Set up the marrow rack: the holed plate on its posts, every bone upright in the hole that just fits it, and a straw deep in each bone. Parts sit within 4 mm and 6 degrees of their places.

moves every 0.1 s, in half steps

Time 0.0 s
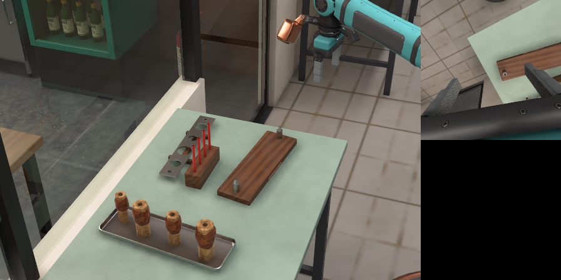C536 R575752669500600500443500418110

R501498498500500500472
R493502498500502500500
R479508499500504500500
R453522501500512500500
R425536504500524500500
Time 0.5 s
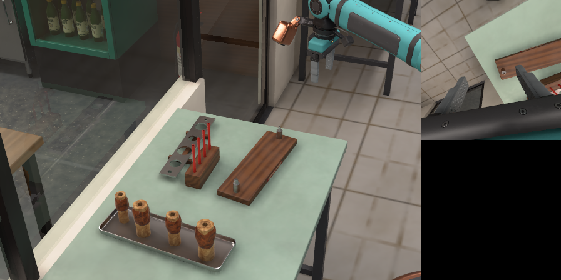C536 R570755669500600500439500421082

R402550506500534500500
R388558507500542500500
R385560508500544502500
R382560506500546502500
R382560506500546502500
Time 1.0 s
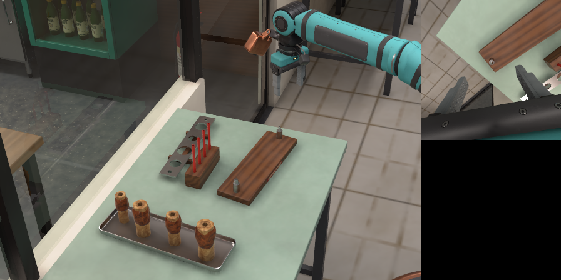C536 R544768671500600500417500445082

R382560506500546500500
R383560508500544500500
R383560508500544502500
R380558507502544501500
R382558506500544502500
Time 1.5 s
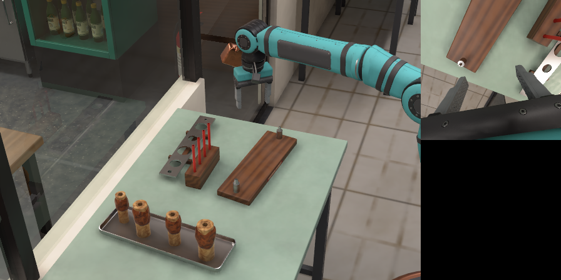C536 R517782673500600500403500477082

R380560507500544502500
R383562508500546502500
R383562508500546500500
R383562508500546500500
R385564508500544500500
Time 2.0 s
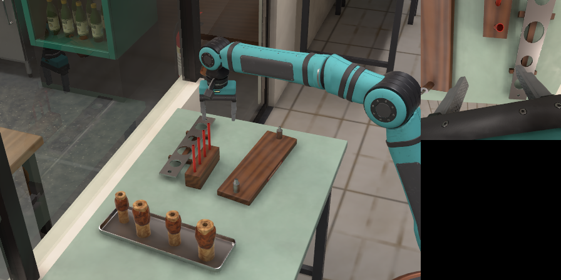C536 R490796675501600500401501513082

R384564506500544502500
R394562506500540502500
R406558505500532502500
R431548505500520500500
R458534504
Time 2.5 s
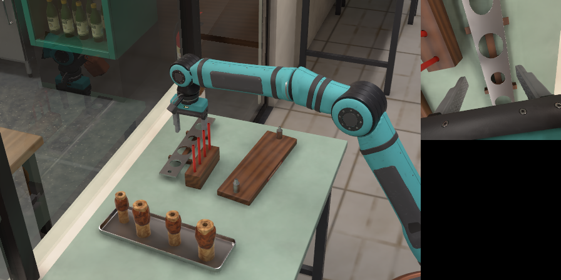C536 R469810677501600500407501538082

R480520501
R494508499500500502500
hold
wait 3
R502496500
R504494499
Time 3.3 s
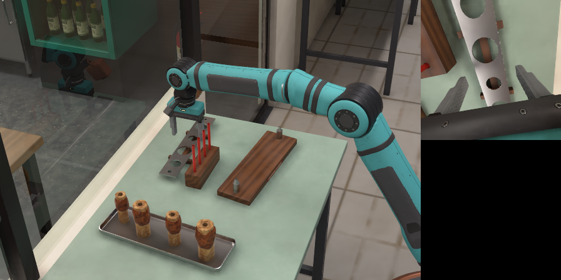C536 R467812677500600500407500538082

hold
hold
hold
hold
R501508498
R501522498
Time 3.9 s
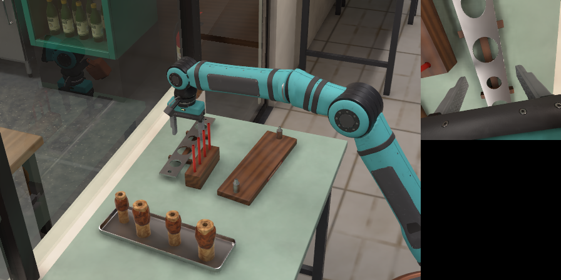C536 R468812677500600500407500538082

R501540498
R500548498
R501544498
R501530498
R502514500
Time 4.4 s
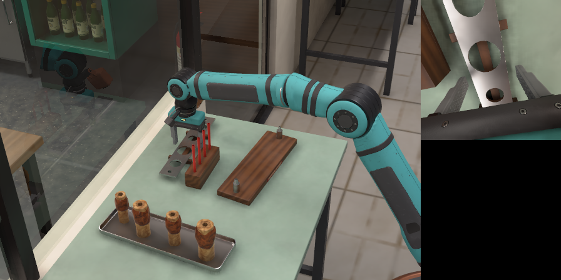C536 R468821677500600500407500538082

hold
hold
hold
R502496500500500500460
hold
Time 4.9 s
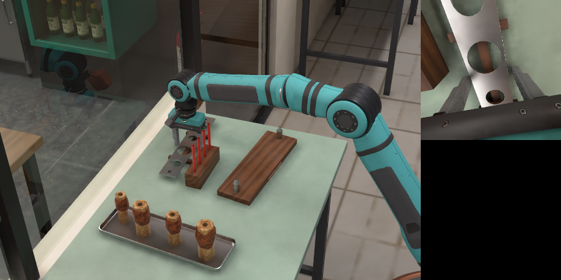C536 R468822677500600500407500538061

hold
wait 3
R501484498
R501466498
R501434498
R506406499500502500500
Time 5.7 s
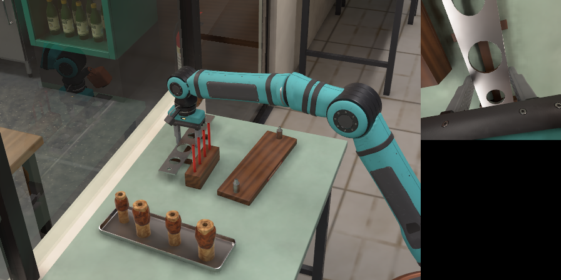C536 R468818677500600500407500538058

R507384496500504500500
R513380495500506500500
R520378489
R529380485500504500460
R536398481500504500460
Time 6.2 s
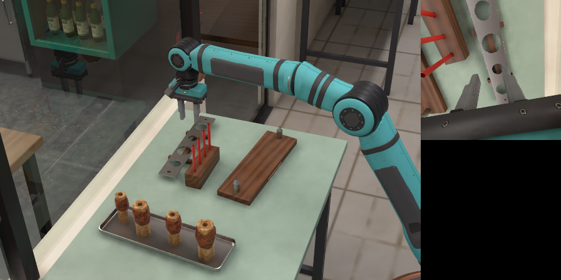C536 R471792675500600500409500541027

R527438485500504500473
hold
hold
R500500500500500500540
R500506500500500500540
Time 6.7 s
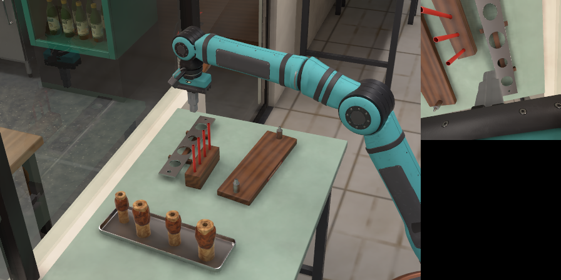C536 R474784673500600500409500542000

R496520501500498500540
R489544505500498500540
R482566509500496500540
R476586512500496500523
R475594514500494500500
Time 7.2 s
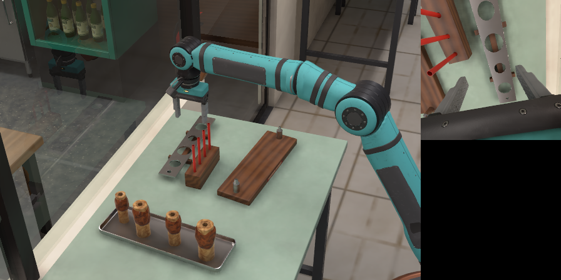C536 R471795675500600500409500541082

R480588511
R485570508
R495548503
R498532500
R500514500
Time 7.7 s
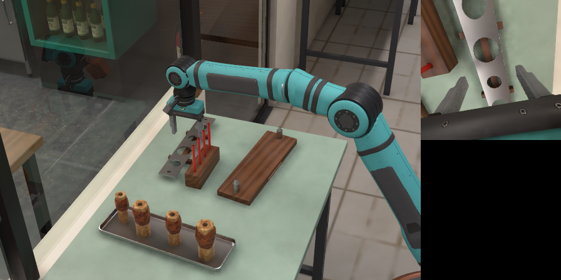C536 R467811677500600500408500539082

hold
hold
R502498500500498500500
hold
hold
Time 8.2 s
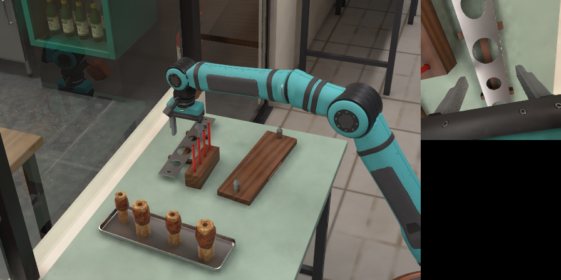C536 R467812677500600500408500538082

R502508500
R504520499
R503538497
R501546498
R501542498
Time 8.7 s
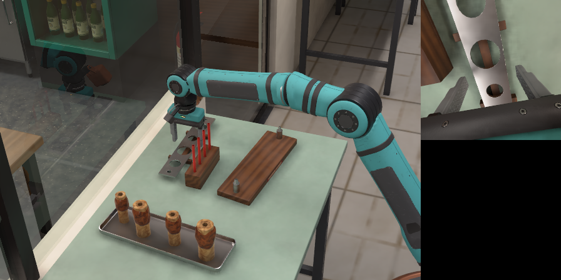C536 R467819676500600500408500538082

R502530500
R502512500
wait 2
R502498500
hold
R502498500500500500460
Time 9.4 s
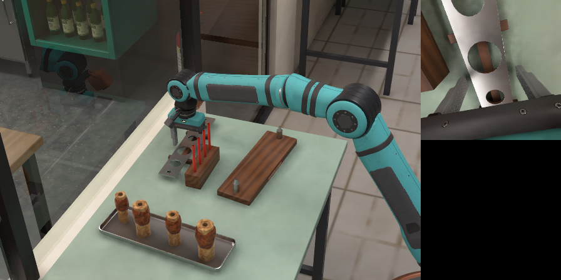C536 R467822677500600500408500538082

hold
hold
hold
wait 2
R502484500
R502466500
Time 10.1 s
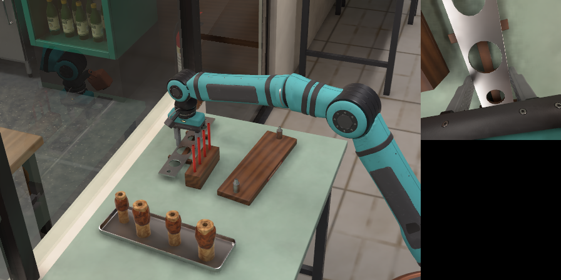C536 R467821677500600500408500538058

R502434500500502500500
R503406497
R507382496500504502500
R513374493500504502500
R522372488500506500500
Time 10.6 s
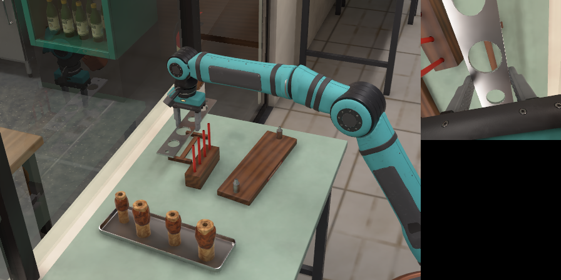C536 R469800676500600500409500541058

R529376485
R544382477500504500500
R560392469500504500500
R580418458500506500500
R597444449
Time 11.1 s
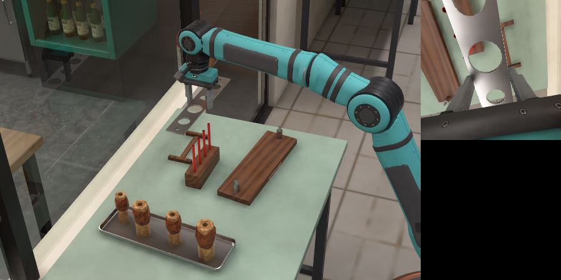C536 R481777669500600500410500544058

R606480445500504500500
R609504442500504500500
R609522442500506500500
R607530443
R604540445500504500500
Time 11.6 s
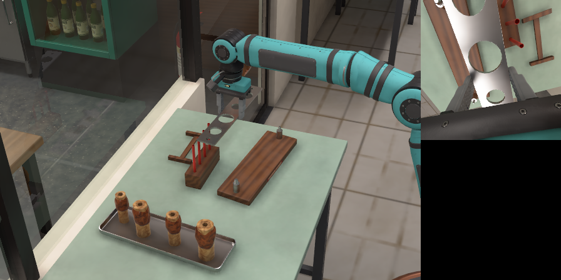C536 R505781657499600500412499547058

R599552449500504498500
R589568453500506498500
R575580461
R553582473500504500500
R533576484
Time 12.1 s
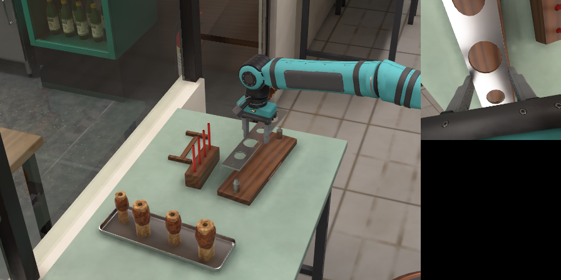C536 R522798648500600500414500550058

R517556492
R509536496
R503514497
hold
hold
hold
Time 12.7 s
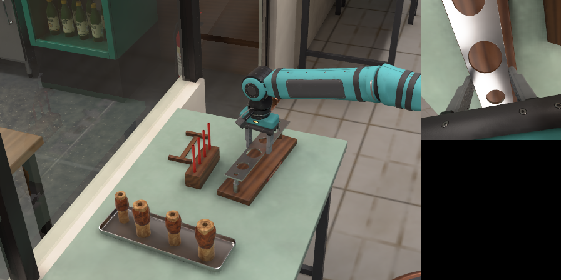C536 R523805647500600500414500550058

R502504500
R502514500
R502520500
R502518500
R502514500
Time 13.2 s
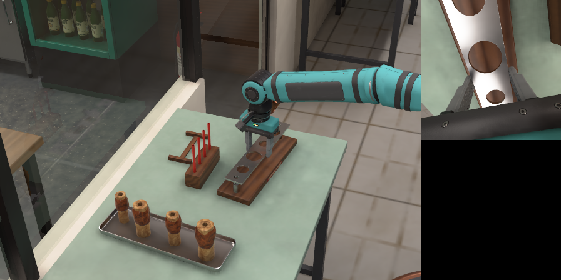C536 R523809647500600500414500550058

R501514498
R501512498
R501510498
R502504500
hold
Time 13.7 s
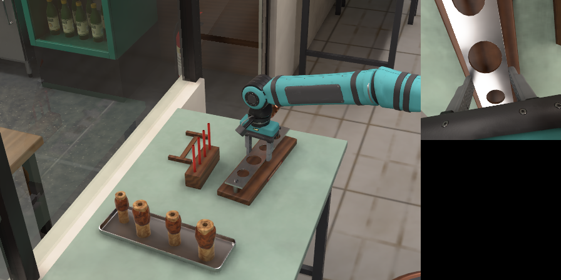C536 R523812647500600500414500550058

hold
hold
R500498500500500500524
hold
hold
hold
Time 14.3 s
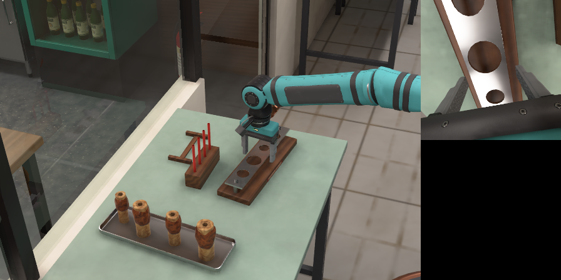C536 R523813647500600500414500550082

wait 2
R501484498
R501466494
R488446476500498500500
R470438454500494500500
R451446426500492500500
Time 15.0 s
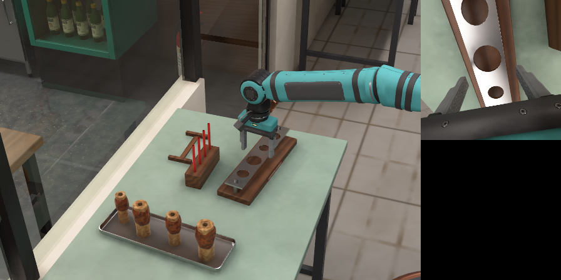C536 R521805644500600500413500549082

R436458407500488500500
R425472397500488500500
R417476399500486500500
R410480403500488500500
R404478410498488500500
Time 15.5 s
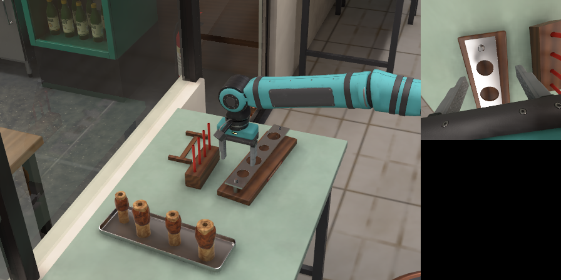C536 R504798623501600501409500541082

R399480416498488500500
R397480418498486500500
R394480421499486502500
R393480424499486502500
R392480428499488502500
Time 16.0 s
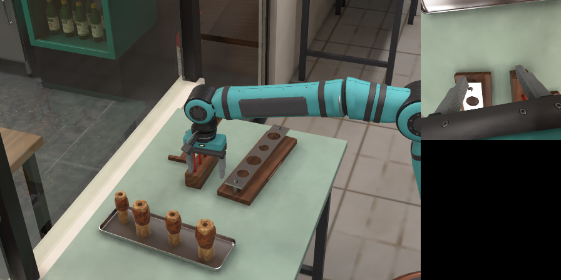C536 R480794604500600501405500532082

R392480430500488500500
R391480432500488500500
R390480430498486500500
R390484430499486502500
R393486432499488502500
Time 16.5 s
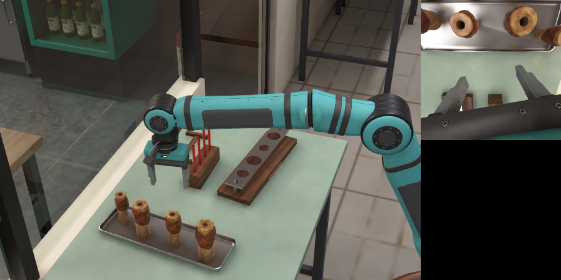C536 R455790589501600501402501522082

R402490438499490502500
R417496448498492500500
R442502465
R466506478
R485504489
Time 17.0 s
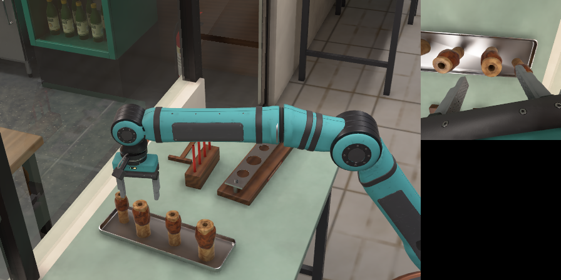C536 R438790578501600500401501516082

hold
hold
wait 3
R504496501
R505496503
hold
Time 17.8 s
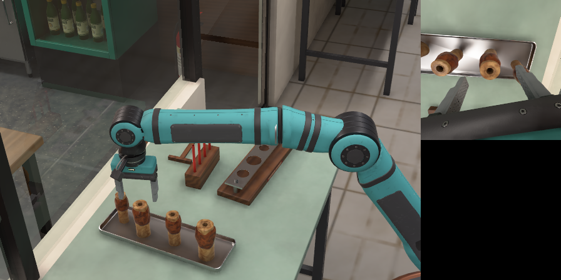C536 R437790577500600500401500516082

hold
hold
R502506500
R504520499
R504542499
R504556499
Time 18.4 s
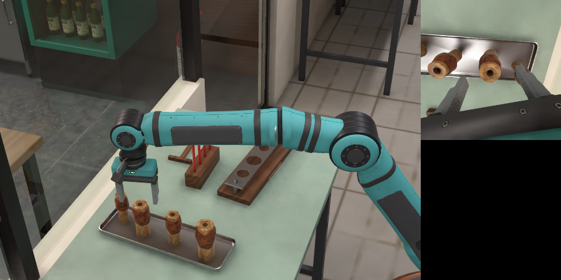C536 R437794577500600500401500516082

R502562500
R502558500
R502544501
R502526501
R504512501
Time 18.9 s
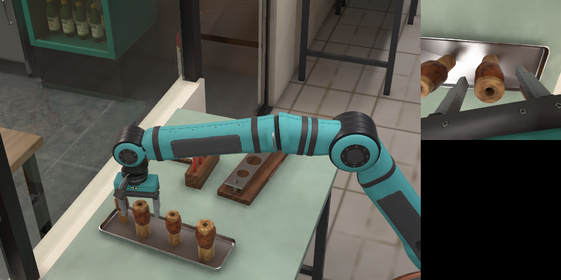C536 R437806577500600500401500516082

hold
hold
hold
R502496500500500500460
R502496500500500500460
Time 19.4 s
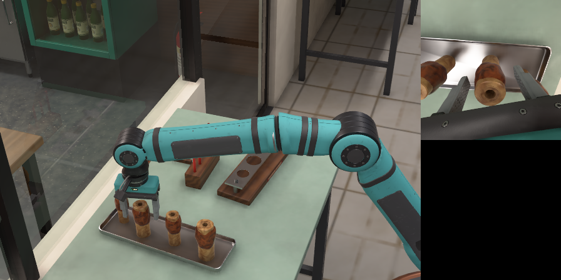C536 R437807577500600500401500516065

R502496500500500500461
hold
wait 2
R502484501500500502490
R505468503500500502490
R524446513500502502490
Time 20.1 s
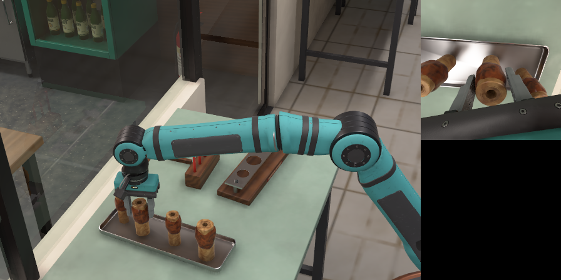C536 R437804577500600500401500516050

R547436525500504500500
R576440541500506500500
R595452553500508500500
R606466560500508500500
R609474566500510500500
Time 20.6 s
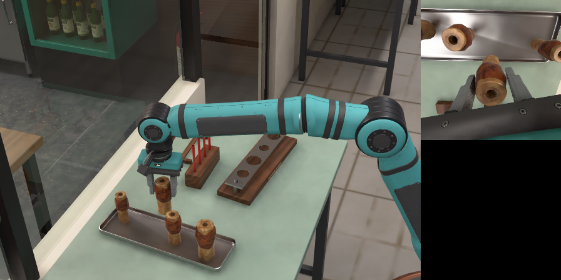C536 R455794588499600500402499522050

R606478571500510500500
R605478575501510498500
R600478580501510498500
R597478583502510500500
R593478586500510500500
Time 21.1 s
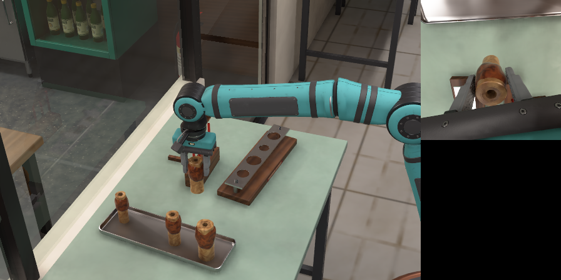C536 R478790605500600500404500529050

R592478589500510500500
R590478591500510500500
R590478591502510500500
R589478593502510500500
R587478594502510500500
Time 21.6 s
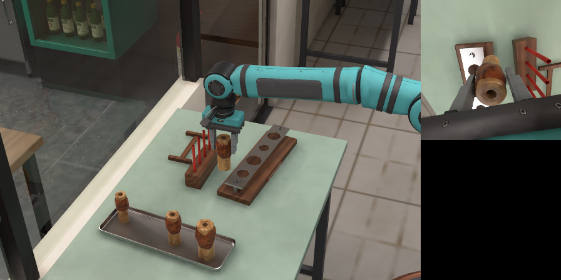C536 R498786625500600500407500537050

R586478596500510500500
R585480594500510500500
R584482597500510498500
R584484597501510498500
R584486597502510500500
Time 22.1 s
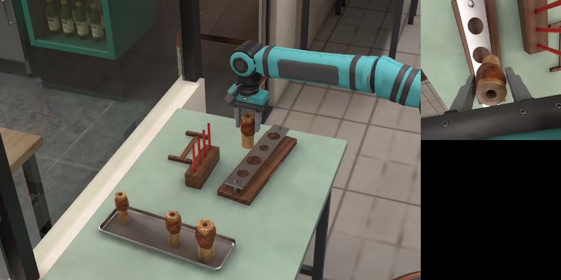C536 R516783647500600499410500544050

R586492596502508500500
R585500594502510500500
R581508593502510500500
R569522580
R555532563500504500500
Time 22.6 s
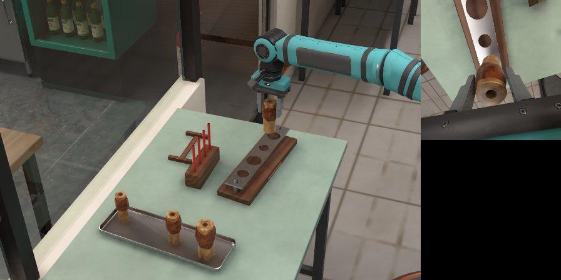C536 R534786667499600500413499550050

R534534537
R517528518501502498500
R505516503
hold
hold
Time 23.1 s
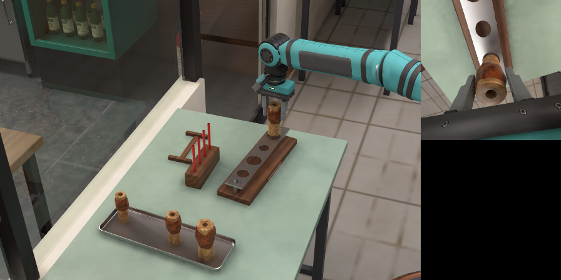C536 R537791671500600500414500551050

hold
hold
hold
R500496498
R499496496
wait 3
R502506500
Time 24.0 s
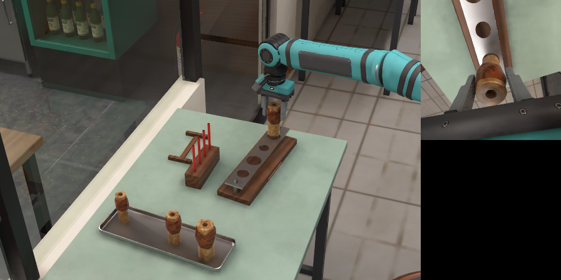C536 R537791670500600500414500551050

R504514499
R504524499
R502526500
R502532500500500502500
R500538500
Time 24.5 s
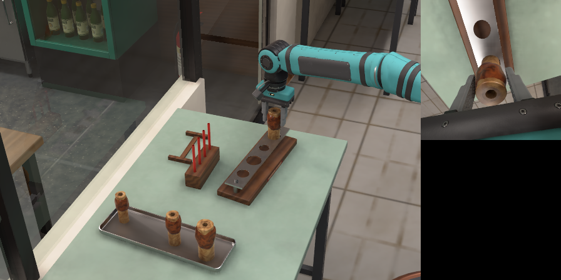C536 R537798671500600500414500551050

R501534498
R501526498
R501512498
R501502498500500500500
hold
hold
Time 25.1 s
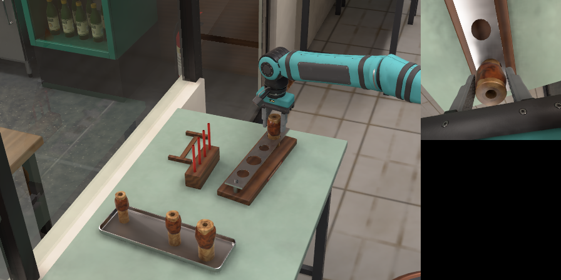C536 R537802671500600500414500551050

R500500498500500500532
hold
hold
hold
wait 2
R502482500
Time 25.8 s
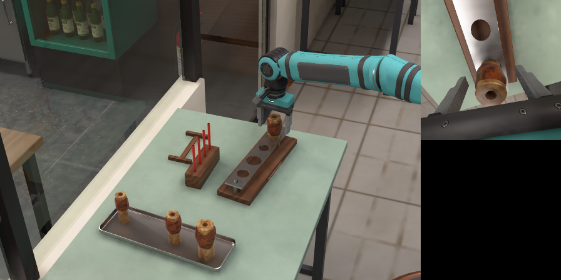C536 R537803671500600500414500551082

R502462500
R501428498
R497406495
R474400478
R445410460
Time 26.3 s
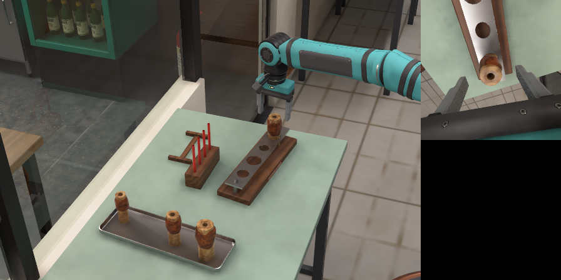C536 R536788670500600500414499551082

R415434439
R400458430
R393480424
R392490422
R392498420
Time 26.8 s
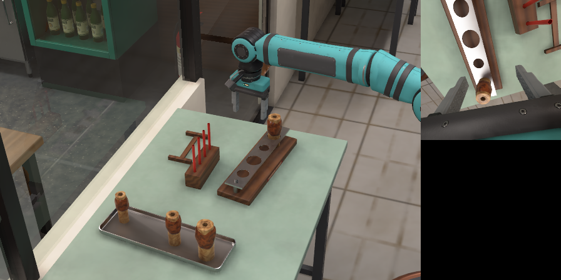C536 R514779655500600501414500551082

R390502422
R390506422
R391508424
R392510422
R393510424
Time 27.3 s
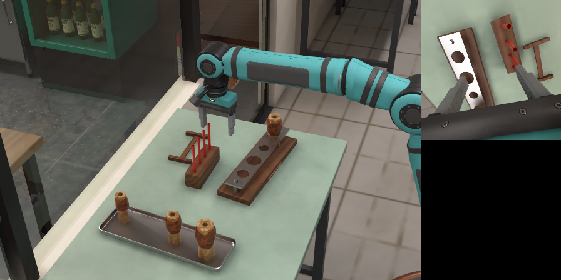C536 R489780638500600501414500551082

R393512424
R393512424
R393514424
R393514424
R393514424
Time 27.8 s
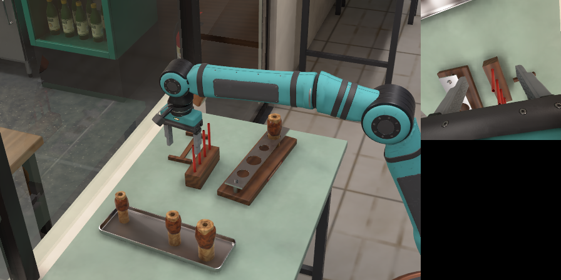C536 R464783620500600501414500551082

R393514424
R393514425
R393514425
R393516425
R395518427
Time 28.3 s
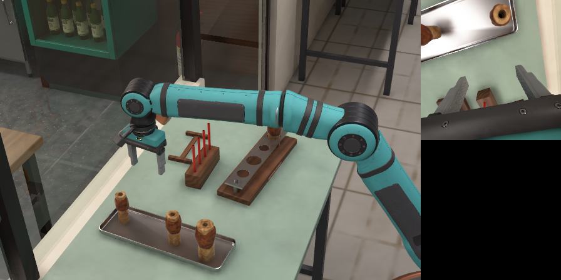C536 R440787603500600501414500551082

R406520435
R420520443
R445518460
R467514475
R487508491
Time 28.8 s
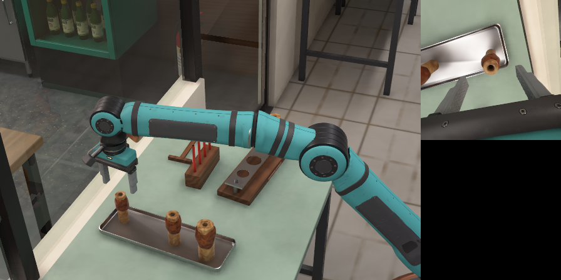C536 R423792592500600501414500551082

hold
R502498500
hold
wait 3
R505496503
hold
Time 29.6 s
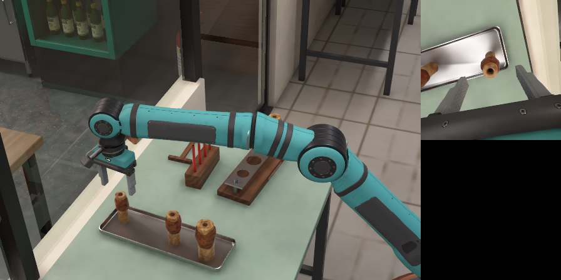C536 R422793591500600500414500551082

hold
hold
R502506500
R502520500
R502540500
R504556499
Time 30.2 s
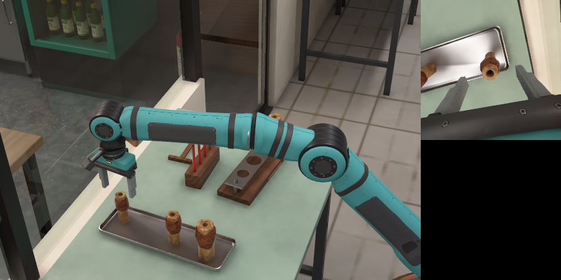C536 R422796591500600500414500551082

R504562501
R504558501
R502542501
R502528500
hold
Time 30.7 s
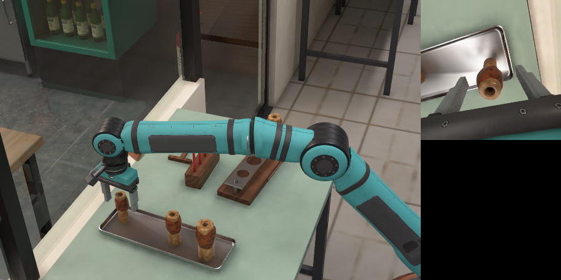C536 R422808592500600500414500551082

hold
hold
hold
R502496501498500500460
R502498501498500500460
R502498501500500500460
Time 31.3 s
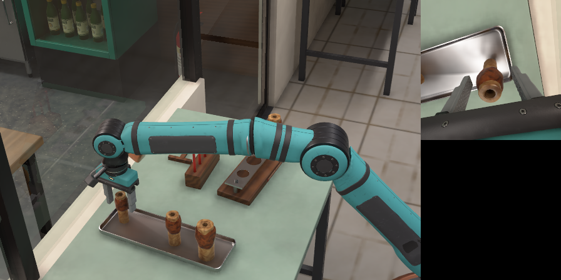C536 R422809592500600500414500551057

R504496499500500500470
R504496499
hold
R502496501
hold
hold
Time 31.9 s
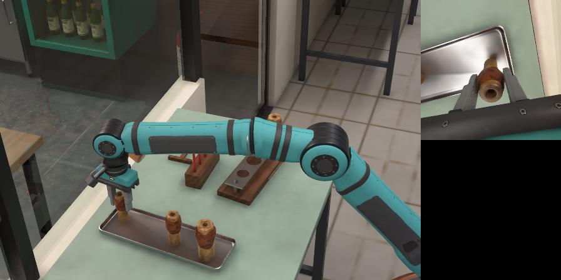C536 R422809591500600500414500551041

R502482500
R506466501
R528448505
R557438513
R588442522
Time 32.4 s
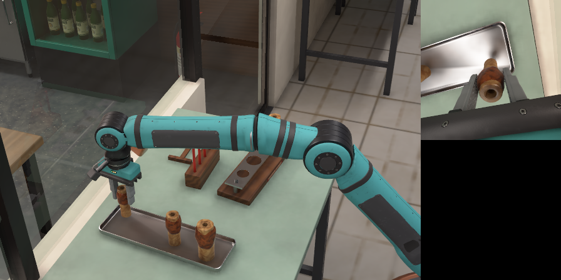C536 R426802592500600500414500551041

R610452527
R620466528
R627470529
R625474531
R626476533
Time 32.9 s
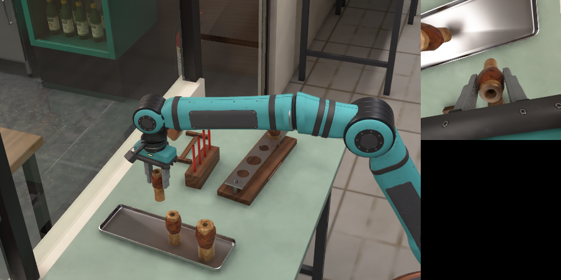C536 R452795599499600499414500551041

R625478537
R624478544
R620476551
R615476556
R612476563
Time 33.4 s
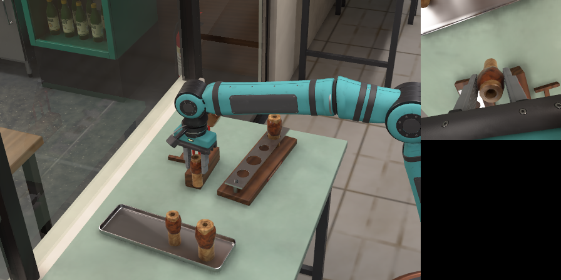C536 R478791608499600499414500551041

R610476570
R606476577
R599478583
R594478588
R590480591
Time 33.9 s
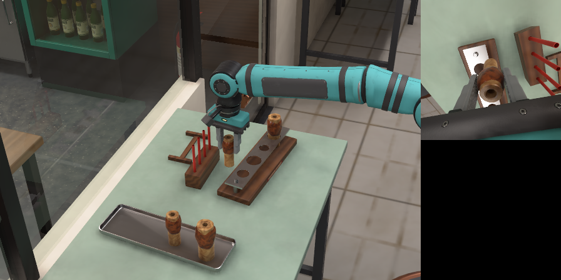C536 R501786626499600499414500551041

R588482596
R586486596
R584496599
R581508593
R569526580
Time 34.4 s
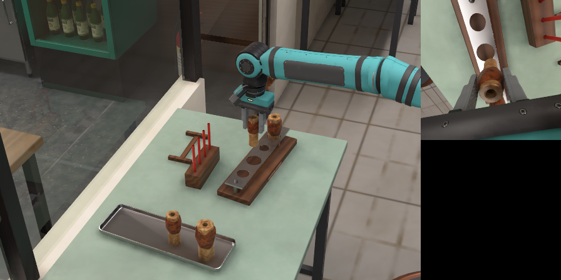C536 R521785647499600499414500551041

R552540559
R531540536
R514532515
R505516503
hold
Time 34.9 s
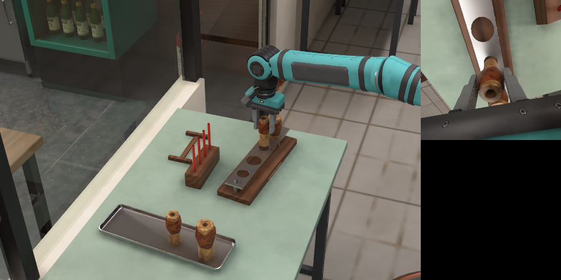C536 R528793655500600499414500551041

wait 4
R500498498
hold
hold
hold
R504506499
R504516499
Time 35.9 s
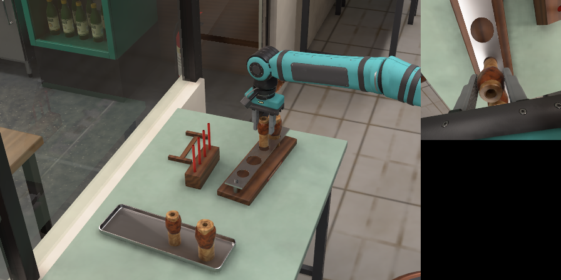C536 R527794655500600500414500551041

R504524499
R503526497
R503532497
R501536498502500500500
R500536500
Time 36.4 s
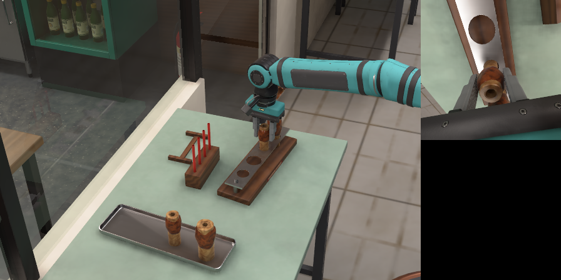C536 R528801655500600500414500551041

R502528500
hold
hold
R501498498
hold
hold
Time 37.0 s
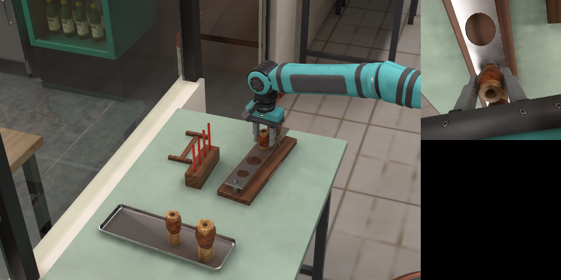C536 R528805655500600500414500551041

R501498498500500500540
R501498498500500500540
R502498500500500500528
hold
hold
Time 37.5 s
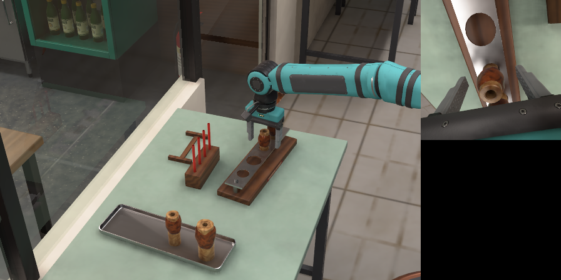C536 R528805655500600500414500551082

hold
R500484498
R500466498
R501436498
R498416492
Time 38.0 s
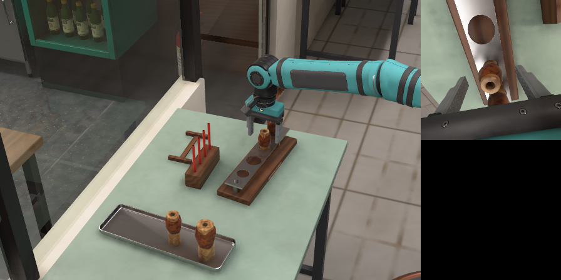C536 R528798655500600500414500551082

R485418463
R468438428
R454462398
R449476387
R448486383
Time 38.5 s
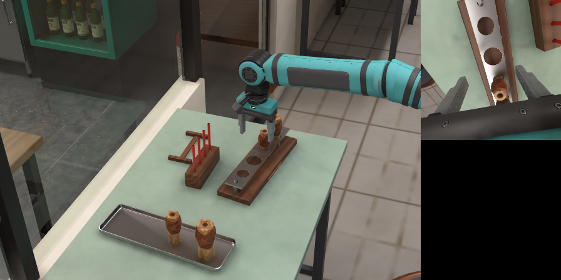C536 R519787637500600501414500551082

R448492383
R448494383
R448496383
R448496383
R448498383
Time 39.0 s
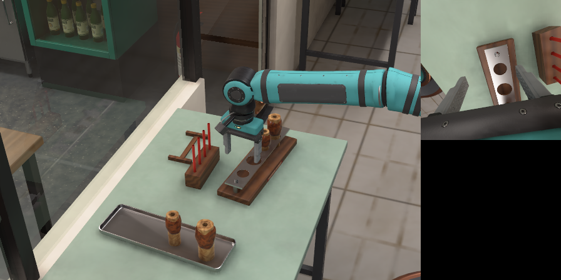C536 R507786611501600501414500551082

R448498383
R448498383
R448498383
R448498383
R447500383
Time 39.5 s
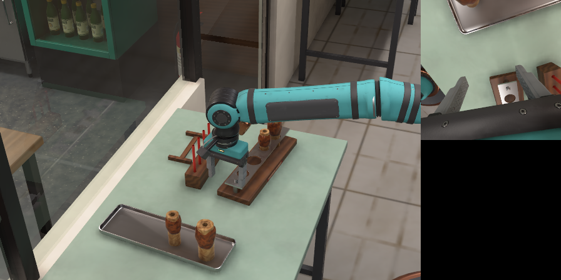C536 R496786585501600501414500551082

R447502383
R447502383
R449504385
R456508398
R462510415
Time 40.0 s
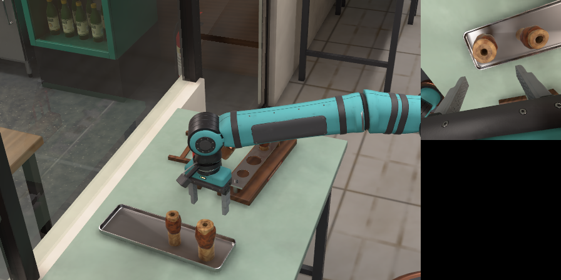C536 R484787560501600501414500551082

R475512442
R485512465
R494506485
hold
hold
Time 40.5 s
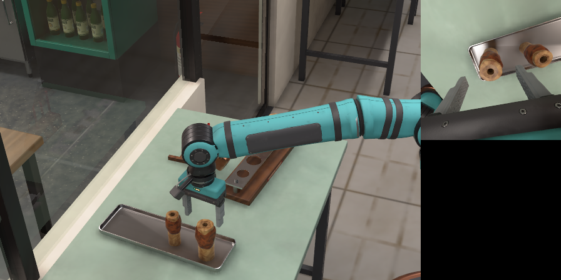C536 R481789554500600500414500551082

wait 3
R504496501
hold
hold
R504508501
R505520503
R505542503
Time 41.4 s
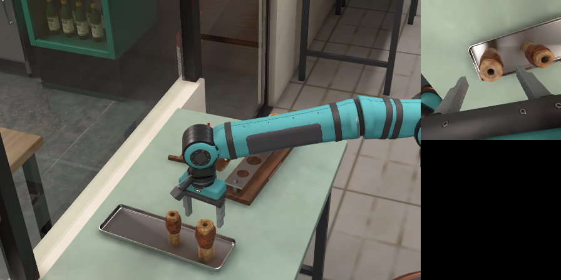C536 R481791554500600500414500551082

R502556501
R502564500
R502558500
R502542501499500502500
R502526501
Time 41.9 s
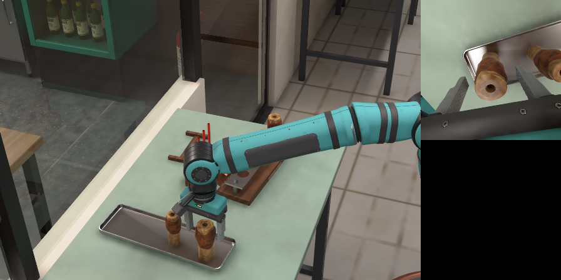C536 R481804554500600500414500551082

R502512501
hold
hold
hold
R504496501500500500460
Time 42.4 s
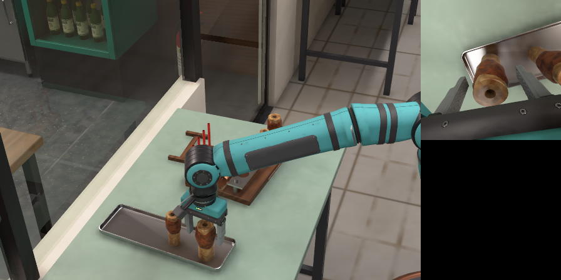C536 R481806554500600500414500551082

R504496501500500500460
R504496499500500500470
R502498500
hold
hold
R502484500
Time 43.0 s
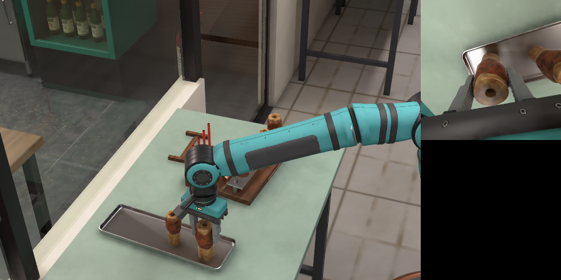C536 R481806554500600500414500551053

R503466503
R511438520
R521422542
R534422572
R544434594
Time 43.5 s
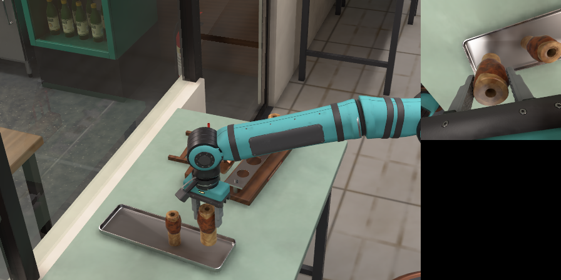C536 R484794560500600500414500551053

R550448609
R553460617
R554466619
R554472620
R554474620
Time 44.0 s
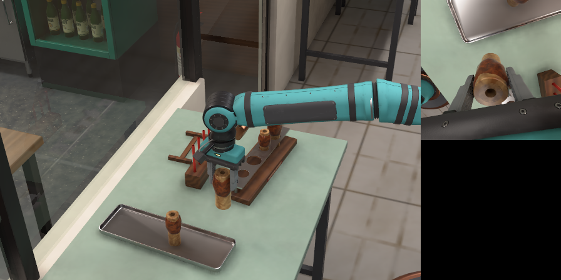C536 R495786586499600499414500551053

R554476620
R554478620
R554482620
R555484622
R555488622
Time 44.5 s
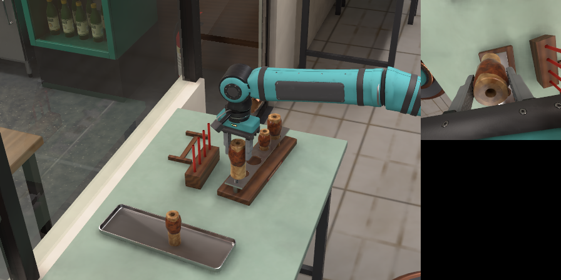C536 R507782613499600499414500551053

R555496622
R554508619
R548524602
R538536579
R524538548
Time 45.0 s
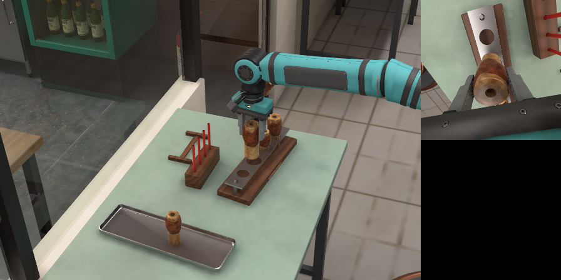C536 R518785637499600499414500551053

R512530524
R503516505
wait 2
R502496500
hold
R502498500
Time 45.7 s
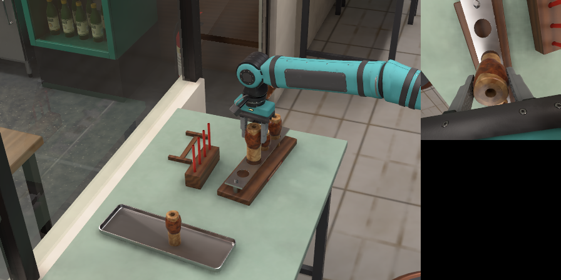C536 R519790640500600500414500551053

R501506498
R501514498
R502522500
R502526500
R502532500
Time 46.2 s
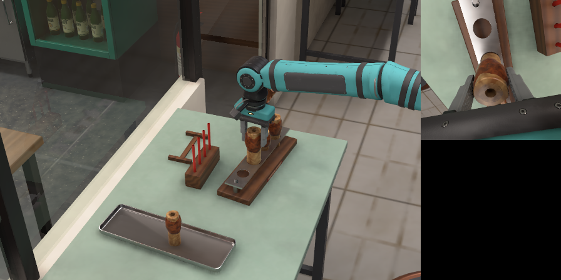C536 R519794640500600500414500551053

R501536498
R502532500
R502526500
hold
hold
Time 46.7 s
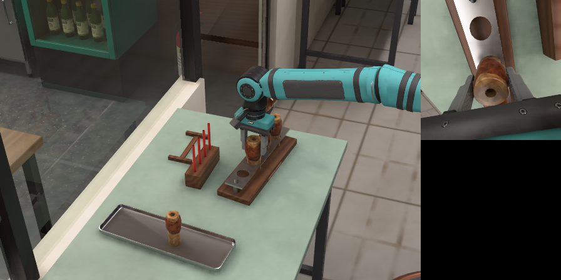C536 R519801640500600500414500551053

R502498500
hold
hold
R502500500502500500530
hold
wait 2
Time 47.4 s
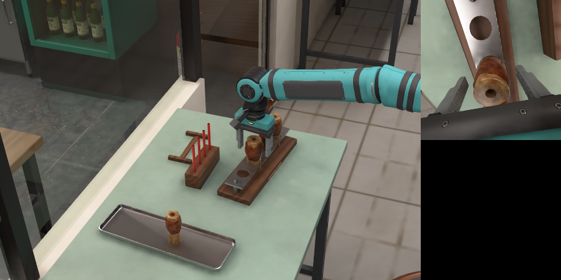C536 R519801640500600500414500551083

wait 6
R500498498
hold
hold
hold
R501482498
R501464498
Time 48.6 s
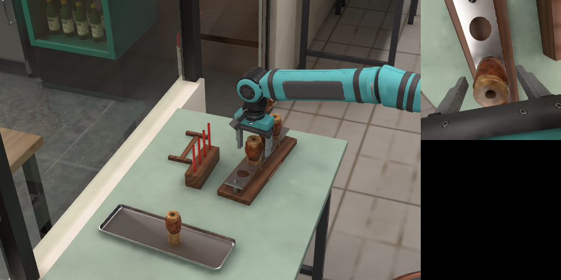C536 R519801640500600500414500551083

R501430498
R496410493
R472418464
R446444431
R425474405
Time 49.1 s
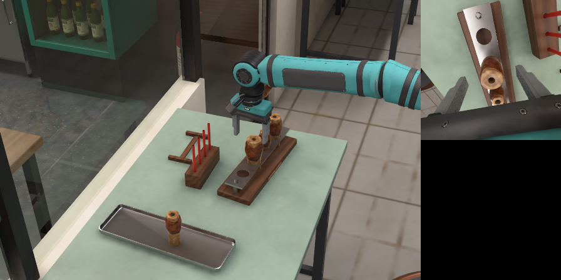C536 R514786635500600501414499551083

R419490396
R416498395
R416500395
R417502397
R417506397
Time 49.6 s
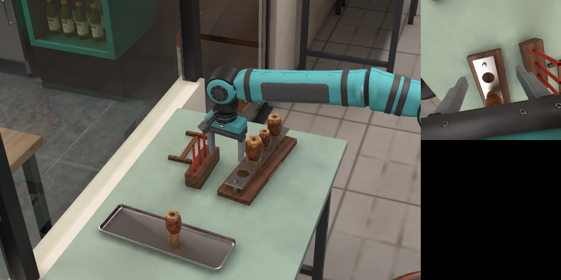C536 R495785612500600501414500551083

R419506396
R418506394
R419506396
R417508397
R417510397
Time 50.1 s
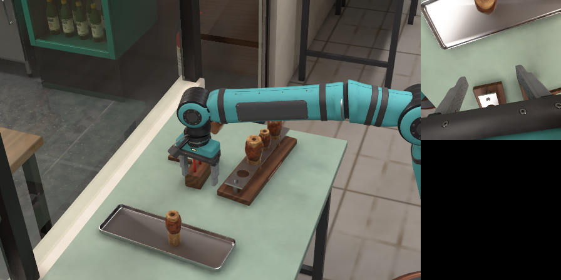C536 R477786588500600501414500551083

R419512398
R428514409
R440516424
R460516448
R476514469
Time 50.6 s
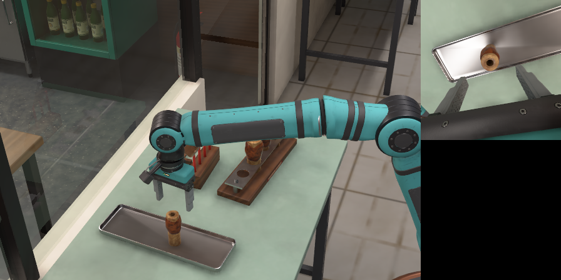C536 R461790569500600501414500551083

R490508486
hold
hold
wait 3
R504496501
hold
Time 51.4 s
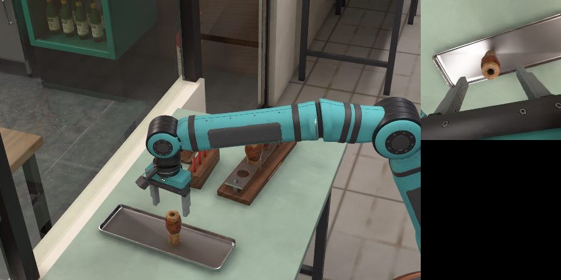C536 R459792567500600500414500551083

hold
R502496501
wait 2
R502506501
R502520501
R502542501
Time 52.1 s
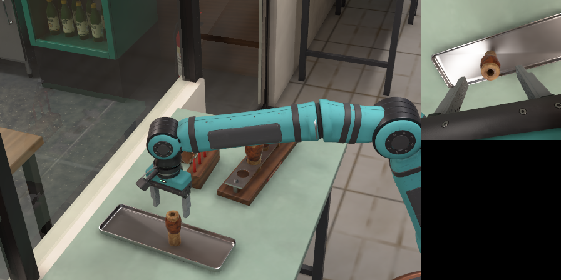C536 R459794567500600500414500551083

R502556501498500500500
R502562501
R502558501
R502544501
R502528500
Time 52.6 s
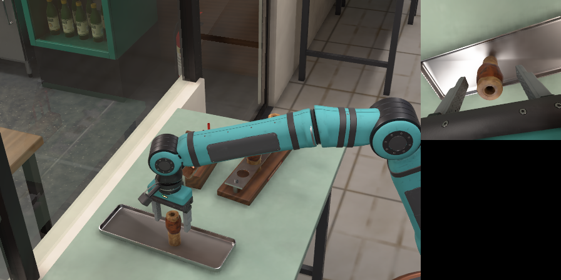C536 R459807568500600500414500551083

R502512501
hold
hold
hold
R504496499500500500460
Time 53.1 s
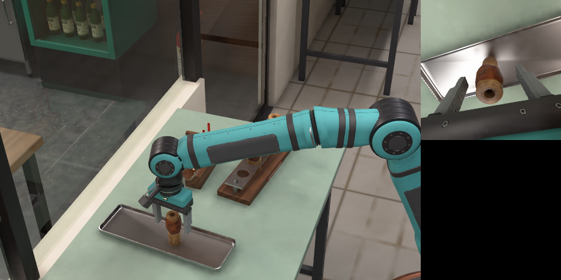C536 R459808568500600500414500551081

R504496499500500500460
R502496500500500500461
hold
hold
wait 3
R502484501
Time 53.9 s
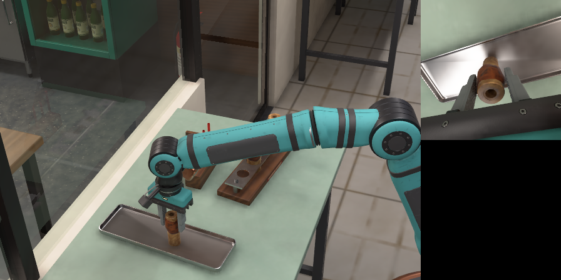C536 R459808568500600500414500551046

R505470503
R516448517
R533436533
R554434559
R570444573
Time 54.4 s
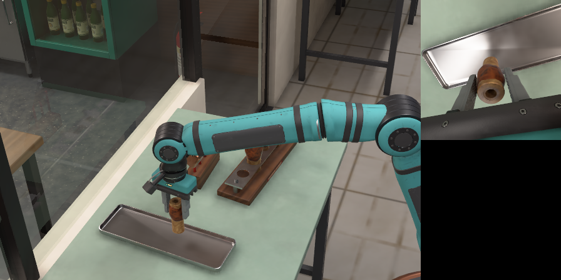C536 R464798573500600500414500551046

R577454586
R580460589
R580464591
R582466589
R582466589
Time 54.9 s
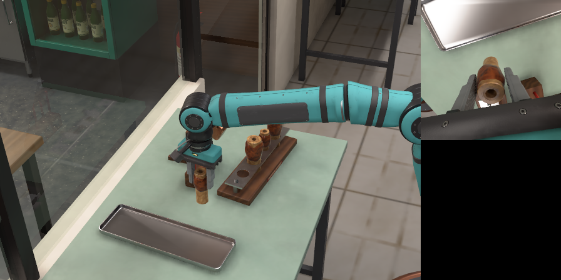C536 R481790592500600499414500551046

R582468591
R583470593
R583476593
R583486593
R580498589
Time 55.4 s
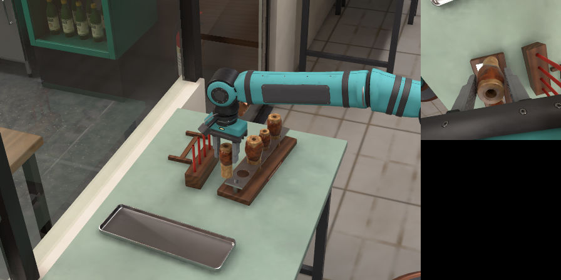C536 R499785613500600499414500551046

R568516574
R551532555
R530536532
R514530515
hold
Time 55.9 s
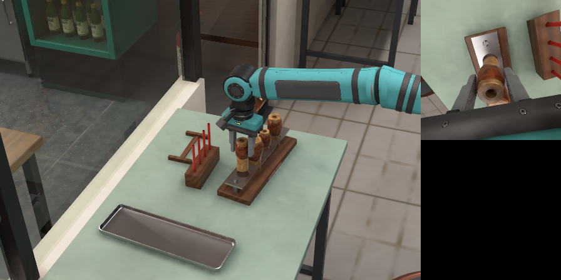C536 R509791624500600499414500551046

R502504500
hold
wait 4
R501496498
hold
hold
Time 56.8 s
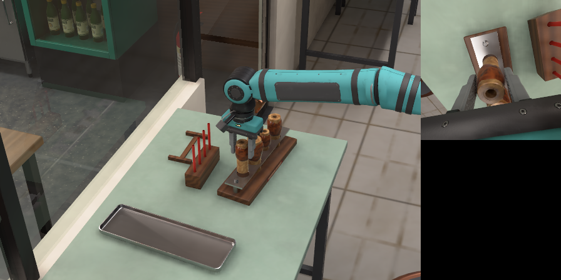C536 R509792624500600500414500551046

hold
R504506499
R506516499
R504524499
R504528499
R502534500
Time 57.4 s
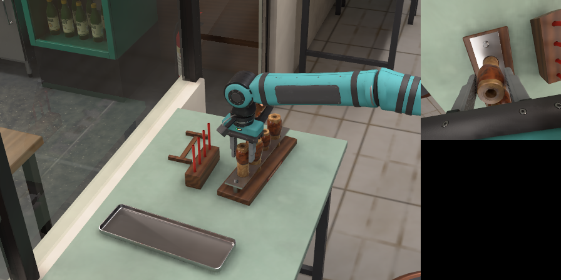C536 R510796624500600500414500551046

R502538500
R502534500
R502526500
R502512500
hold
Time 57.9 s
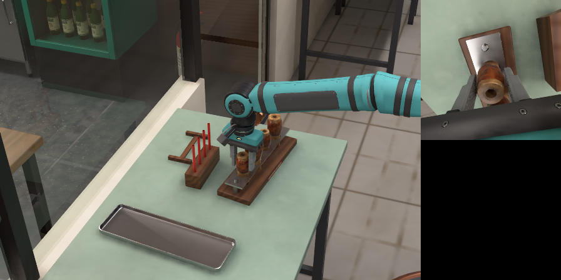C536 R510803624500600500414500551046

hold
hold
R502500500500500500536
hold
hold
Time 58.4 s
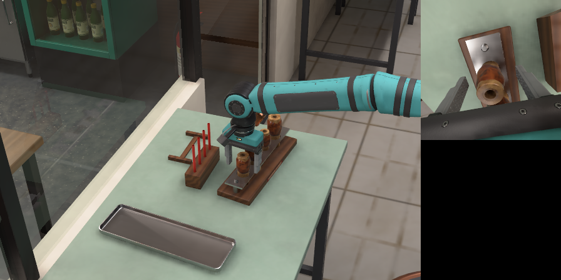C536 R510804624500600500414500551082

hold
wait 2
R502484500
R502466500
R502436500
R496414501
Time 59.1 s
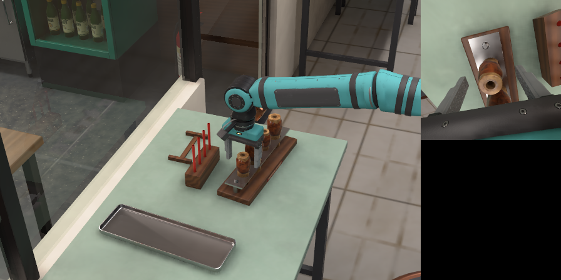C536 R510797624500600500414500551082

R472406505
R439414511
R407434517
R389450519
R384464521
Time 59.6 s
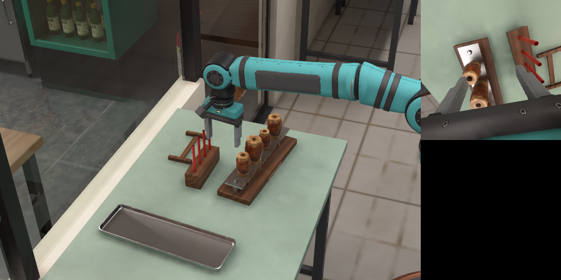C536 R493781627500600500414500551082

R383474519
R397492517
R415510515
R449522509
R474524504
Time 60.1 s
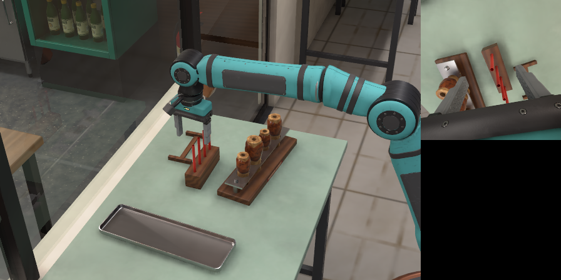C536 R473782631500600500414501551082

hold
R500506500
hold
hold
hold
R502512501500500500460
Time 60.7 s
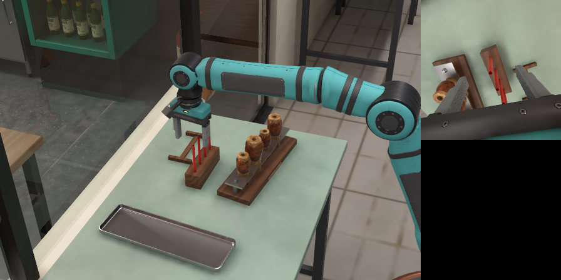C536 R473783631500600500414500551082

R504528501500500500460
R504552501502500500460
R504564501
R502558500500500500460
R502540500500500500476
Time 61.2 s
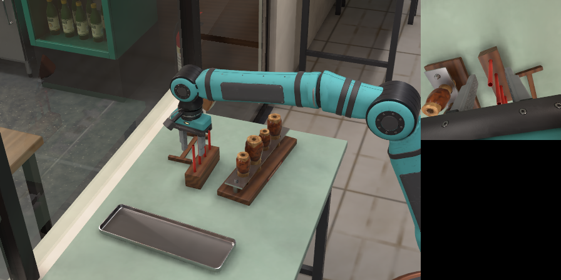C536 R473794631500600500414500551040

R502518500
hold
hold
hold
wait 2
R502498501500500500466
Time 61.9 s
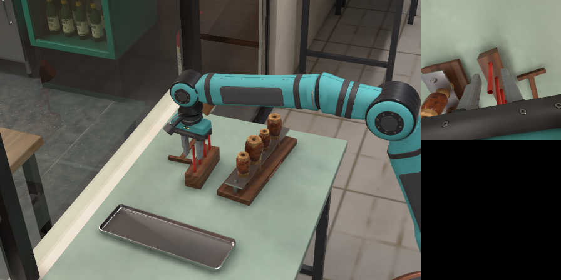C536 R473797631500600500414500551034

hold
hold
hold
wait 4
R502484500
R502466500
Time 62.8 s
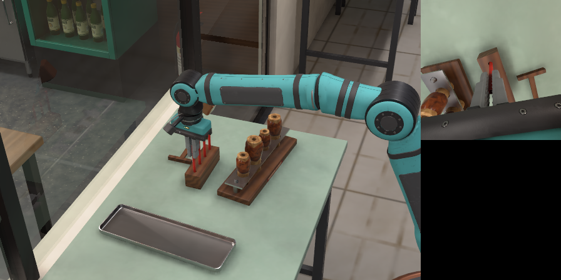C536 R473797631501600500414500551007

R502438500
R504414499
R504392499
R510384500
R536394495
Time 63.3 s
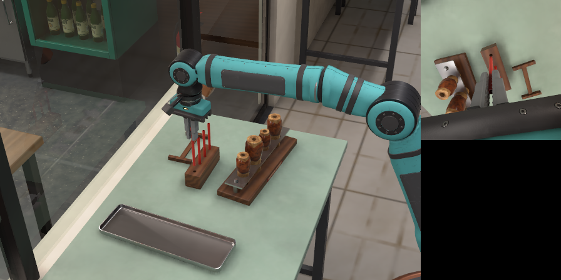C536 R473778631500600501414500551007

R569410489
R599430482
R613444480
R616458479
R615466480
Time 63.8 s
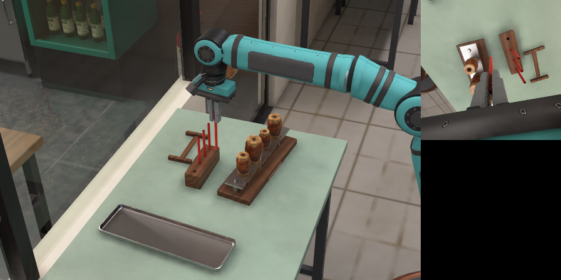C536 R493763627500600500414500551007

R603484483
R583504486
R551518491
R526522496
R510514498
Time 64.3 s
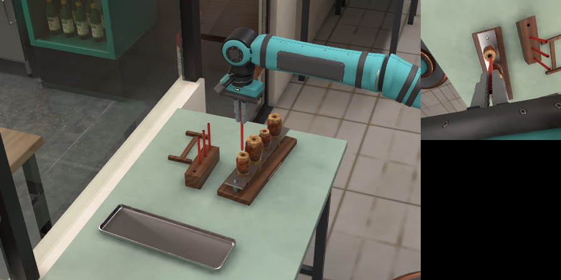C536 R509763624500600500414500551007

R504506499
hold
hold
hold
R504506499
R504516499499500502500
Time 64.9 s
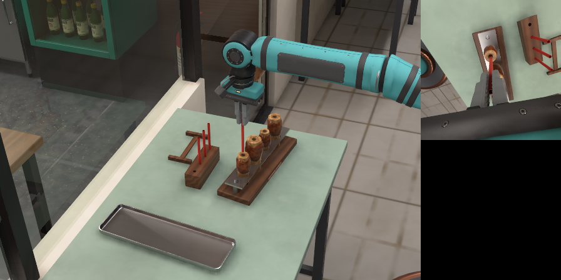C536 R509765624501600500414500551007

R504528499
R502532500
R502534500
R502532500
R504532499
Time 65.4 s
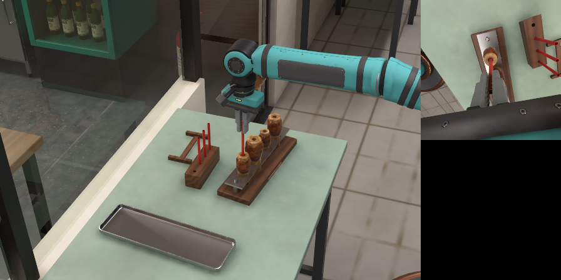C536 R510772624500600500414500551007

R502534500
R502528500
R502522500
R502512500
hold
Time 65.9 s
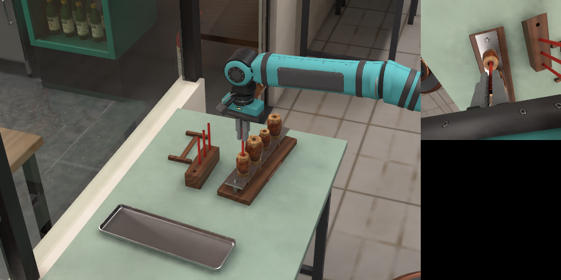C536 R510778624500600500414500551007

hold
hold
R502498500500500500514
R502498500500500500506
hold
hold
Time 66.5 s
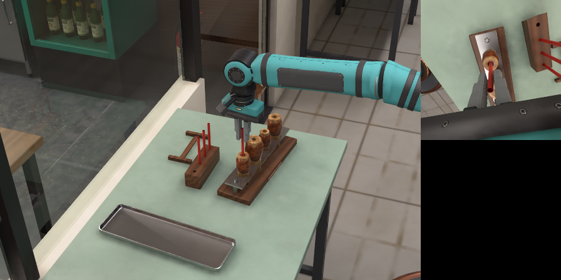C536 R510778624500600500414500551013

hold
hold
R502486500500500500521
R502470500
R502442500
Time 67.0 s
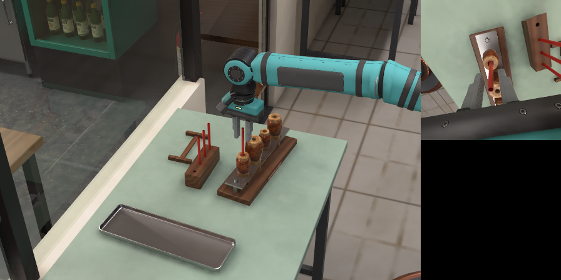C536 R510777624500600500414500551034

R499422502
R473422515
R441438529
R410466543
R398486548
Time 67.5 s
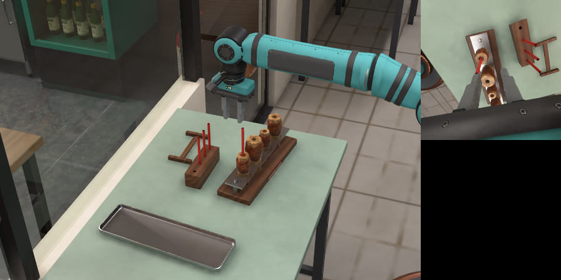C536 R501762628500600500414500551034

R397508550
R401526549
R415554541
R434576533
R460582520
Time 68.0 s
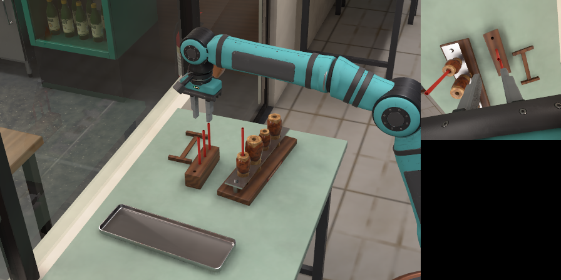C536 R480770638500600499414501551034

R478574512
R493552504
R500534500
R502516500
hold
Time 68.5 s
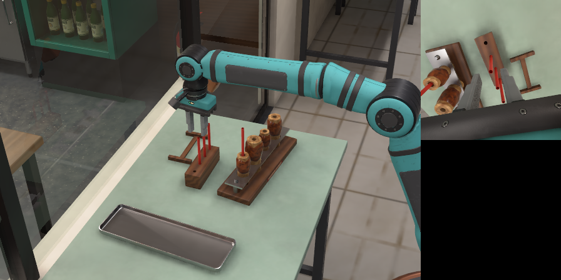C536 R477782640500600500414500551034

hold
hold
R502512500
R502530501
R502554501
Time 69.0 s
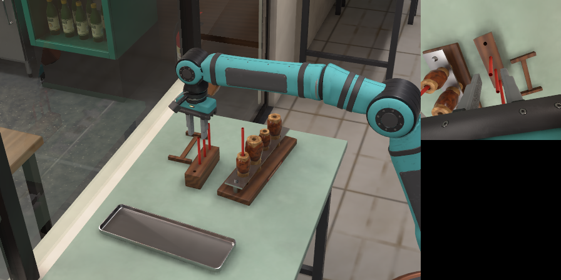C536 R477786640500600500414500551034

R502566501
R502560500
R502542500
R502518500
R502506500
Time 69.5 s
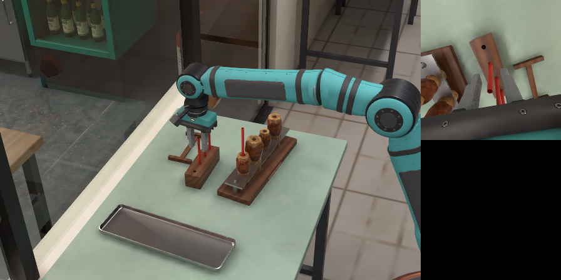C536 R477797640500600500414500551034

hold
hold
hold
R502496500502500500466
hold
hold
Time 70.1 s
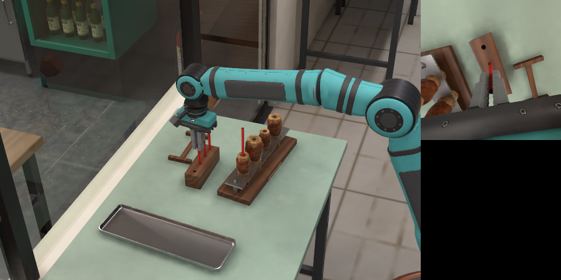C536 R477797640500600500414500551007

hold
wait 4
R502484500
R502466500
R502432500
R504406501
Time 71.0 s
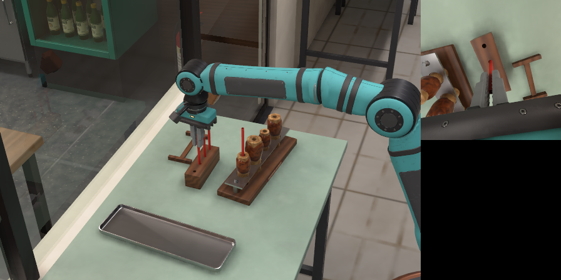C536 R477792640500600500414500551007

R506384501
R516380500
R547392499
R584412500
R614430501
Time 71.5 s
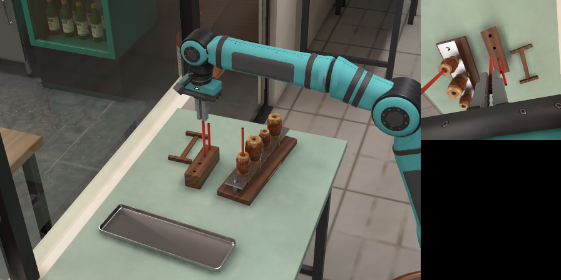C536 R484768640500600501414500551007

R624444500
R624454500
R621464499
R611480499
R595498499
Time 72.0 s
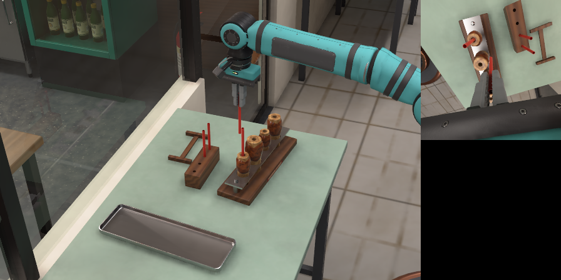C536 R511759640500600500414499551007

R562514499
R531520501
R510514500
hold
hold
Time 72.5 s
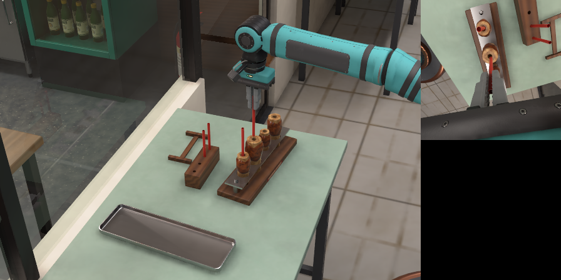C536 R518762640500600500414500551007

R503498497
hold
R501500498
R501506498
R503516497
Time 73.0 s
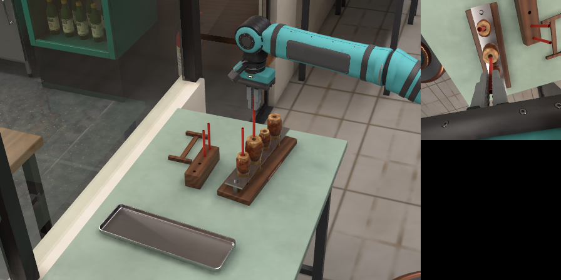C536 R518762640500600500414500551007

R503526497
R503532497
R501534498
R502534500
R502534500
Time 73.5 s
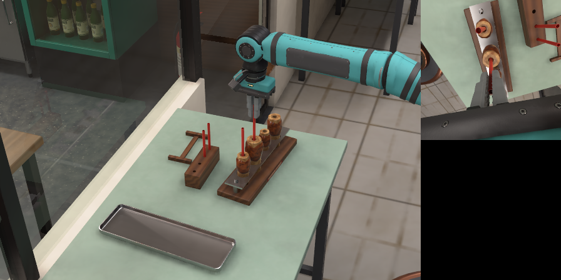C536 R519770640500600500414500551007

R502532500
R501528498
R501520498
R502512500
R502504500
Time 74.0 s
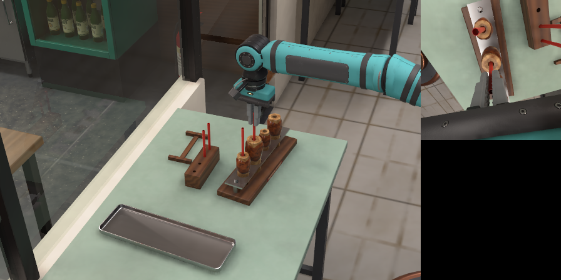C536 R519776640500600500414500551007

hold
hold
R502502500500500502514
R502502500500500502506
hold
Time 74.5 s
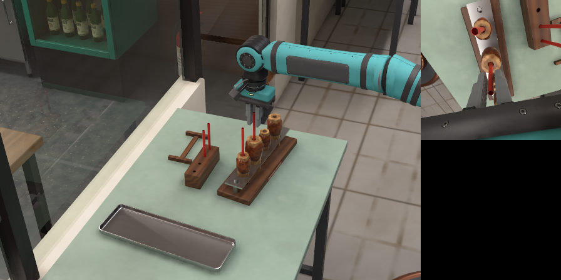C536 R519777640499600500414499551013

hold
hold
R502496500
hold
hold
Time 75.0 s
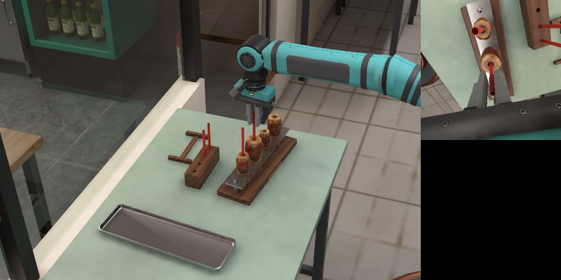C536 R519776640499600500414499551013

hold
R502484500500500500521
R502468500
R502438500
R498420499
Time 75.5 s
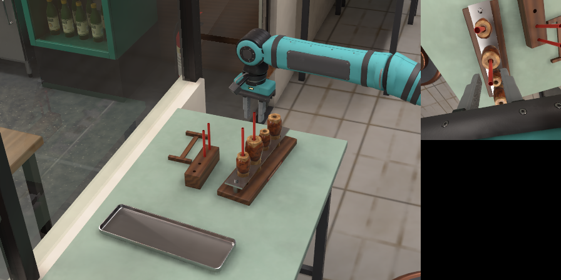C536 R519770640499600500414499551034

R472416505
R441432512
R411472522
R395508526
R389536527
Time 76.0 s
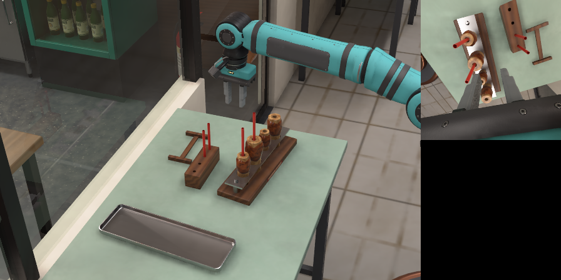C536 R503761644500600501414500551034

R391548527
R399562525
R413572522
R436576516
R459570510
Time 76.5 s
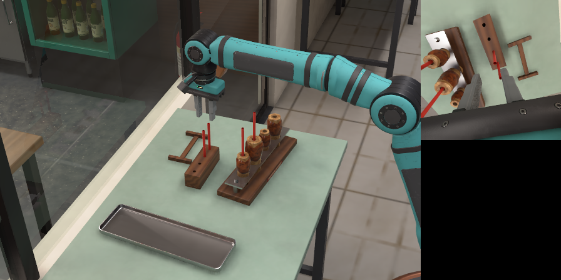C536 R482776649500600500414500551034

R482554502
R494534499
R500516500
hold
hold
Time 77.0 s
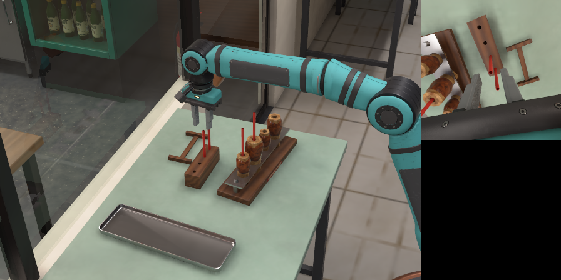C536 R481783649499600500414499551034

R502498500
hold
R502500500
R502512500
R502530500
R502552500498500499500
R502564500
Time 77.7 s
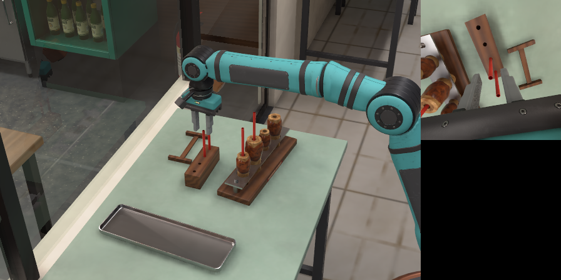C536 R481789649500600500414500551034

R502560500
R502542500
R504520499
hold
hold
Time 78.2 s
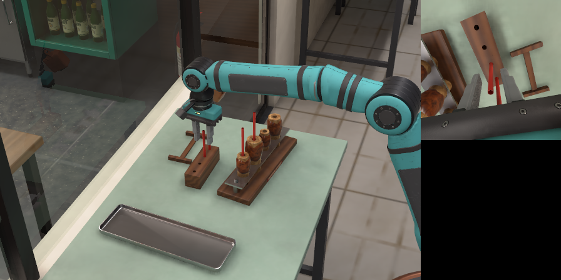C536 R481797649500600499414501551034

hold
R500496500500500500466
hold
hold
hold
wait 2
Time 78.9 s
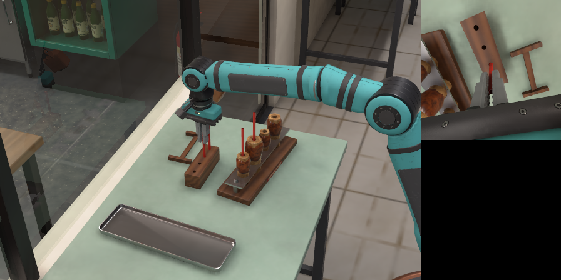C536 R481797649500600499414501551007

R502484500
R502464500
R502430500
R504404501
R511384501
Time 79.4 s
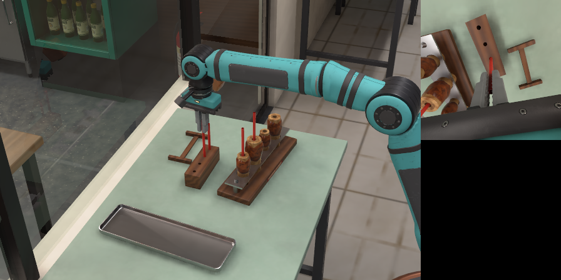C536 R481784649500600500414500551007

R523382502
R559402506
R596430511
R623454515
R631466515
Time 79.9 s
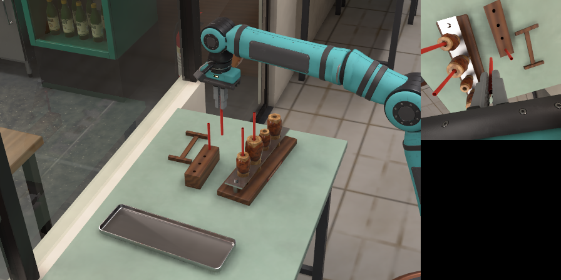C536 R498767651500600499414500551007

R633476514
R631480515
R619488514502500500500
R602494512
R570506507
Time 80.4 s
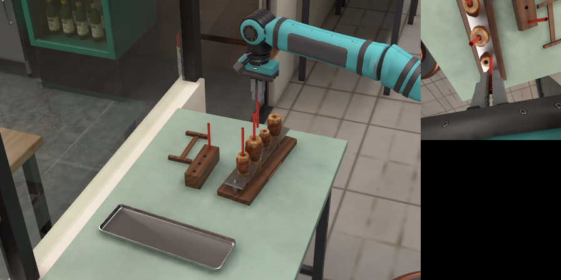C536 R524764654499600500414500551007

R542510504
R518508500
hold
hold
R502498500
hold
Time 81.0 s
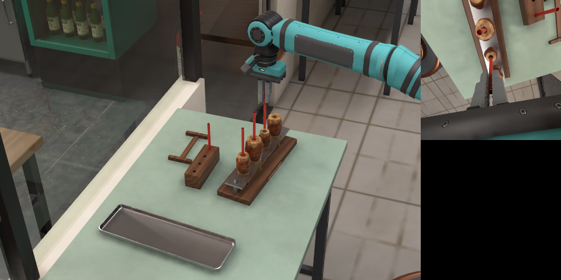C536 R528766655500600500414500551007

R502500500
R501506498
R501516498
R501526498
R502532500
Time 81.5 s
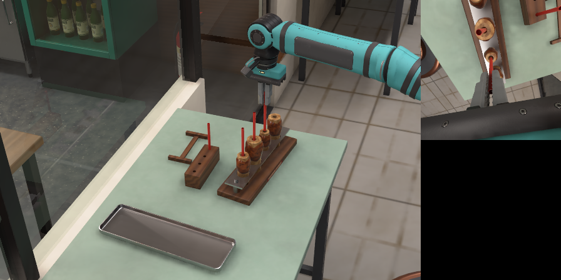C536 R528769655500600500414500551007

R502534500
R502534500
R501534498
R501532498
R501528498
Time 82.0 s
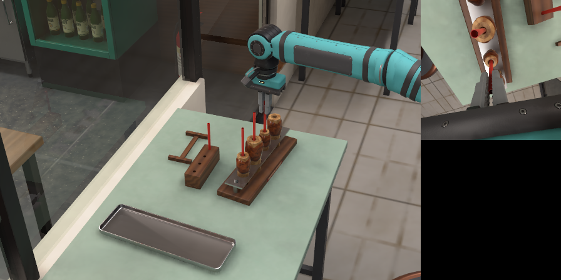C536 R528777655500600500414500551007

R502522500
R502512500
hold
hold
R500502498500500500514
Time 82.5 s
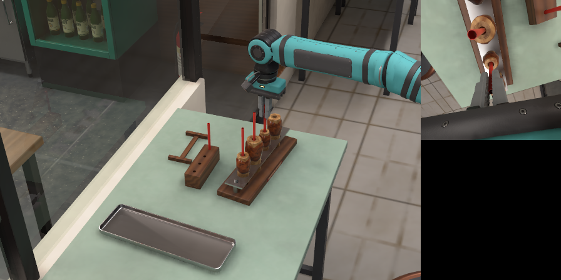C536 R528780655500600500414500551007

R500502498500500500506
hold
hold
hold
hold
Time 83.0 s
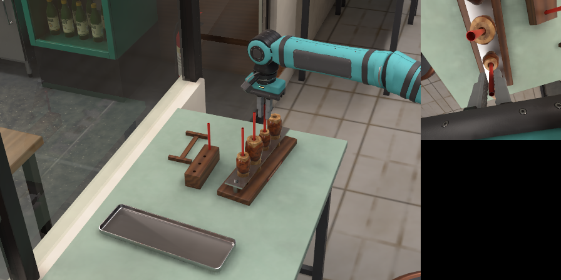C536 R528780655500600500414500551013

R502484500500500500521
R502468500
R502440500
R498420499
R473418500
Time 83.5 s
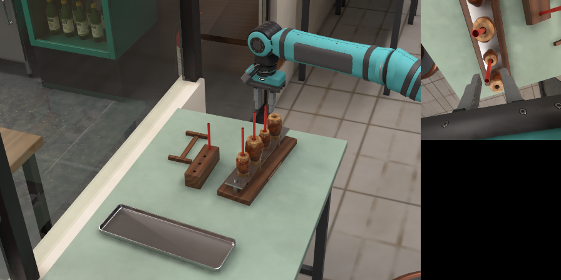C536 R528772655500600500414500551034

R443434504
R413474507
R397512507
R390540506
R390550506
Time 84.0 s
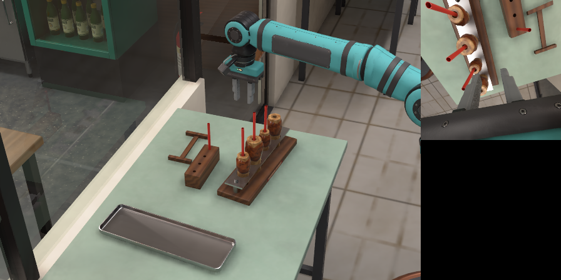C536 R510767657500600500414500551034

R392552506
R399554506
R413552505
R431548505
R457536502
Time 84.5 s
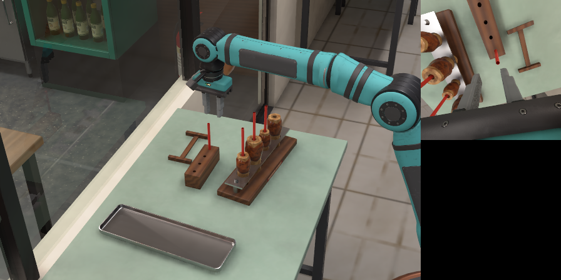C536 R488779658500600500414501551034

R477524499
R494512499
hold
hold
hold
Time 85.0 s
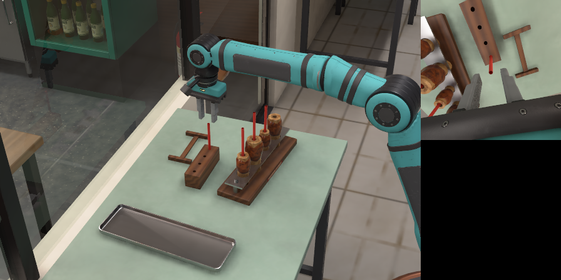C536 R485783658500600500414500551034

R500512500
R500530500
R500554500
R502564500
R502556500
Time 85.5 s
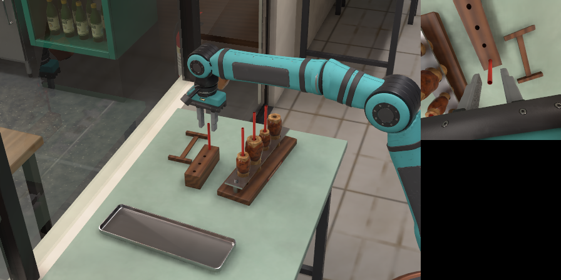C536 R484793658500600500414500551034

R504540499
R504520499
hold
hold
hold
R501496498500500500466
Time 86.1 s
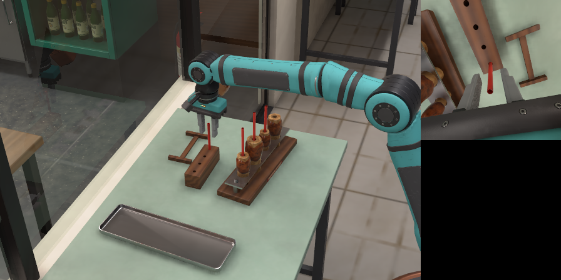C536 R485797659500600500414500551034

hold
hold
R502498500
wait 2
R502484500
R502466500
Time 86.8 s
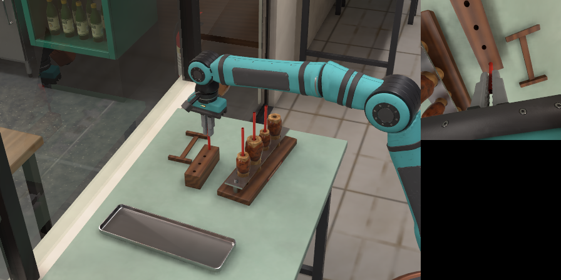C536 R485797658500600500414500551007

R502434500
R502408500
R506388501
R515382502
R548396511
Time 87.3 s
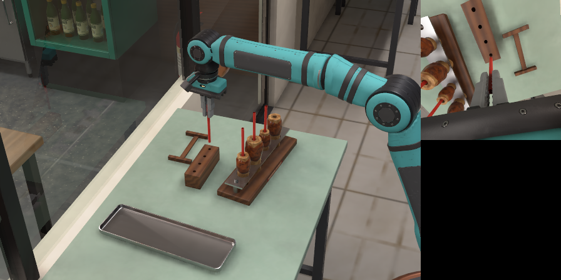C536 R485777659500600500414500551007

R583420519
R611442524
R620454528
R622462528
R623466529
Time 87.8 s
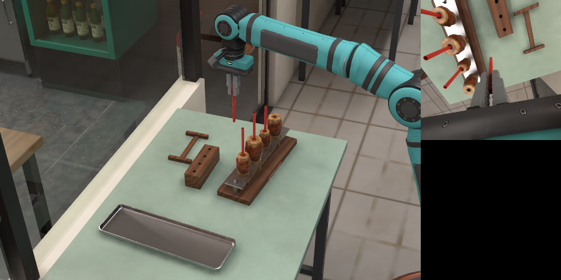C536 R507764664499600499414500551007

R624470527
R622476528
R611492522
R591506519
R559518512
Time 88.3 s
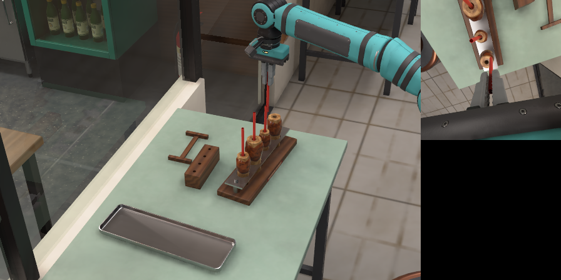C536 R533760670499600499414500551007

R531520507
R511514501
hold
hold
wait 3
R501498496
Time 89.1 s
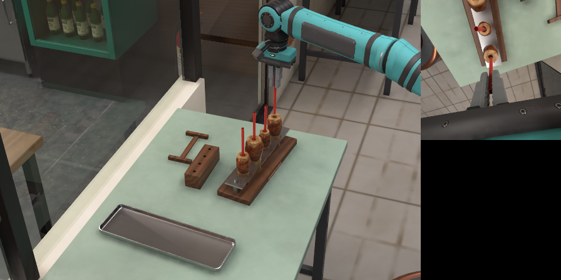C536 R537763671500600500414500551007

hold
hold
hold
R501508498
R501516498
R501526498
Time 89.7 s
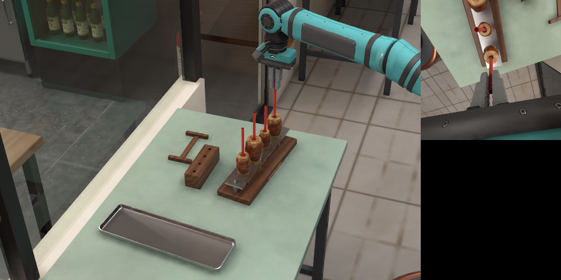C536 R537765670500600500414500551007

R501530498
R501534498
R501534498
R500534498
R501532498502500500500
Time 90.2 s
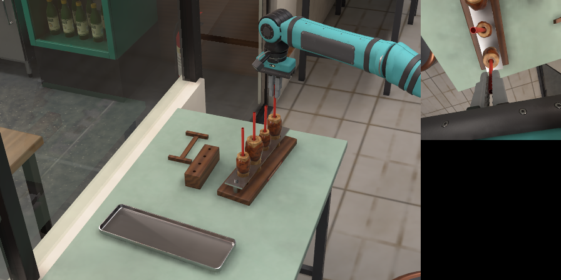C536 R537773670500600499414500551007

R501528498
R501520498
R501512498
hold
hold
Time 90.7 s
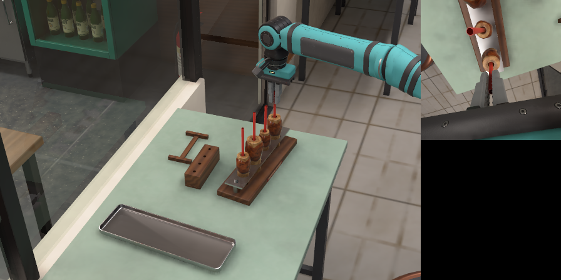C536 R537777670500600500414500551007

R502500500500500500514
R502500500500500500506
hold
hold
hold
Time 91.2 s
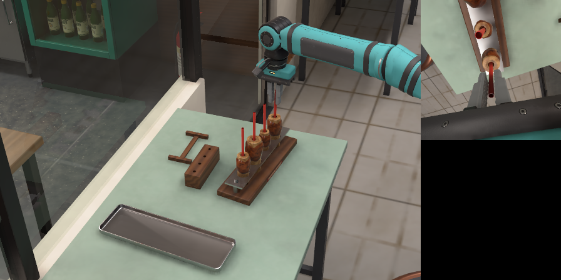C536 R537778670500600500414500551013

hold
R500484498500500500537
R500468498
R500440498
R503420495
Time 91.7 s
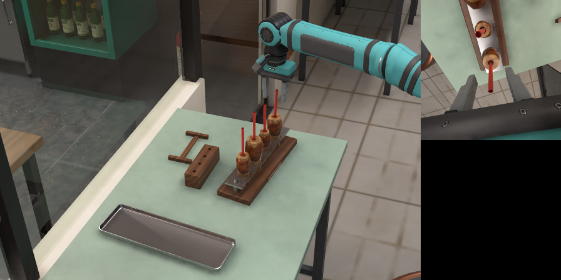C536 R537773670500600500414500551050

R512402489
R525400475
R549416455
R567438436
R570462433
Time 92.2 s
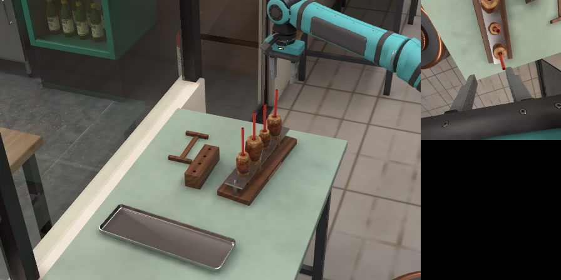C536 R544754664500600500414500551050

R560474442
R542486461
R528490472
R515494486
hold
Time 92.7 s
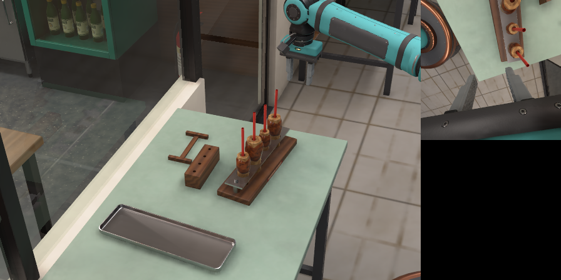C536 R553750655500600500414500551050

R503498497
hold
hold
hold
hold
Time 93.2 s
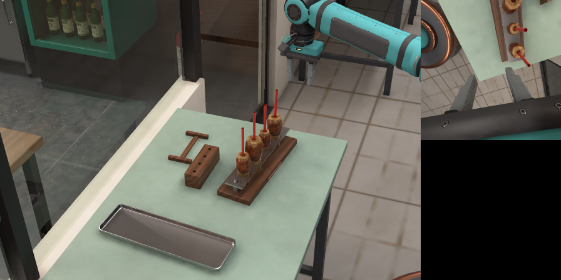C536 R553750655500600500414500551050

R495502503500488500490
R490506509500476500500
R483510515500464500500
R483510516500460502500
R483510516500456502500
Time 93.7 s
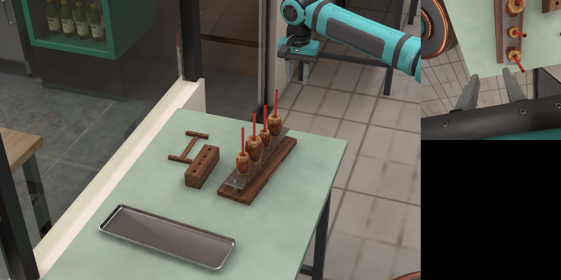C536 R551752657500600500406500534040

R483512516500456500500
R483512515500456500500
R483512515500456500500
R485510514500456502500
R483510515500456502500
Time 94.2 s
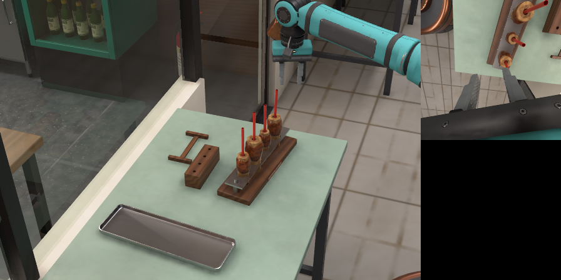C536 R547755661500600500400500499040

R483510516500456500500
R483510515500456500500
R483512515500456500500
R483512515500456500500
R483512516500456500500
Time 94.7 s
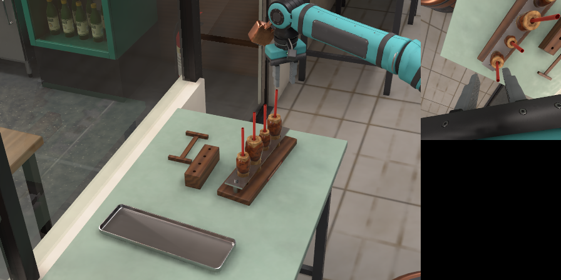C536 R543758665500600500406500465040

R483512516500456502500
R485512514500456502500
R485512514500456502500
R485516514500458500500
R485522514500460500500
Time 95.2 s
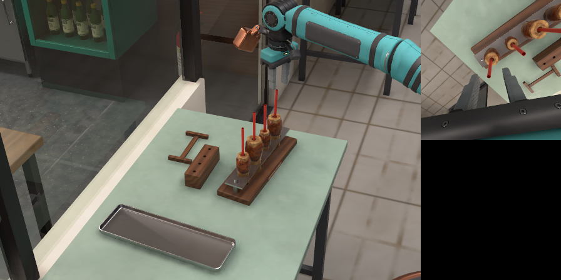C536 R539762669500600500424500435040

R488536511500474500500
R491546506
R495544503
R498534500
R500518500
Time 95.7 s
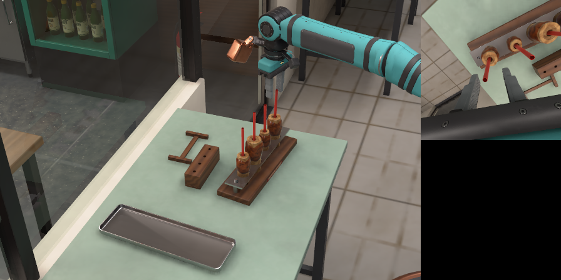C536 R536771671500600500432500427040

hold
hold
hold
R501498498500498500473
hold
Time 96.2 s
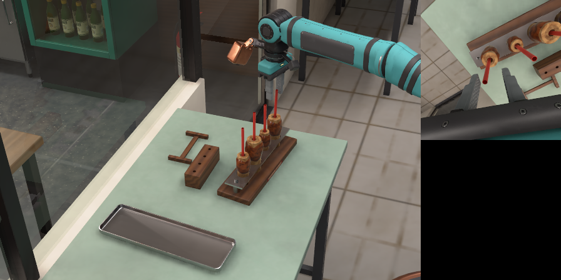C536 R537772671500600500432500426027

hold
hold
hold
hold
R501482498502500500537
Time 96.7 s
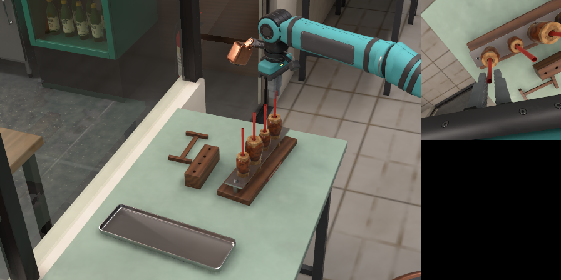C536 R537772671500600500432500426013

R501462498
R505430495
R513410486
R536410464
R562426441
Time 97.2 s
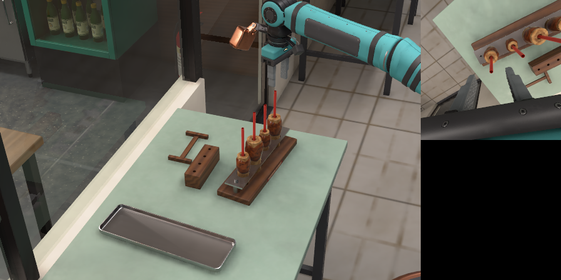C536 R540757667500600501432501426050

R575448428
R572466433
R552482450
R534490469
R517494484
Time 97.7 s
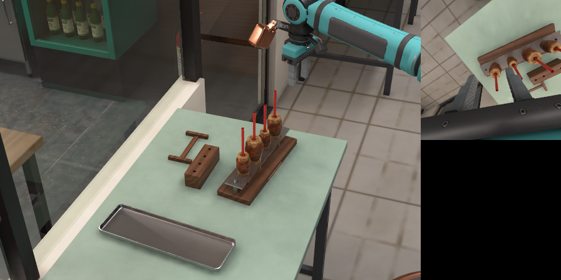C536 R552751656500600501432501426050

hold
hold
hold
hold
hold
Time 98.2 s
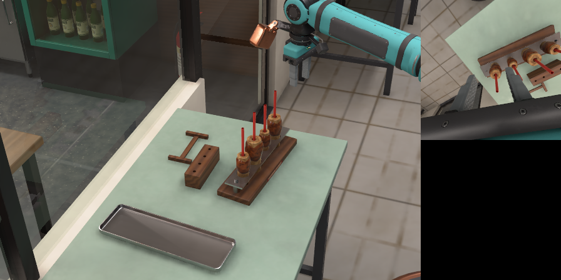C536 R553750655500600501432501426050

hold
hold
hold
hold
hold
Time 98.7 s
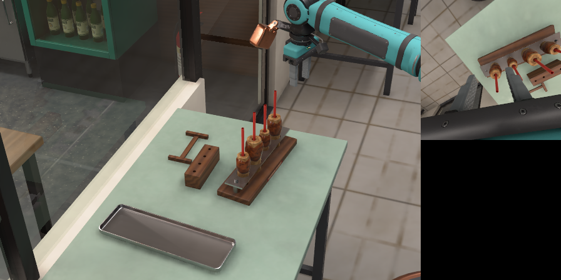C536 R553750655500600501432501426050

done
